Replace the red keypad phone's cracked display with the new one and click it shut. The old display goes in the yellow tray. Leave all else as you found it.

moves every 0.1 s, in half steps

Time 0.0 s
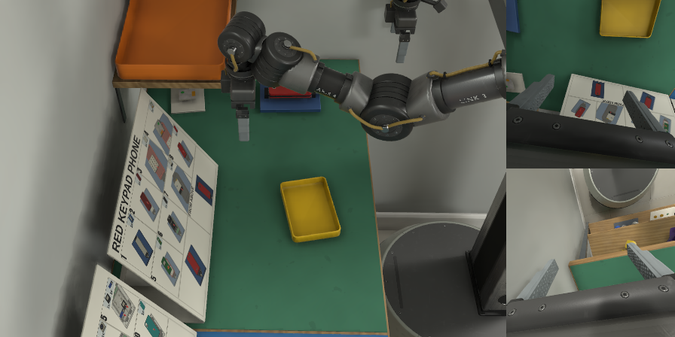C551 R594780580500600500497500400110e550677548 L496752490500600500497500400110e566722467

hold
B499500503
B497500513
B494500526
L501498496 B491500539
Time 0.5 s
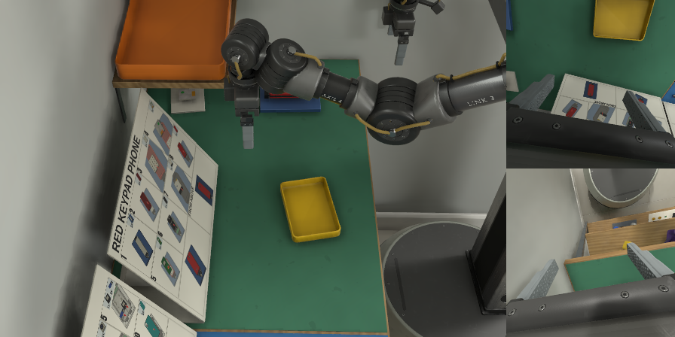C551 R592780577500600500502500400110e549677544 L499752482500600500502500400110e569722464

R501498496 L504498493 B489499549
R501498496 B486499560
L503500497 B484499567
L501500499 B483499572
B482499576
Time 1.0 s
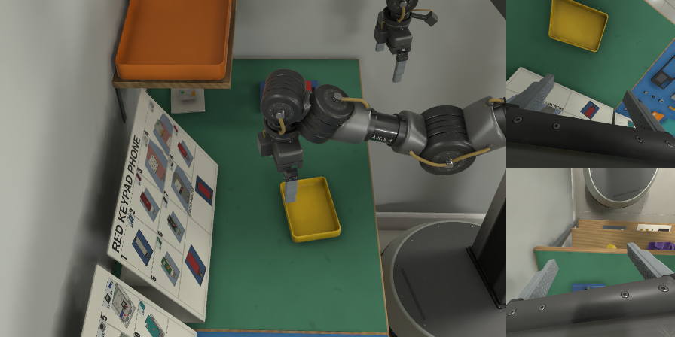C551 R585780560500600500526500403110e551677520 L517752446500600500526500403110e588722446

R500500500 L501498499 B482499578
B482499578
B483499574
B484499569
B485499562
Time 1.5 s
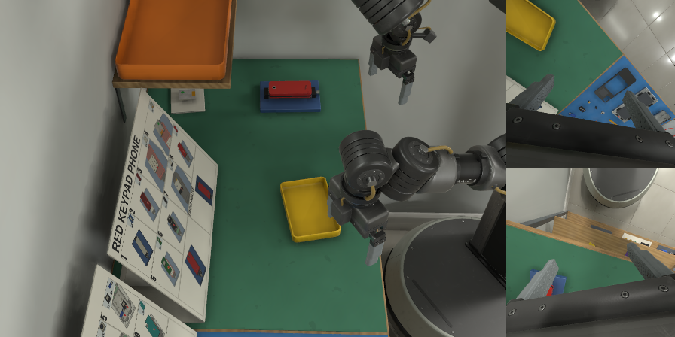C551 R582780539500600500551500414110e561677491 L548751411500600500551500414110e616722430

L499500504 B487499552
R500500503 B490499542
L496500504 B493500530
B496500517
R497502503 L495500503
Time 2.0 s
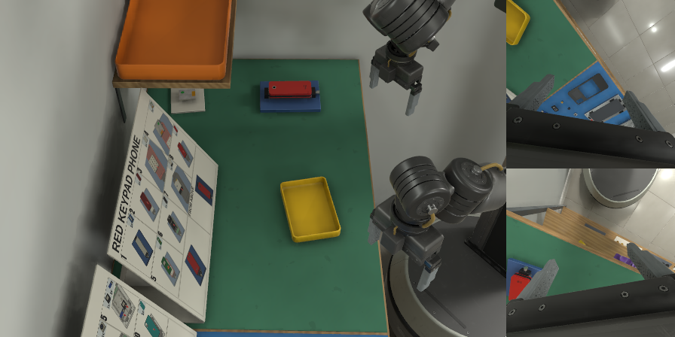C551 R583780531500600500561500421110e569677478 L564751399500600500561500421110e632722426

hold
hold
hold
hold
R493500502500500500460
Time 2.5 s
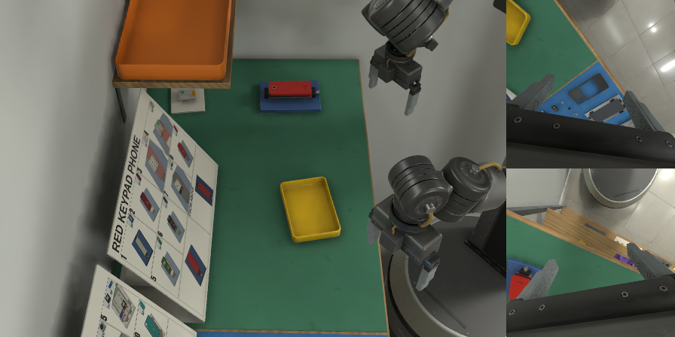C551 R583780531500600500561500421110e569677479 L564751400500600500561500421110e632722426

R480504504500498500460
R461508508500490500460
R441510512500478500460
R423514514500456500467
R413516516500436500500
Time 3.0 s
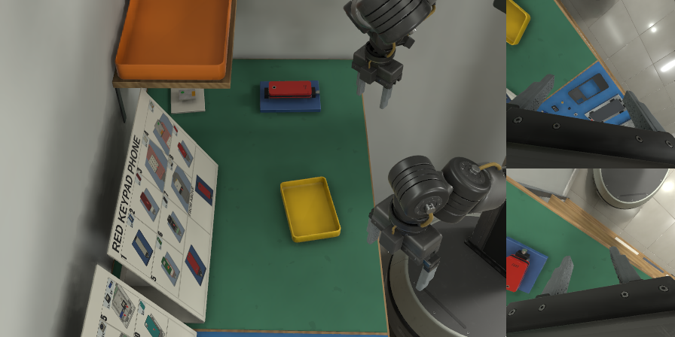C551 R570782534500600500576500435054e563676483 L564751400500600500561500421110e632722426

R413516516500422503500
R416514516500416506500
R420514517502414513500e480510522
R422514516502414518500e485516516
R424514516506416527500e498526506
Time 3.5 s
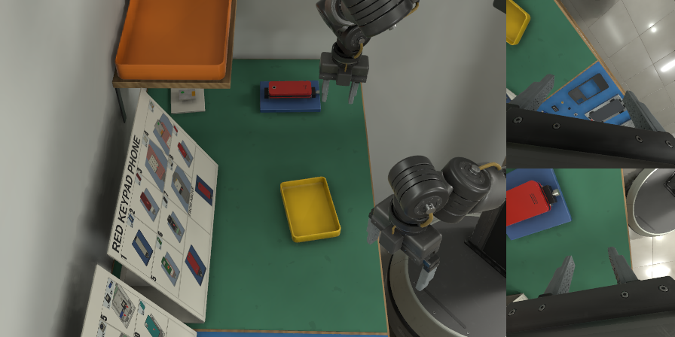C551 R550786538492600499600508500054e557677489 L564751400500600500561500421110e632722426

R426512514509418532500e506534502
R427512516514420539500e515544495
R427510513517424544500e525554493
R429510514520428547500e535564485
R431508514524430548500e547572480
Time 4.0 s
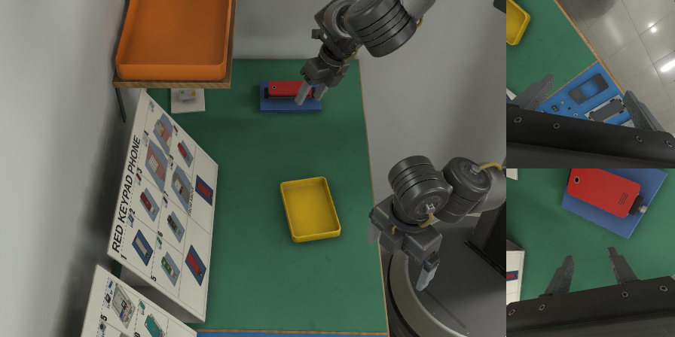C551 R532789541460592497572533561054e560688488 L564751400500600500561500421110e632722426

R434508514530434548500e561576477
R437508514532440545500e560572481
R440506511534446543500e542560495
R443506510536450540500e516550515
R440506511539452540500
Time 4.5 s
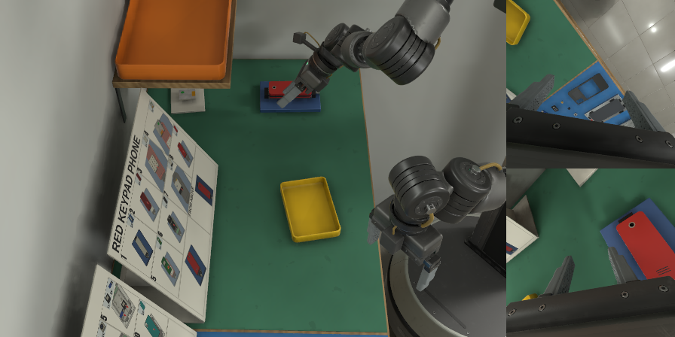C551 R517791545433574494521527594054e570704487 L564751399500600500561500421110e632722426

R425506519545452543500e503570545
R412510526544458541500e509586556
R401514530533470532500
R393514536520482523500
R389516538511492512500
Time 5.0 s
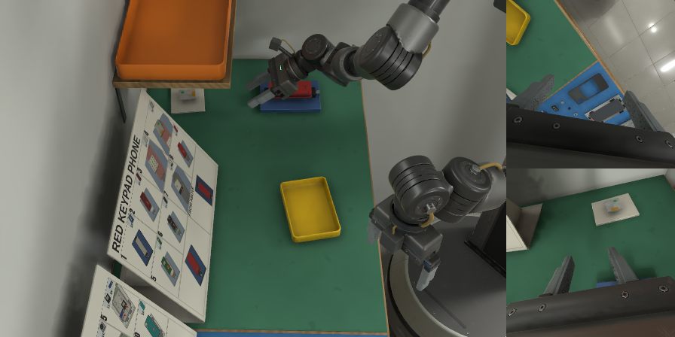C551 R494794551418557492491501600054e570720500 L564751400500600500561500421110e632722426

R389518541
R389518541
R393518542
R395518540
R403516537
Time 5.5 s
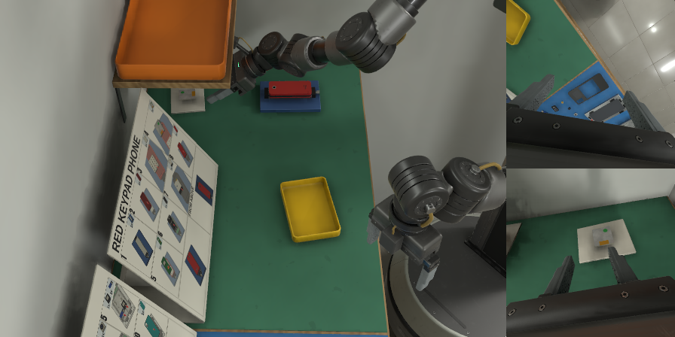C551 R470798560417556492490499600054e561725519 L564751400500600500561500421110e632722426

R417514533
R438512525
R458508517
R475504510
hold
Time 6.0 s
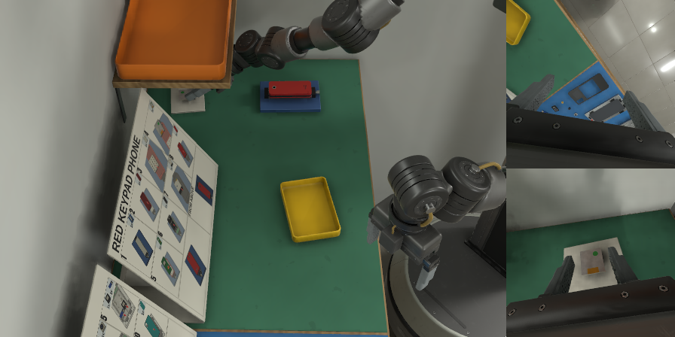C551 R455801566417556492491499600054e555726536 L564751400500600500561500421110e632722426

hold
hold
R497506500
R493514502500502500500
R495518503
R499516501
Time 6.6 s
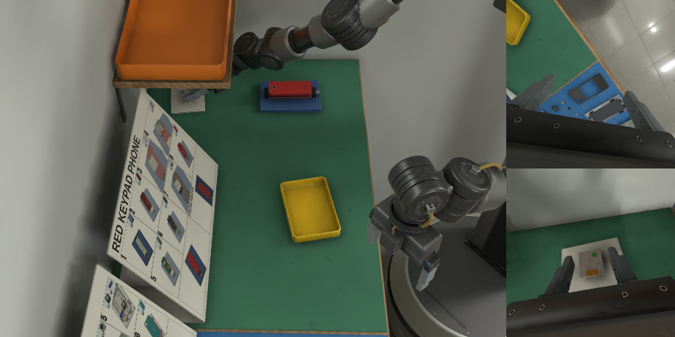C551 R454803566417556493491500600054e554727540 L564751400500600500561500421110e632722426

hold
hold
hold
R500500500500500500478
hold
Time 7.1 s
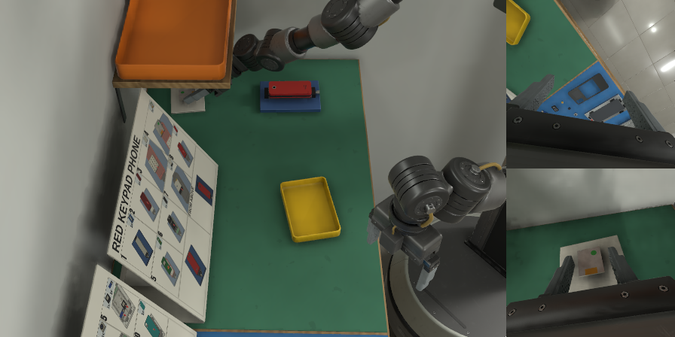C551 R454804566417556493491500600054e554727541 L564751399500600500561500421110e632722426

hold
hold
hold
hold
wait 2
R501490499
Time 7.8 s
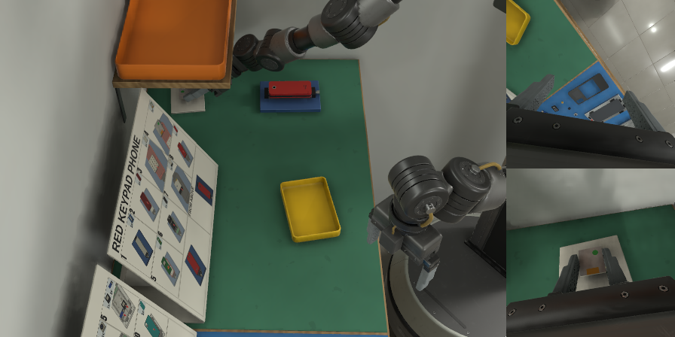C551 R454805566417556493491500600037e554727541 L564751400500600500561500421110e632722426

R503482497
R508472491
R517472483
R535476467
R549482450
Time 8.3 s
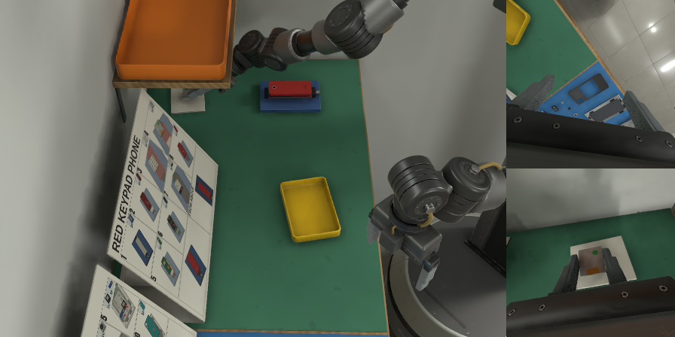C551 R457799563417556493491500600037e555725530 L564751400500600500561500421110e632722426

R567486434500502500500
R578486425499504501500
R587492420499504501500
R590498420500504500500
R589502418500504500500
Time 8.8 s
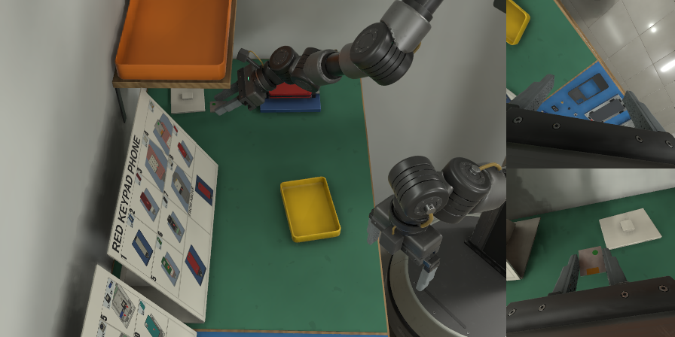C551 R478797543417556495494500600037e566721505 L564752399500600500561500421110e632722426

R587502420500504500500
R589502421500504500500
R588502425500506500500
R587512435e549478448
R585520447e526476464
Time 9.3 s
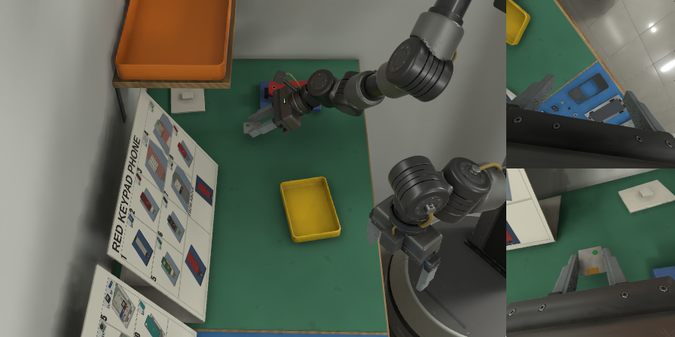C551 R498798527417556498498500600037e582716487 L564751399500600500561500421110e632722426

R574524459e504478480
R562526467500502500500e497486492
R541532478e499502501
R525536487e503518511
R511532497
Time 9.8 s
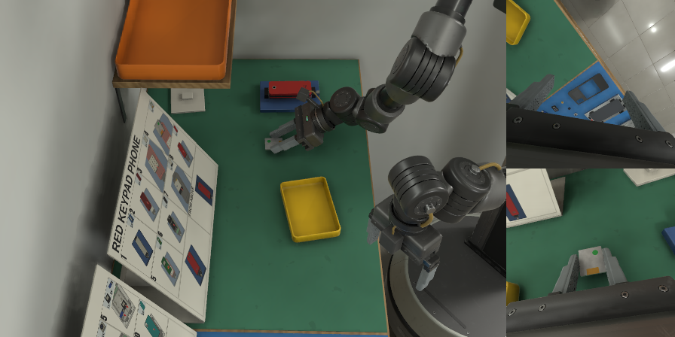C551 R511805519417556499499500600037e583714485 L564751400500600500561500421110e632722426

R503520500
R500512500
hold
hold
hold
R501502501500500500523
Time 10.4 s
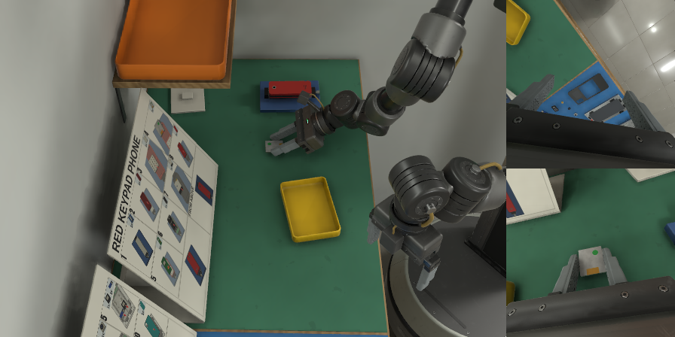C551 R511807519417556499499500600037e583716486 L564751400500600500561500421110e632722426

R501500501
R501492501
R500482503501498496500
R500466506506494490500
R504456514516488482500
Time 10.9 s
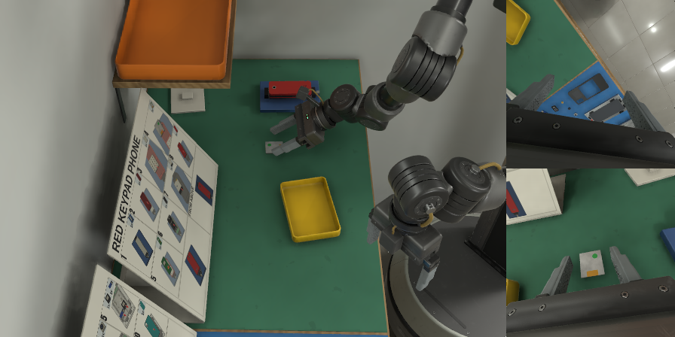C551 R512803520419559498496497600060e583713484 L564751400500600500561500421110e632722426

R507456525534474474500e477432472
R510468533547458465500e466430481
R509480538553448459500e470446489
R509486535551440457500e477464496
R510490531548436457500e474482509
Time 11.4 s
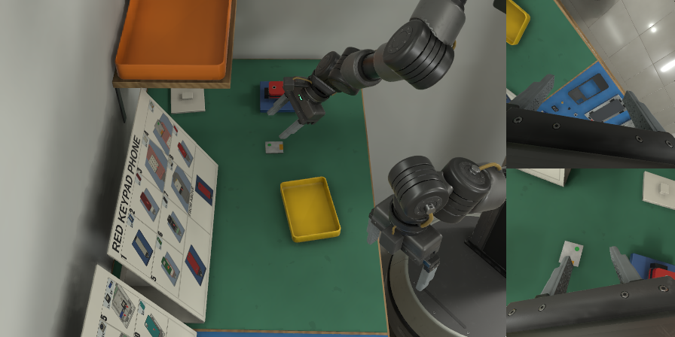C551 R514797528438578499460470586060e578701480 L564752400500600500561500421110e632722426

R509488529543432458500e463490521
R510490531539430457500e452498533
R510490531534428455500e444498542
R510492531529424456500e441500549
R509490532524422457500e439500553
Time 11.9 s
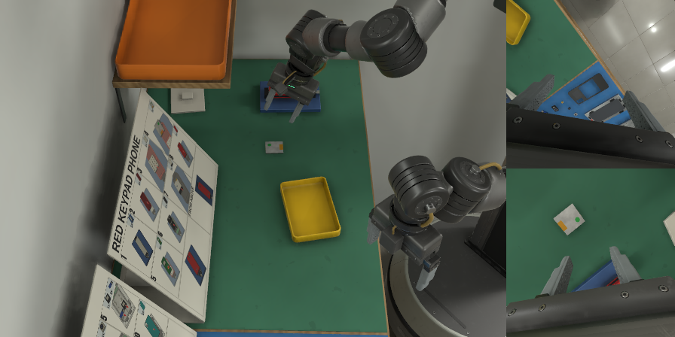C551 R516794535472596500408474530060e567699487 L564751400500600500561500421110e632722426

R511494536519420461500
R511494536513418464500
R512496538510414471500e456508555
R514496539507412477500e457494548
R514498539503412484500e461484541
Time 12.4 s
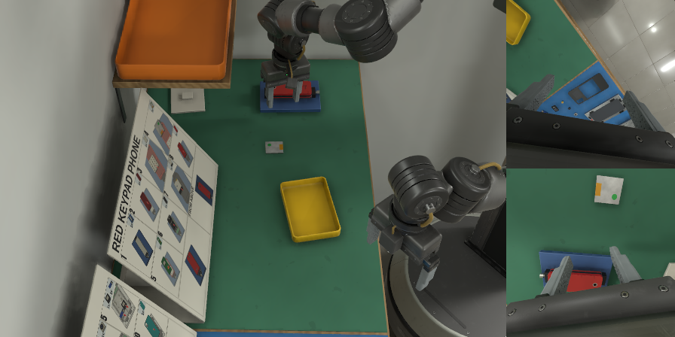C551 R519793544497600500408497460060e556700499 L564751400500600500561500421110e632722426

R512498538501412490500e468484533
R511498539501410496500e478496528
R512498540501410499500e482498524
R512500540500410500500e484500524
R512500540500412500500e480492525
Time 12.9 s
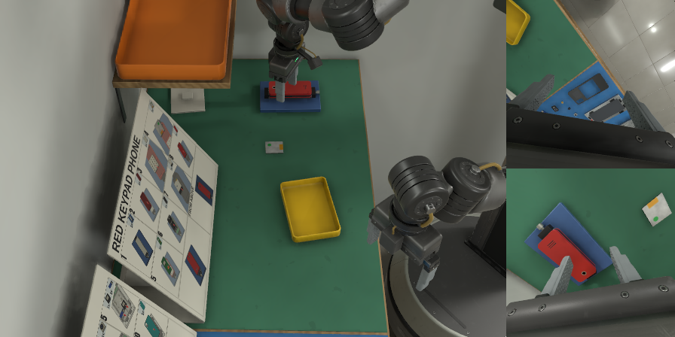C551 R521793554500600500460500408060e550699506 L564751399500600500561500421110e632722426

R516504549500420500500e485504529
R516506551500432500500e489518533
R512508543500456500500
R509506529500480500500
R506502514500494500500
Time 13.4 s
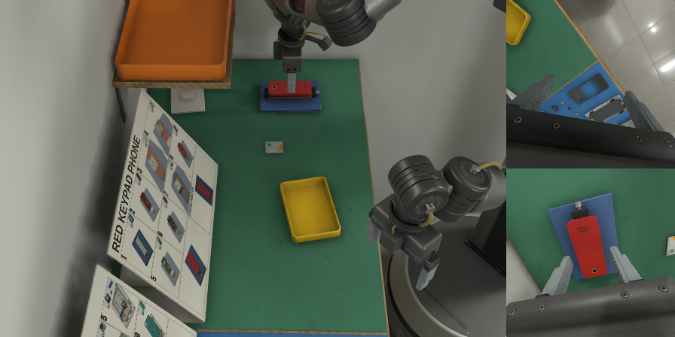C551 R524794564500600500500500400060e548701513 L564751400500600500561500421110e632722426

R503500505
hold
hold
hold
R499506499
R499516499
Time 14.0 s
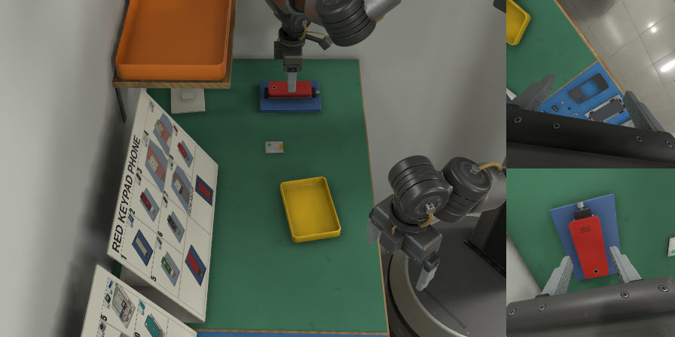C551 R524794564500600500500500400060e548702513 L564751400500600500561500421110e632722426

R499528499
R499534499
R497530500
R500520500
R500508500
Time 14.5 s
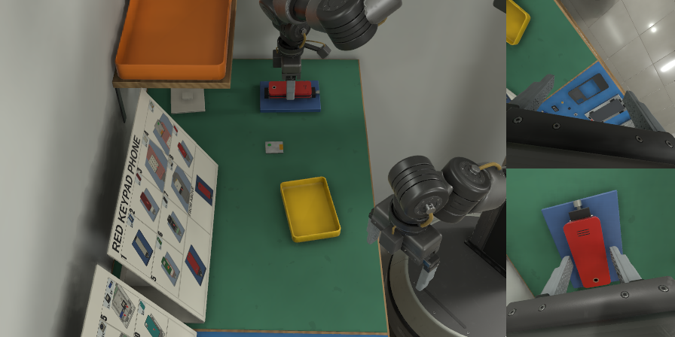C551 R524801564500600500500500400060e549706515 L564751400500600500561500421110e632722426

hold
hold
R501500501500500500480
hold
hold
hold
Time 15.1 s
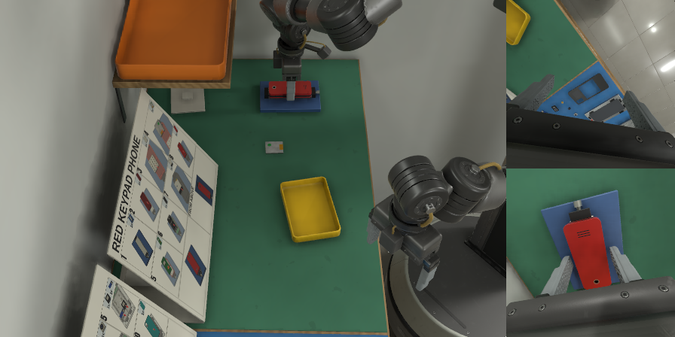C551 R524801564500600500500500400060e549706515 L564751400500600500561500421110e632722426

hold
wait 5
R500500500500500500492
hold
hold
R500494500
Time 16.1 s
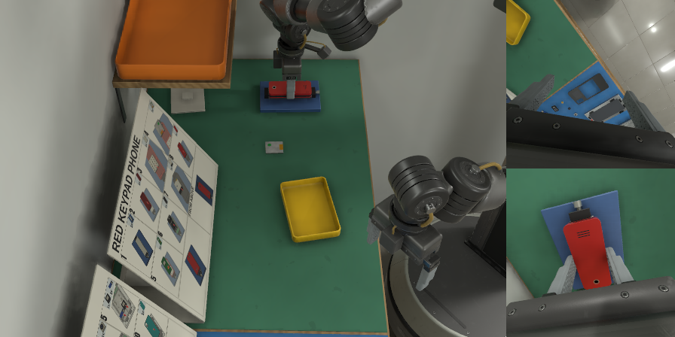C551 R524801564500600500500500400047e549706515 L564751400500600500561500421110e632722426

R500488500
R501480499
R505472494
R519476479
R532480464
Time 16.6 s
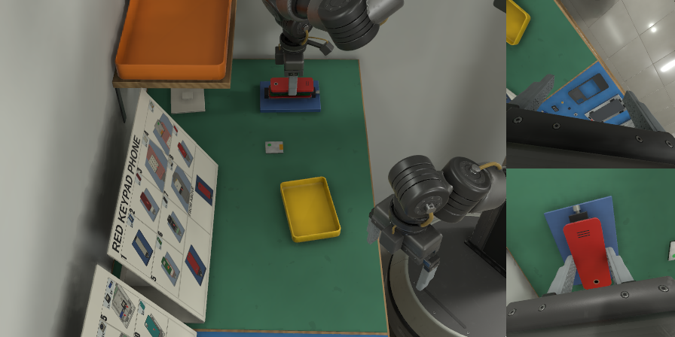C551 R526797562500600500500500400047e549704513 L564751400500600500561500421110e632722426

R550488443e533488436
R562494427e546490424
R572506416e562496416
R574516416e570504421
R567530428e570510434
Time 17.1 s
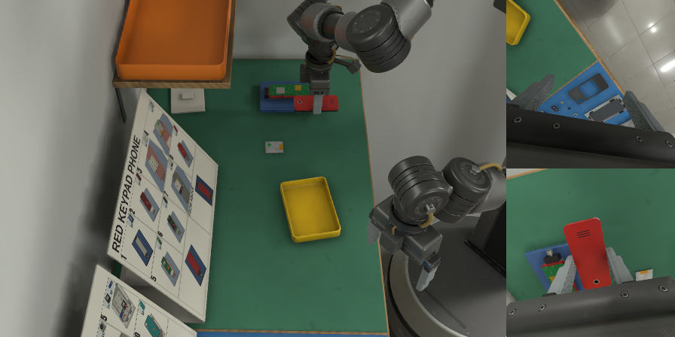C551 R542798544500600500500500400047e561703495 L564751399500600500561500421110e632722426

R552540442
R531548466
R515548484
R504536496
R501524499
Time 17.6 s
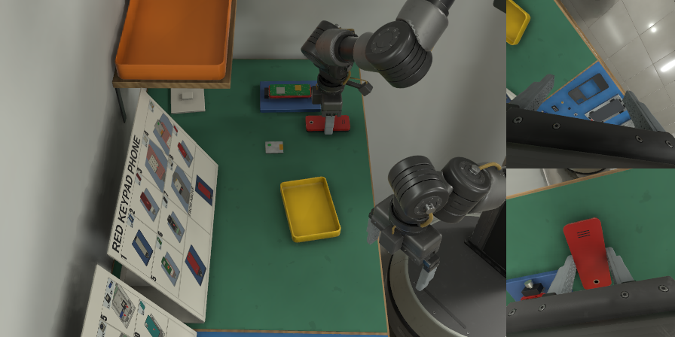C551 R547808537500600500500500400047e571708489 L564751400500600500561500421110e632722426

hold
hold
R500500500
hold
hold
R500500500500500500514
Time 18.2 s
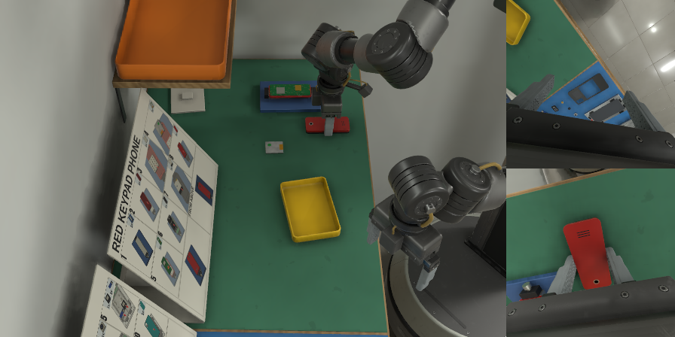C551 R547809537500600500500500400047e571709489 L564751400500600500561500421110e632722426

R500500500500500500509
hold
hold
R501496501
R501488501
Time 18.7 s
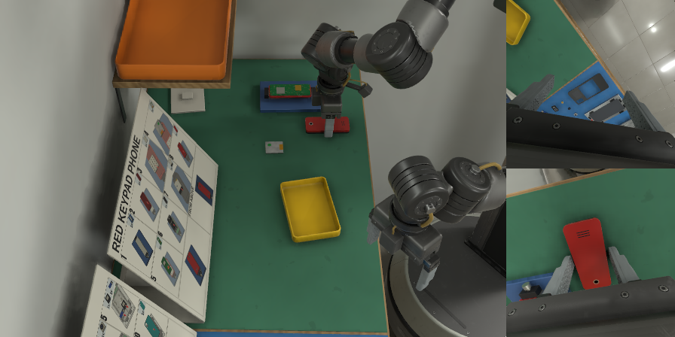C551 R547809537500600500500500400056e571709489 L564751400500600500561500421110e632722426

R499476501
R496462504
R487454515500500500495
R472454531
R454462552e440478540
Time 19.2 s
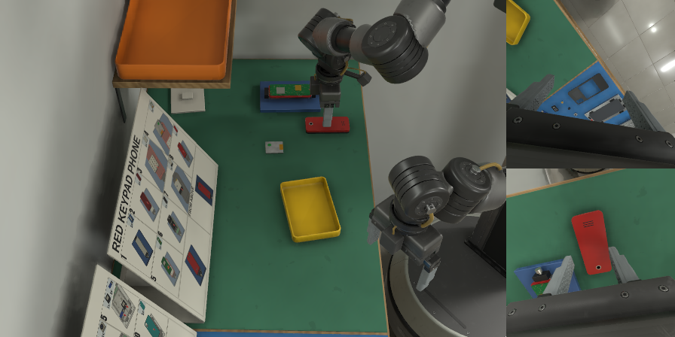C551 R545800540500600500500500400051e567705490 L564751399500600500561500421110e632722426

R440470570e430484561
R432482579e428492575
R431490581e435498579
R440498570e448502574
R450504560e463506563
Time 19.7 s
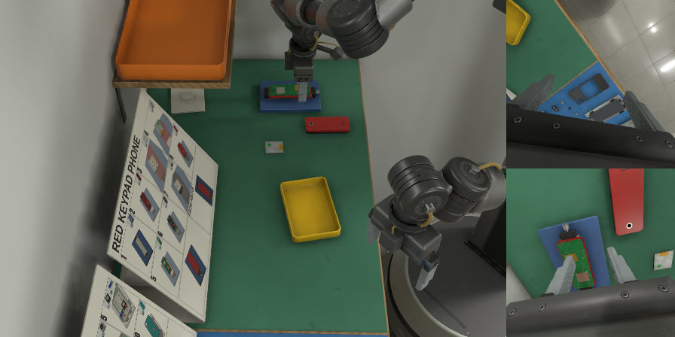C551 R529796558500600500500500400051e551703507 L564751400500600500561500421110e632722426

R466510542e477508547
R479512524e488506529
R489508512
R496504504
hold
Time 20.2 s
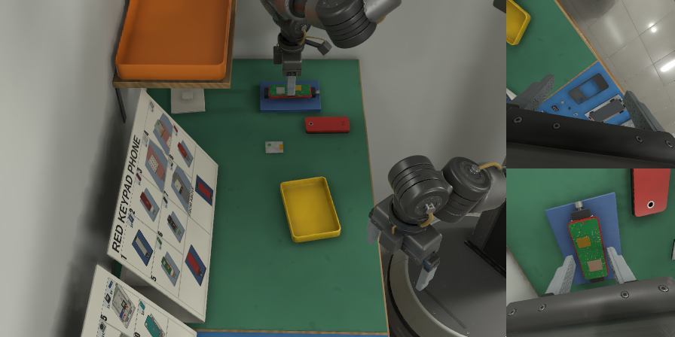C551 R524798564500600500500500400051e548704514 L564751400500600500561500421110e632722426

hold
R500508500
R500516500
R500520500
R499516499
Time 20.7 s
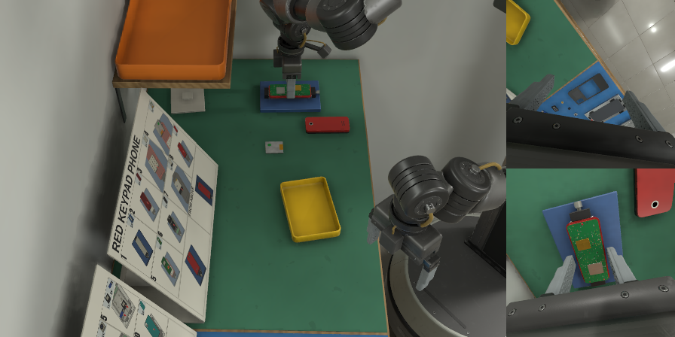C551 R524800564500600500500500400051e549706515 L564751400500600500561500421110e632722426

R500510500
hold
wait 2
R500500500500500500484
hold
hold
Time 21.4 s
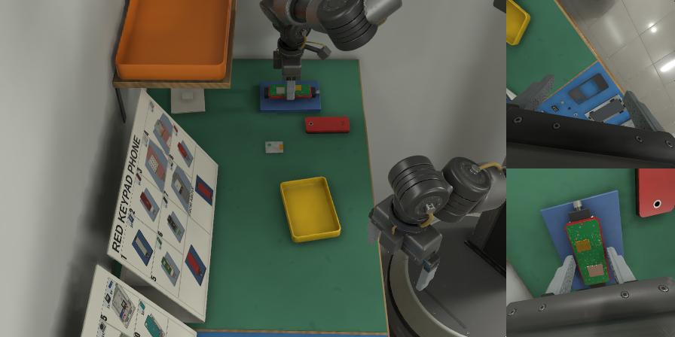C551 R524802564500600500500500400045e549706515 L564751400500600500561500421110e632722426

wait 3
R501498499500500500495
hold
hold
R500500500
hold
hold
R500494500
R500486500
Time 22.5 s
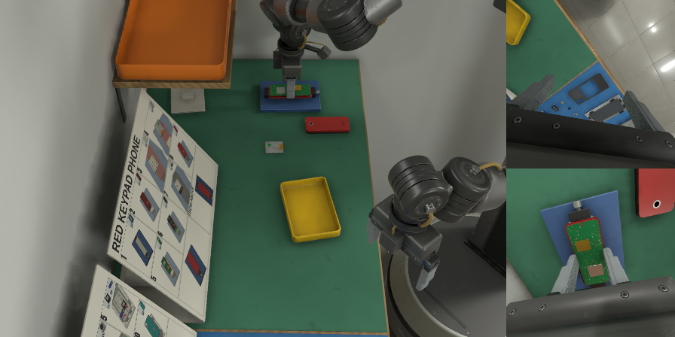C551 R524802564500600500500500400040e549706515 L564751400500600500561500421110e632722426

R498478493
R495476485
R488478462
R482486442
R474498415
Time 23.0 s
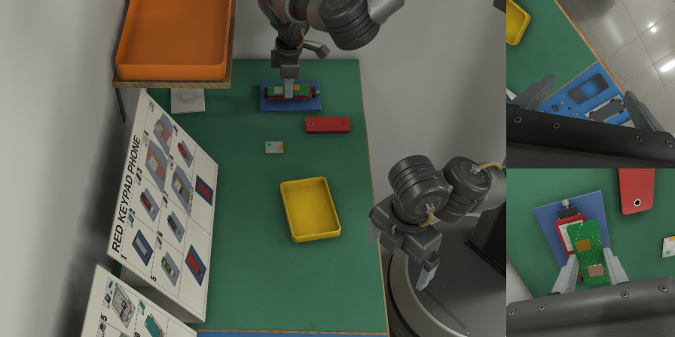C551 R522797557500600500500500400040e549702510 L564751400500600500561500421110e632722426

R469510403
R470526407
R476538425e516504479
R486548453e508514497
R493548478
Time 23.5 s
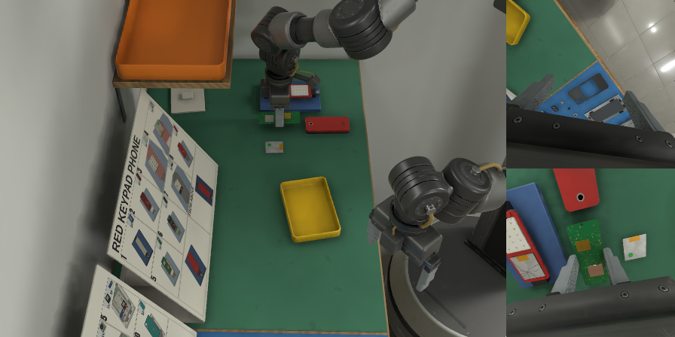C551 R516802539500600500500500400040e554702503 L564752399500600500561500421110e632722426

R500538494
R500524500
R500510500
hold
hold
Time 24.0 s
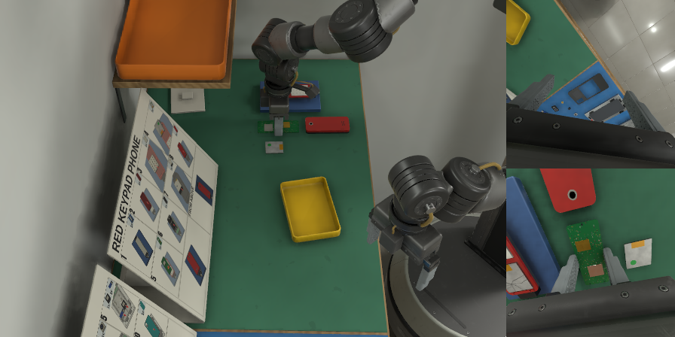C551 R515809537500600500500500400040e554705505 L564751400500600500561500421110e632722426

hold
R500500500500500500514
R500500500500500500510
hold
hold
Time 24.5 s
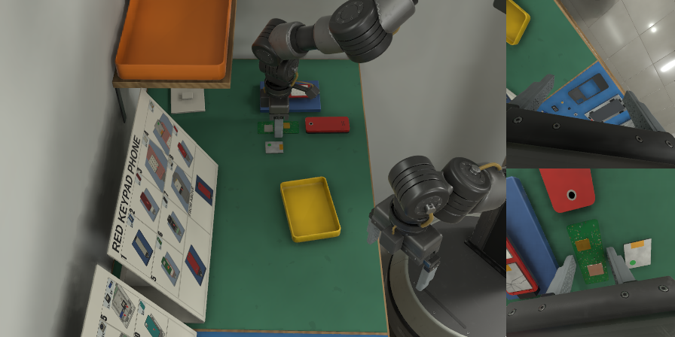C551 R515809537500600500500500400050e554705505 L564751400500600500561500421110e632722426

hold
R501492501
R500482503
R500466506
R501454514500500500493
R503450535
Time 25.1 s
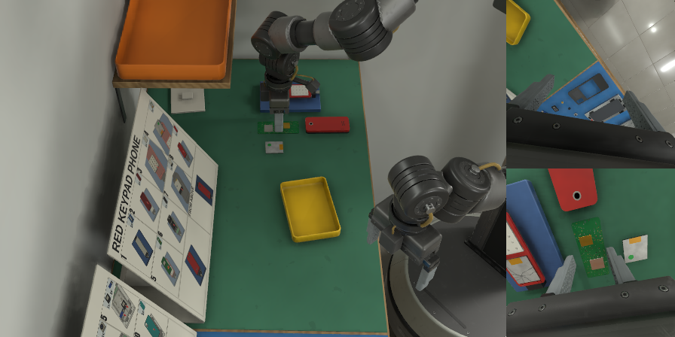C551 R515804538500600500500500400046e554702503 L564751400500600500561500421110e632722426

R506454562
R506468586
R507482595e469498550
R507496589
R507504573
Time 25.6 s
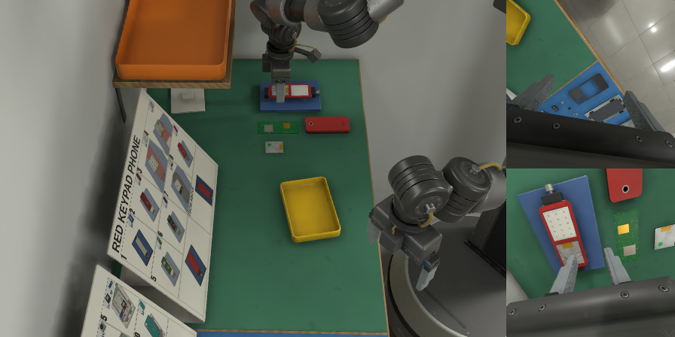C551 R517797555500600500500500400043e548701512 L564751400500600500561500421110e632722426

R505510545
R504510525
R502506510
hold
hold
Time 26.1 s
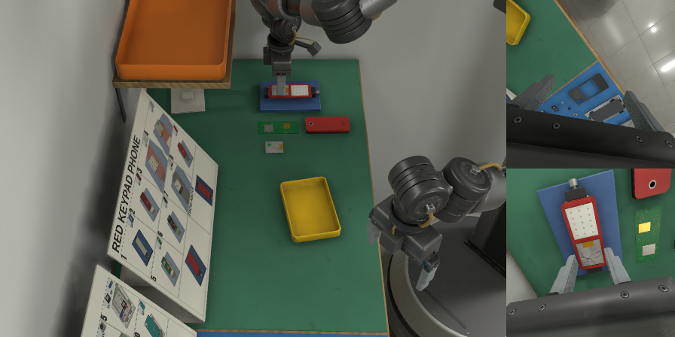C551 R518798564500600500500500400043e546703517 L564751400500600500561500421110e632722426

hold
R500508500
R499516499
R499520499
R500516500
R500510500
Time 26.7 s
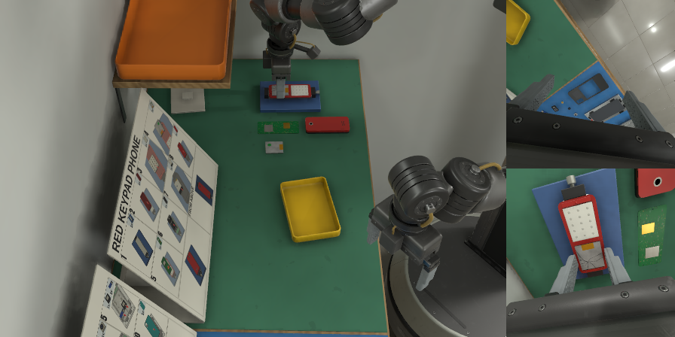C551 R517801564500600500500500400043e547705518 L564751400500600500561500421110e632722426

hold
R501502499500500500490
hold
hold
hold
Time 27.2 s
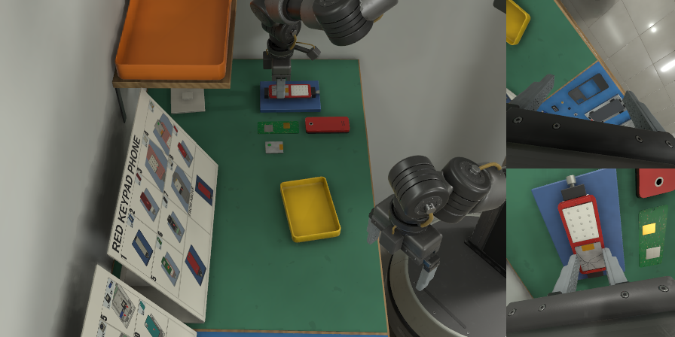C551 R518802564500600500500500400037e547706518 L564751400500600500561500421110e632722426

hold
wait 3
R500496500
R500488497
R501476493
R504468480
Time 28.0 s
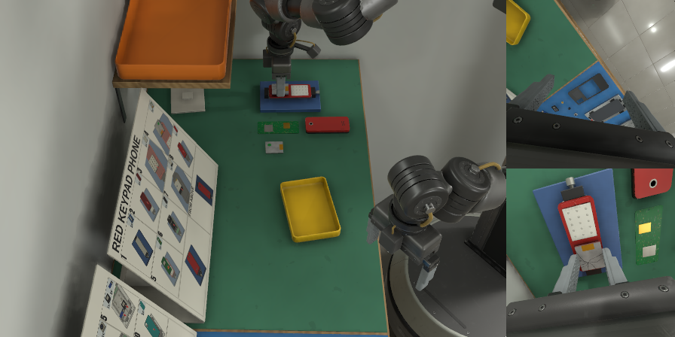C551 R518799563500600500500500400037e547704517 L564751400500600500561500421110e632722426

R509468457500498500500
R514472430
R518478404501496499500
R523484390501496499500e546472412
R523488381500494500500e554470412
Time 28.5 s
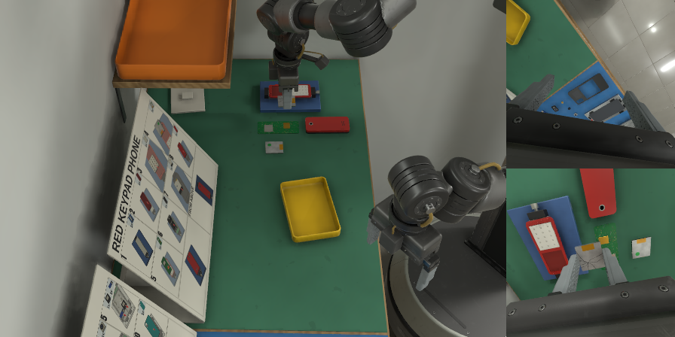C551 R521794545500600500502500400037e553699501 L564752400500600500561500421110e632722426

R524492380e559472416
R525494378500496500500e563476423
R525498378500496500500e565480430
R524500377500494500500e564480437
R524504377500494500500e563482444
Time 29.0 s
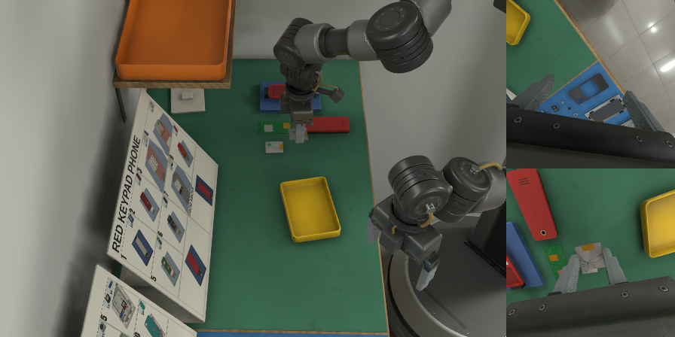C551 R527793513500600500507500400037e568693483 L564752400500600500561500421110e632722426

R523506378500494500500e548472455
R523508378e526444464
R523512381499496501500e508432475
R522516385499496501500e499446486
R520520403500496500500e501474493
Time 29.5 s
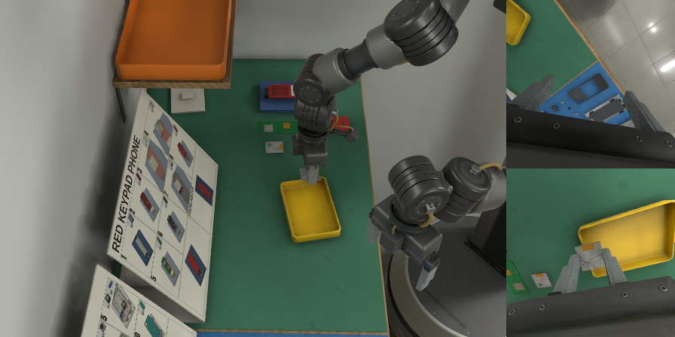C551 R532795487500600500510500400037e575682475 L564751400500600500561500421110e632722426

R514522424500496500500e505496497
R510522450e503510500
R507522474e500514503
hold
hold
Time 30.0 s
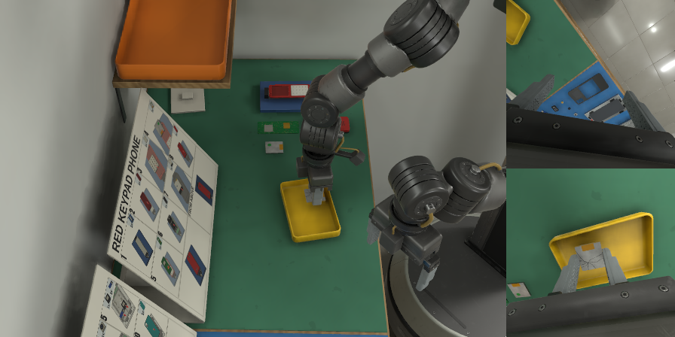C551 R535800475500600500512500401037e575683475 L564751400500600500561500421110e632722426

hold
R500500500
hold
R500504500
R500510500
R500522500
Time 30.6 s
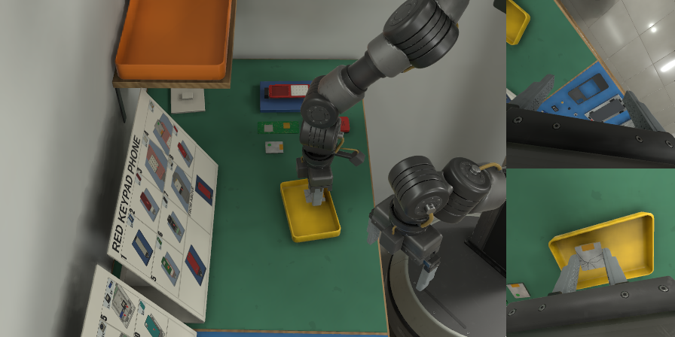C551 R535801475500600500512500401037e575683476 L564751399500600500561500421110e632722426

R500534500
R500534503
R499526501
R500514500
hold
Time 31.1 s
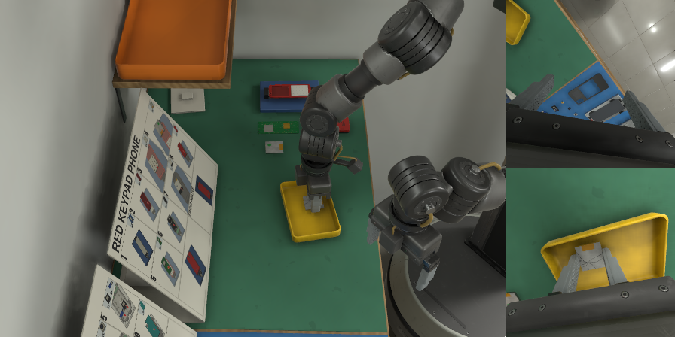C551 R534807475500600500512500401037e574689478 L564751400500600500561500421110e632722426

hold
hold
R500500500500500500514
R500500500500500500513
hold
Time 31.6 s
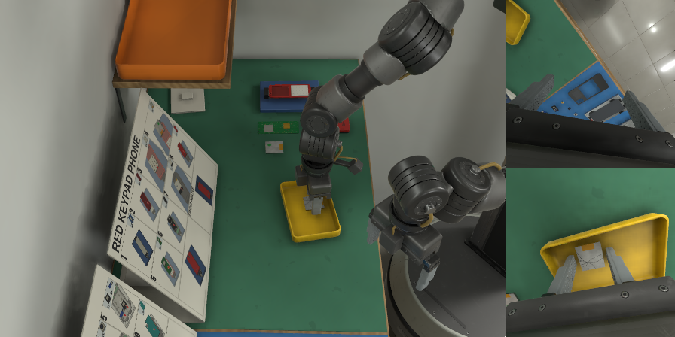C551 R534808475500600500512500401050e574689478 L564751400500600500561500421110e632722426

hold
R501496501
R501488501
R500476500
R500464500
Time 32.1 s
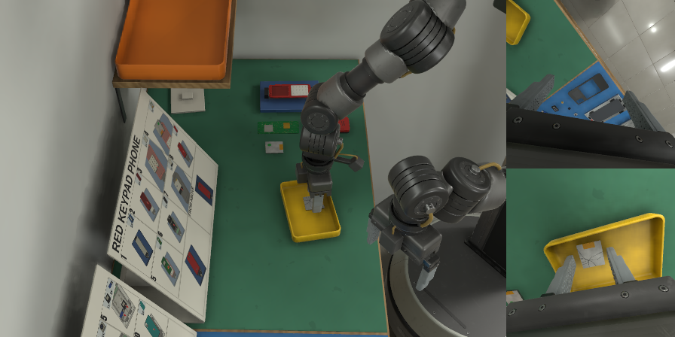C551 R535806475500600500512500401050e574688477 L564751400500600500561500421110e632722426

R498458506
R491462519
R481470539500502500500e478474507
R470478561500504500500e466484518
R459484582500506500500e456490528
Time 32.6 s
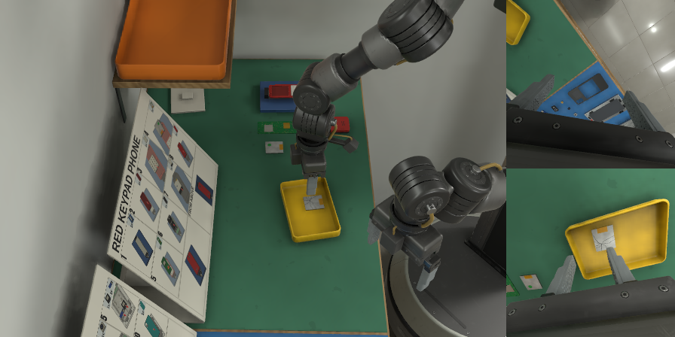C551 R530797484499600500510500400050e572681477 L564751399500600500561500421110e632722426

R453490595501508499500
R451496603501508499500
R450504605500508500500
R452512602500506500500
R455520596500506500500e454538558
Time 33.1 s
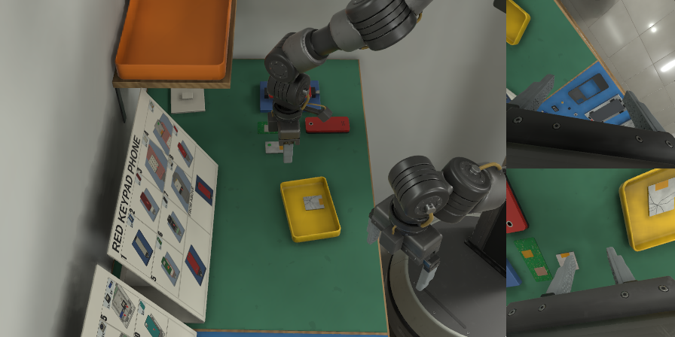C551 R518798508500600500504500400050e559684488 L564751400500600500561500421110e632722426

R461526583500506500500e466546553
R470532564e477550547
R480532541500504500500e487544536
R490528520
R498518506
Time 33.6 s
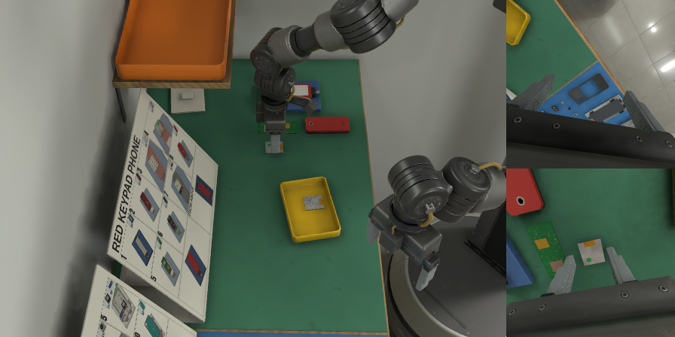C551 R513805520500600500501500400050e554694498 L564752400500600500561500421110e632722426

hold
hold
hold
R500506497
R500514494500498500500
R500518497
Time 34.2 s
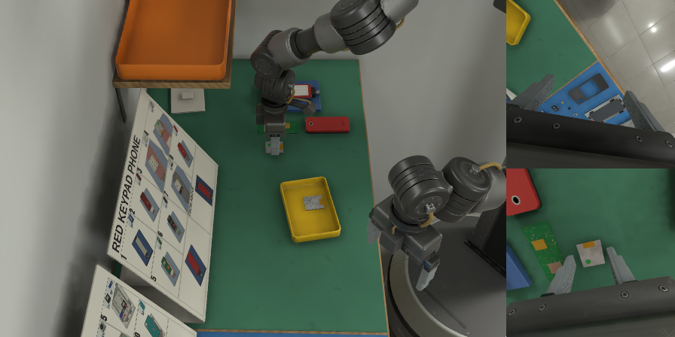C551 R513806520500600500501500400050e554696499 L564751400500600500561500421110e632722426

R500516500
R500510500
hold
hold
R500498500500500500482
hold
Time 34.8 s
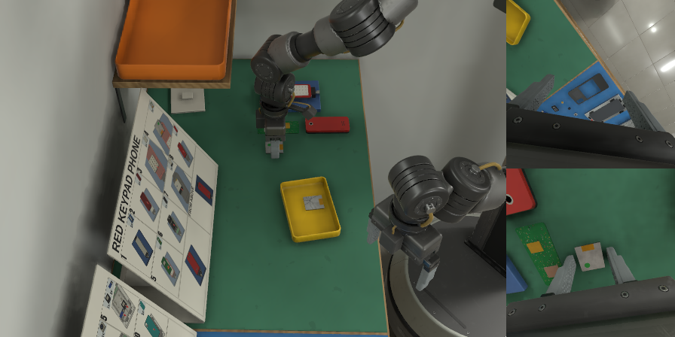C551 R513809519500600500501500400050e554698500 L564751400500600500561500421110e632722426

hold
hold
hold
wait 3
R500492500
R501482501
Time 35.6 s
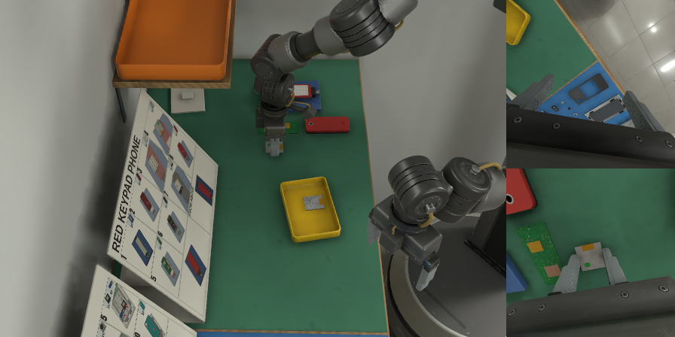C551 R513808520500600500501500400037e554697500 L564751400500600500561500421110e632722426

R502466504
R502454513
R505452537
R508456563
R510466592500502500500e475482526
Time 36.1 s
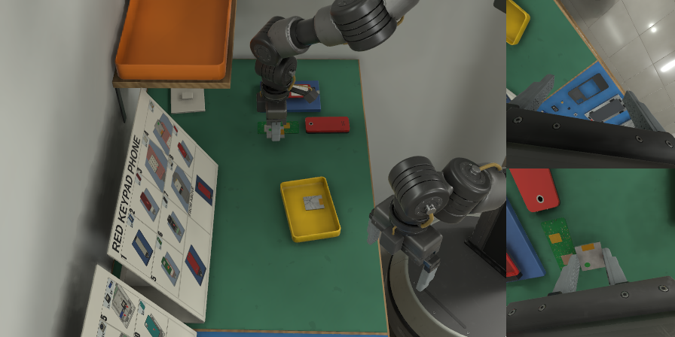C551 R513799526500600500501500400037e553692498 L564752399500600500561500421110e632722426

R512476607
R514486617
R513492618
R512500610500502500500
R511508593
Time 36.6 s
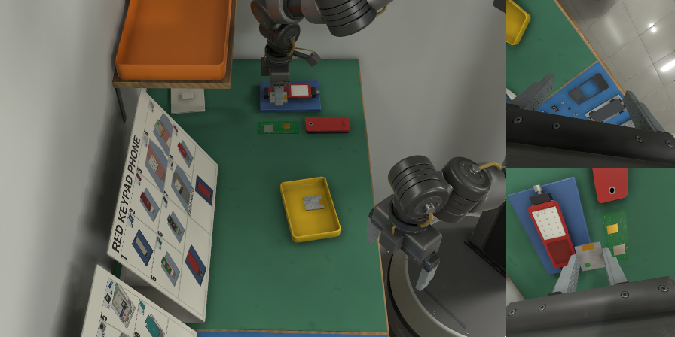C551 R516795553500600500500500400037e545693510 L564751400500600500561500421110e632722426

R508514572e480520552
R506518548e485516541
R503520527
R502518510
R500512500
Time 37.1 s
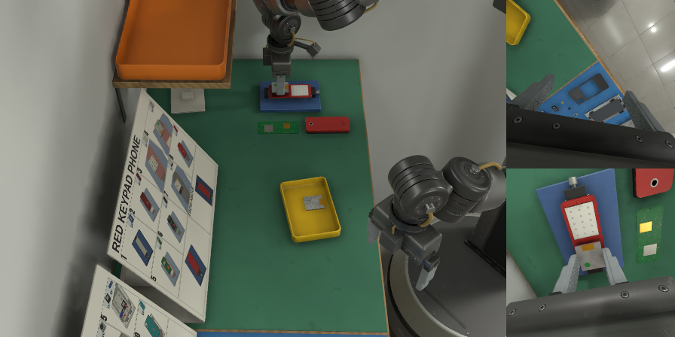C551 R517800564500600500500500400037e542697519 L564751400500600500561500421110e632722426

hold
R501500499
hold
hold
R500502500
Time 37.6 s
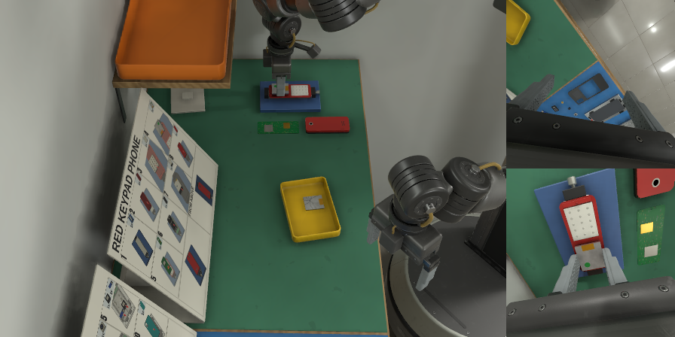C551 R518800564500600500500500400037e543698519 L564751400500600500561500421110e632722426

R500504500
R501506501
R500506500
R500506500
R500506500
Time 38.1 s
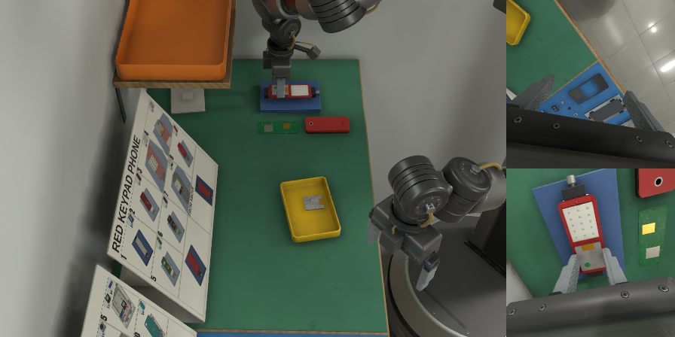C551 R517802564500600500500500400037e543699519 L564751400500600500561500421110e632722426

hold
hold
hold
R500500500500500500514
hold
hold
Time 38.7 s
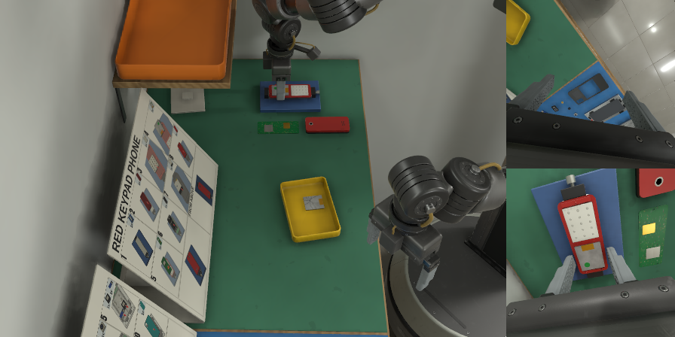C551 R517802564500600500500500400051e543699520 L564751400500600500561500421110e632722426

hold
hold
R503498500
hold
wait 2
R499492499
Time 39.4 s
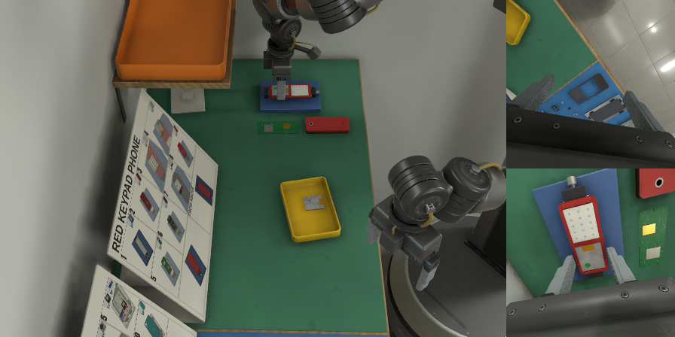C551 R518802564500600500500500400051e543699519 L564751400500600500561500421110e632722426

R500484497
R498478487
R498476472
R497482449
R497490428
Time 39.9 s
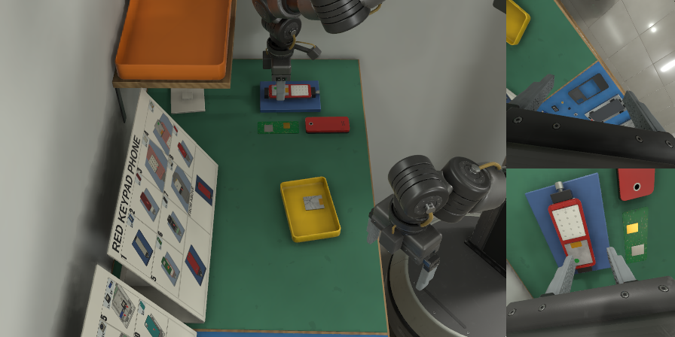C551 R517797557500600500500500400051e544695515 L564751400500600500561500421110e632722426

R495502410
R493514403e527490449
R495526418
R495534439
R498532469
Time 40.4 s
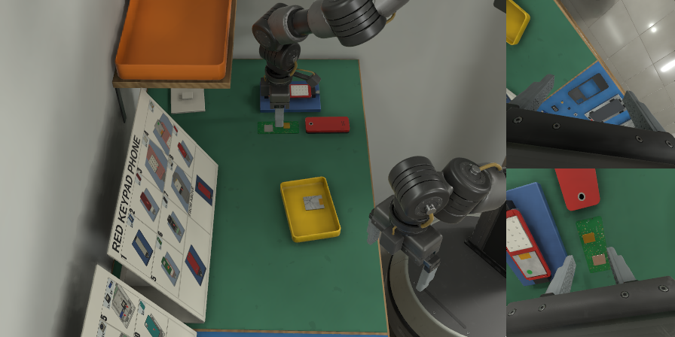C551 R516802538500600500500500400051e550694504 L564752399500600500561500421110e632722426

R499526486
hold
R500504497
hold
hold
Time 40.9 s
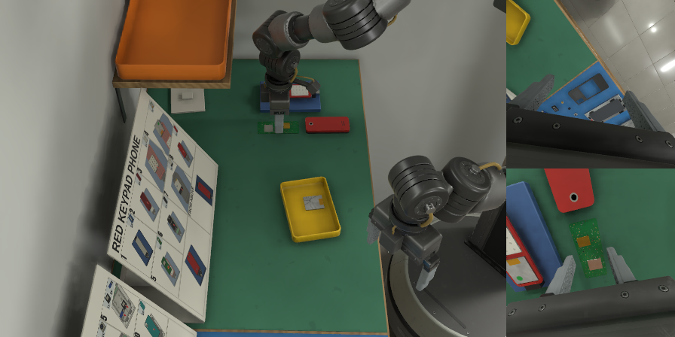C551 R516805537500600500500500400051e551697504 L564751400500600500561500421110e632722426

hold
R499504501
R499510501
R500518500
R500522500
R500520500
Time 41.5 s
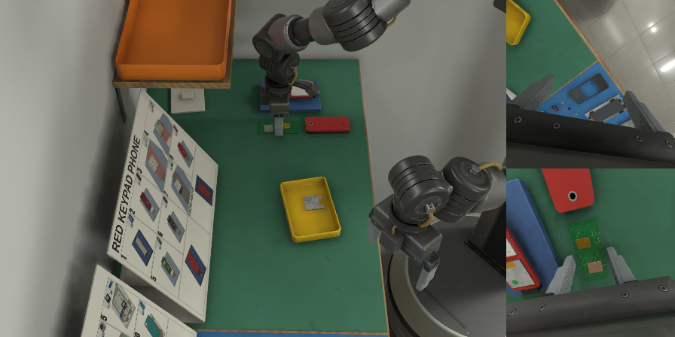C551 R516807537500600500500500400051e551699505 L564751400500600500561500421110e632722426

R500512500
R501506499
hold
R503502500500500500484
hold
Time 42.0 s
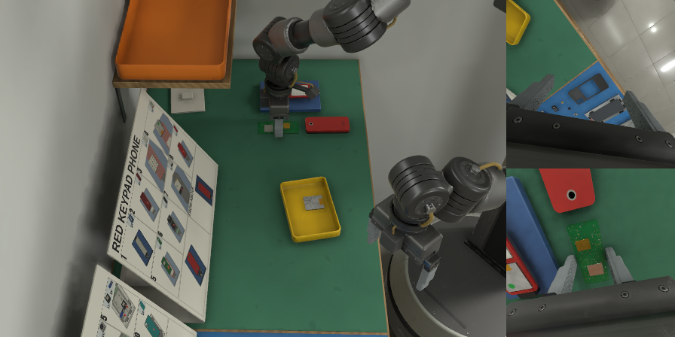C551 R516809537500600500500500400041e551700506 L564751400500600500561500421110e632722426

hold
R500502500
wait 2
R500494500
R500484500
R500468503
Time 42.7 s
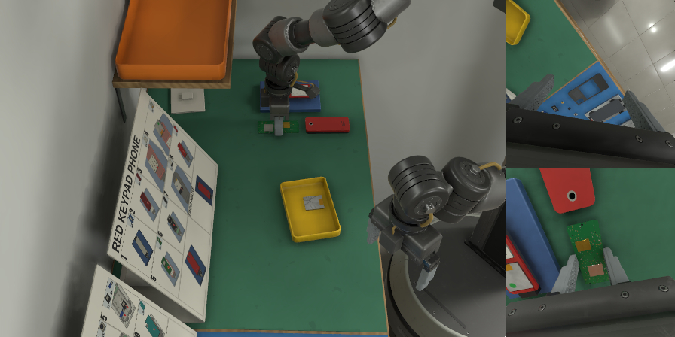C551 R516808537500600500500500400040e551699505 L564752400500600500561500421110e632722426

R503456508e491466489
R509450526
R516454549
R524464575
R529474590
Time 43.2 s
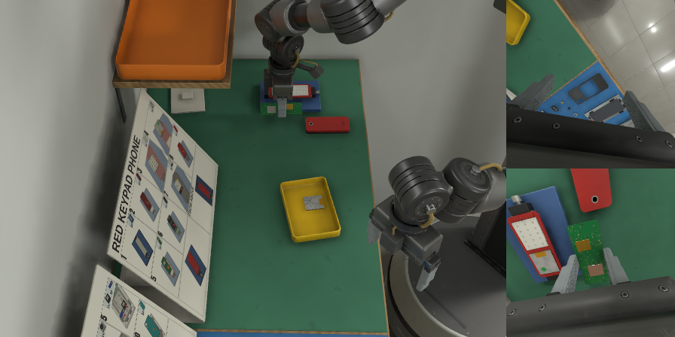C551 R518798545499600500500500400040e548693505 L564751399500600500561500421110e632722426

R528488592
R526498582
R521508561
R514512542
R507516519e494510522
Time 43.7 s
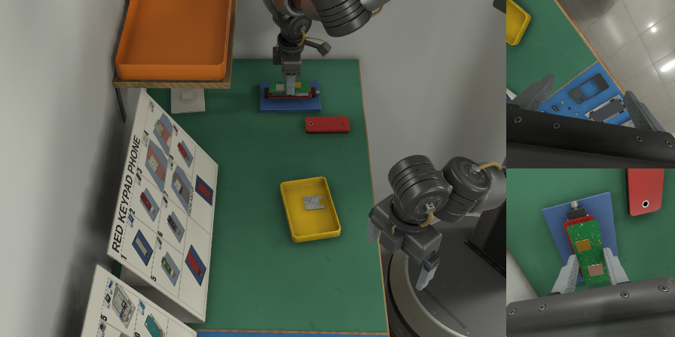C551 R524797562500600500500500400040e545697514 L564751400500600500561500421110e632722426

R503518508
hold
hold
hold
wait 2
R500502500
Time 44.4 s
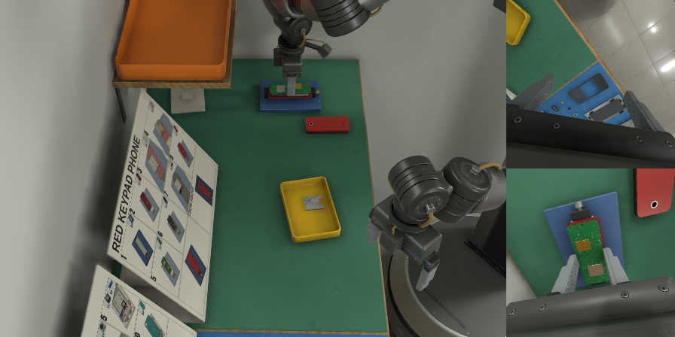C551 R524800564500600500500500400040e544698516 L564751400500600500561500421110e632722426

R500504500
R500506500
R500506500
R500506500
R500506500
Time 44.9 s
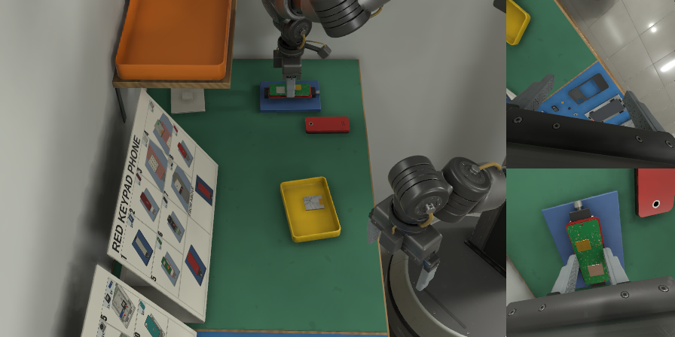C551 R524801564500600500500500400040e545699516 L564751400500600500561500421110e632722426

hold
hold
hold
R501500499500500500520
hold
hold
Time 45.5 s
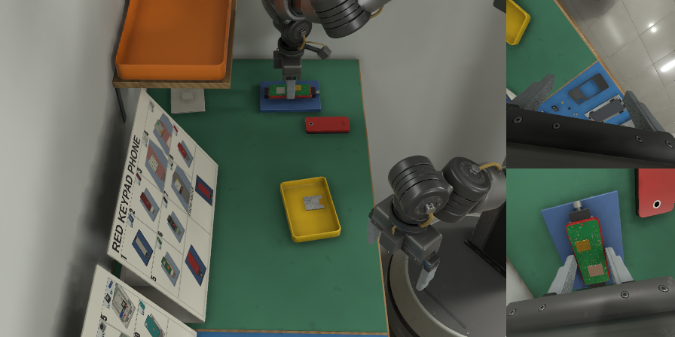C551 R524801564500600500500500400054e545699516 L564751400500600500561500421110e632722426

hold
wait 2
R501496501
R501488501
R503482497
R508478491
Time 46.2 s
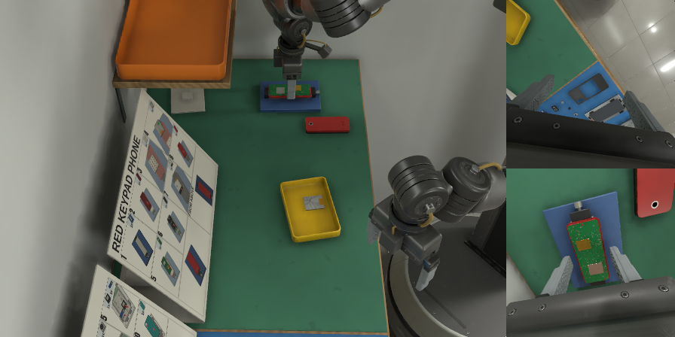C551 R524800564500600500500500400060e545698516 L564751400500600500561500421110e632722426

R518480476
R535484461
R550490443
R564496428e542488425
R569502419
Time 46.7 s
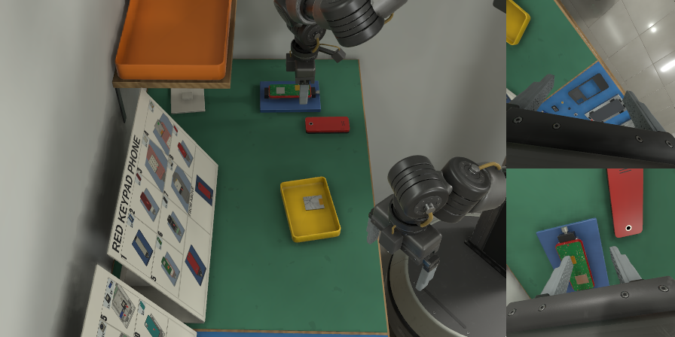C551 R533797553500600500500500400060e550696504 L564751400500600500561500421110e632722426

R569510419
R561518431
R549526448
R533528465
R517526481
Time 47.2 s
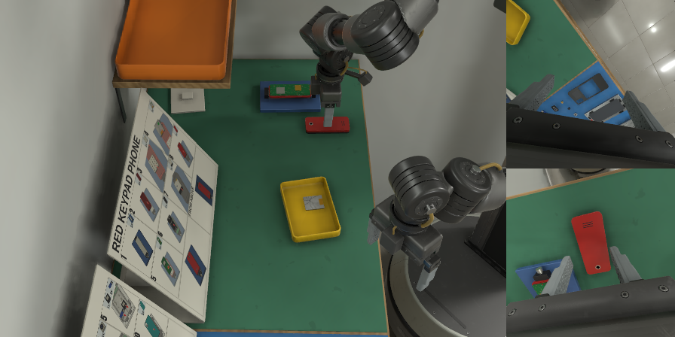C551 R547801538500600500500500400060e563697489 L564751399500600500561500421110e632722426

R507518493
hold
hold
hold
R499504501
R497510500
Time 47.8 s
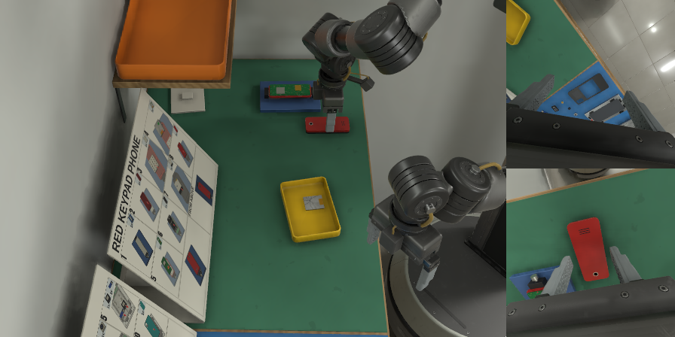C551 R547803537500600500500500400060e565699489 L564751400500600500561500421110e632722426

R497520500
R500526500e498512509
R500522500e498510509
R500514500
R500506500
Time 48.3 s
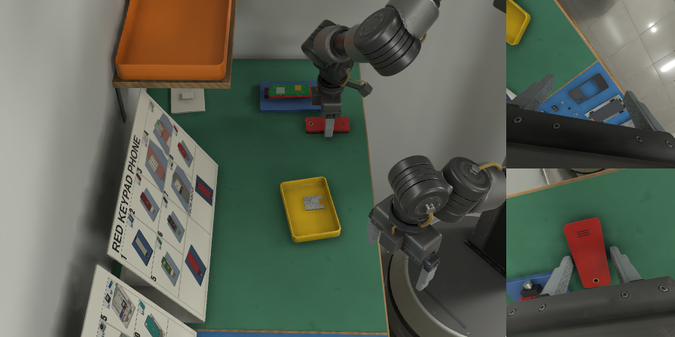C551 R547808537500600500500500400060e565701490 L564751400500600500561500421110e632722426

hold
hold
R500500500500500500480
hold
hold
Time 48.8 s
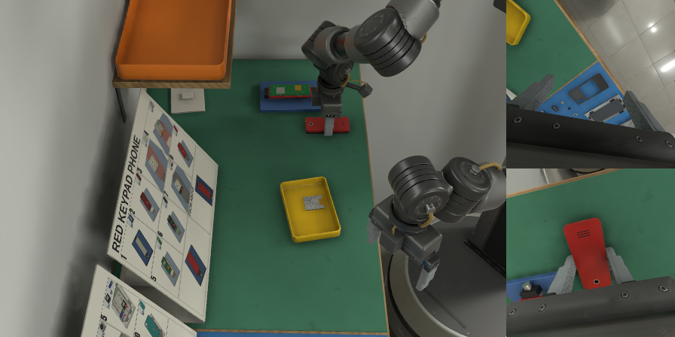C551 R547809537500600500500500400048e565702491 L564751400500600500561500421110e632722426

hold
hold
R500500500500500500492
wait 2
R500490500
R500480500
R497462503
R491452510
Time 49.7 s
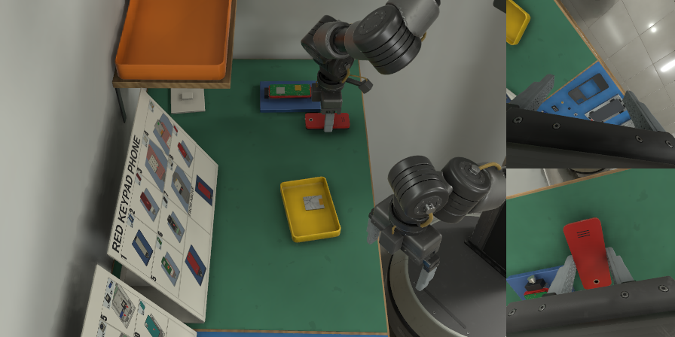C551 R547804538500600500500500400047e564700490 L564751400500600500561500421110e632722426

R475450531
R456456552
R438468573e432484568
R426480587e427490585
R426490587e436498587
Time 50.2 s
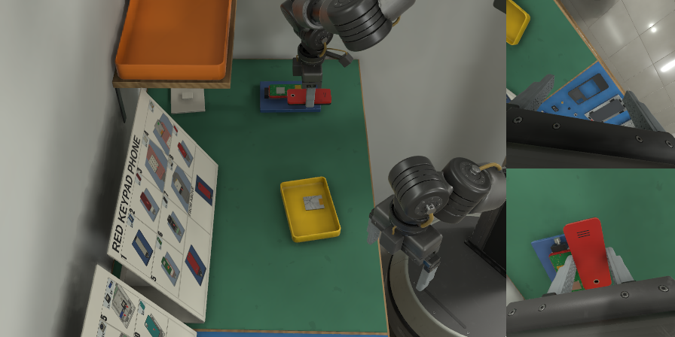C551 R534796553500600500500500400047e552695501 L564752400500600500561500421110e632722426

R434498578e450504581
R451506558
R467512540
R481514521
R492516509
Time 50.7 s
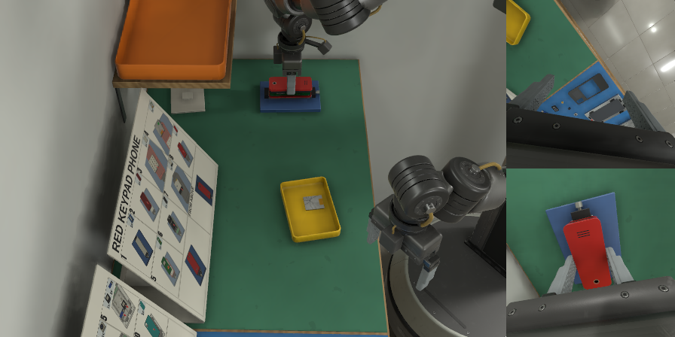C551 R524797564500600500500500400047e544697515 L564751400500600500561500421110e632722426

R500512500
hold
hold
hold
hold
R500504500
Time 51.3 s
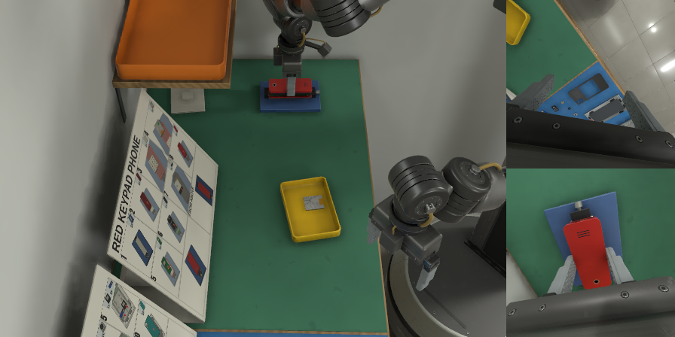C551 R524799564500600500500500400047e544698516 L564751400500600500561500421110e632722426

R500508500
R501510501
R500508500
R500508500
R500508500
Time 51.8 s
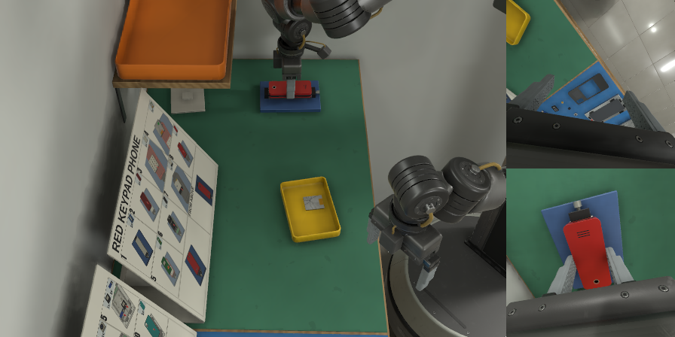C551 R524801564500600500500500400047e545699516 L564751400500600500561500421110e632722426

R501508501
R501508501
hold
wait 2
R501504499
R501500499
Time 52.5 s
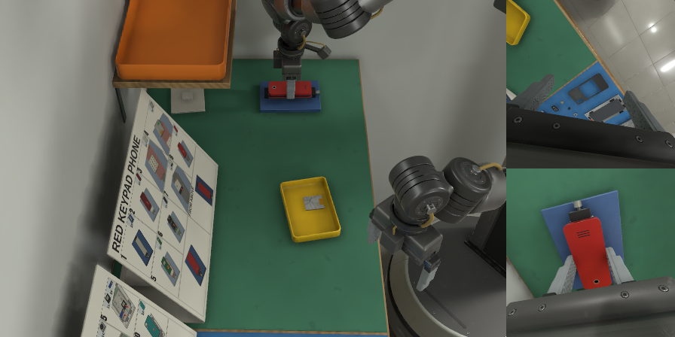C551 R524801564500600500500500400047e545700516 L564751399500600500561500421110e632722426

R501498499
R501496499
hold
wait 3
R500496500500500500522
hold
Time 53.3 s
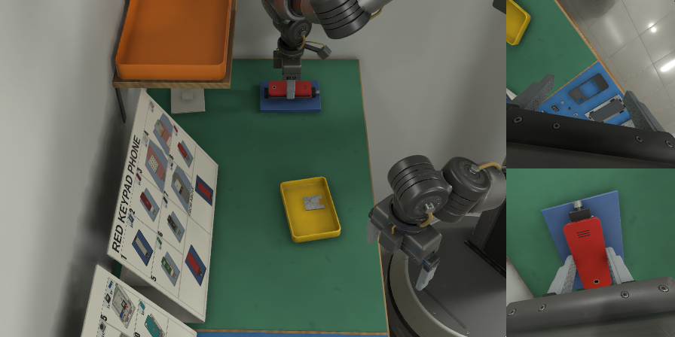C551 R524801564500600500500500400047e545700516 L563751400500600500561500421110e632722426

hold
R503498500
hold
hold
R500500500
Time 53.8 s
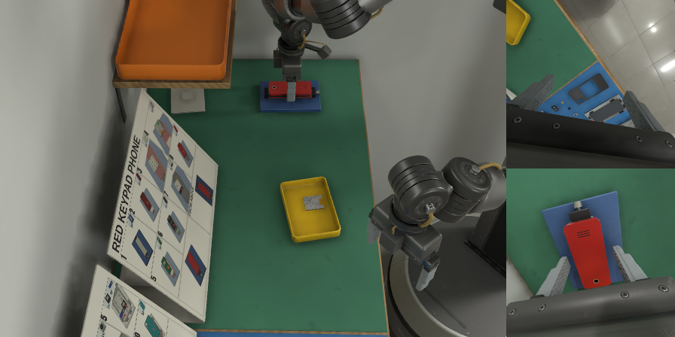C551 R524801564500600500500500400069e545699516 L564751400500600500561500421110e632722426

R500492500
R500480500
R503460500
R507442498e489456488
R520424499
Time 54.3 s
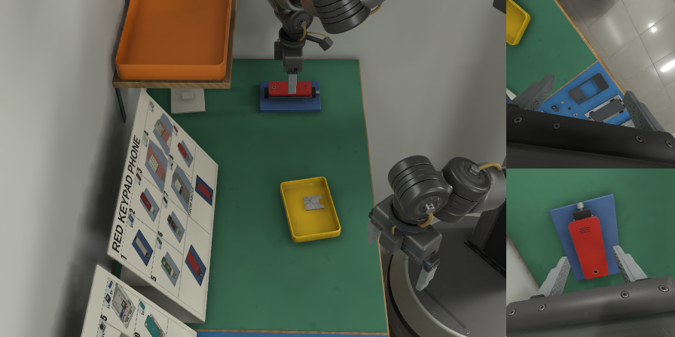C551 R525792564500600500500500400069e544695514 L564751400500600500561500421110e632722426

R534416501
R543422500
R541438499
R530458500
R518474500
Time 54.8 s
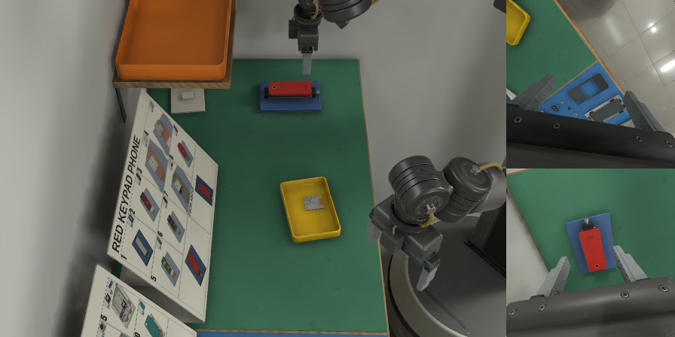C551 R533777564499600500500500400069e543684509 L564751399500600500561500421110e632722426

R508488500
R503496500
hold
hold
hold
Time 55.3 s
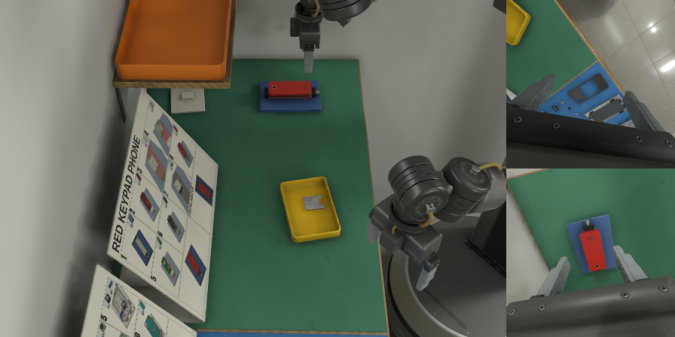C551 R534776564500600500500500400069e543683509 L564751400500600500561500421110e632722426

hold
hold
hold
hold
hold
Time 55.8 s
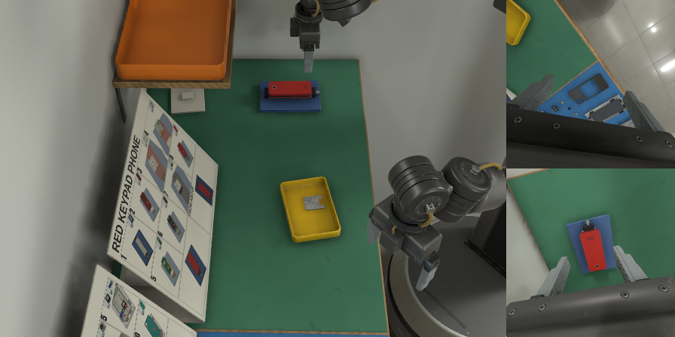C551 R534776564500600500500500400069e543683509 L564751400500600500561500421110e632722426

done
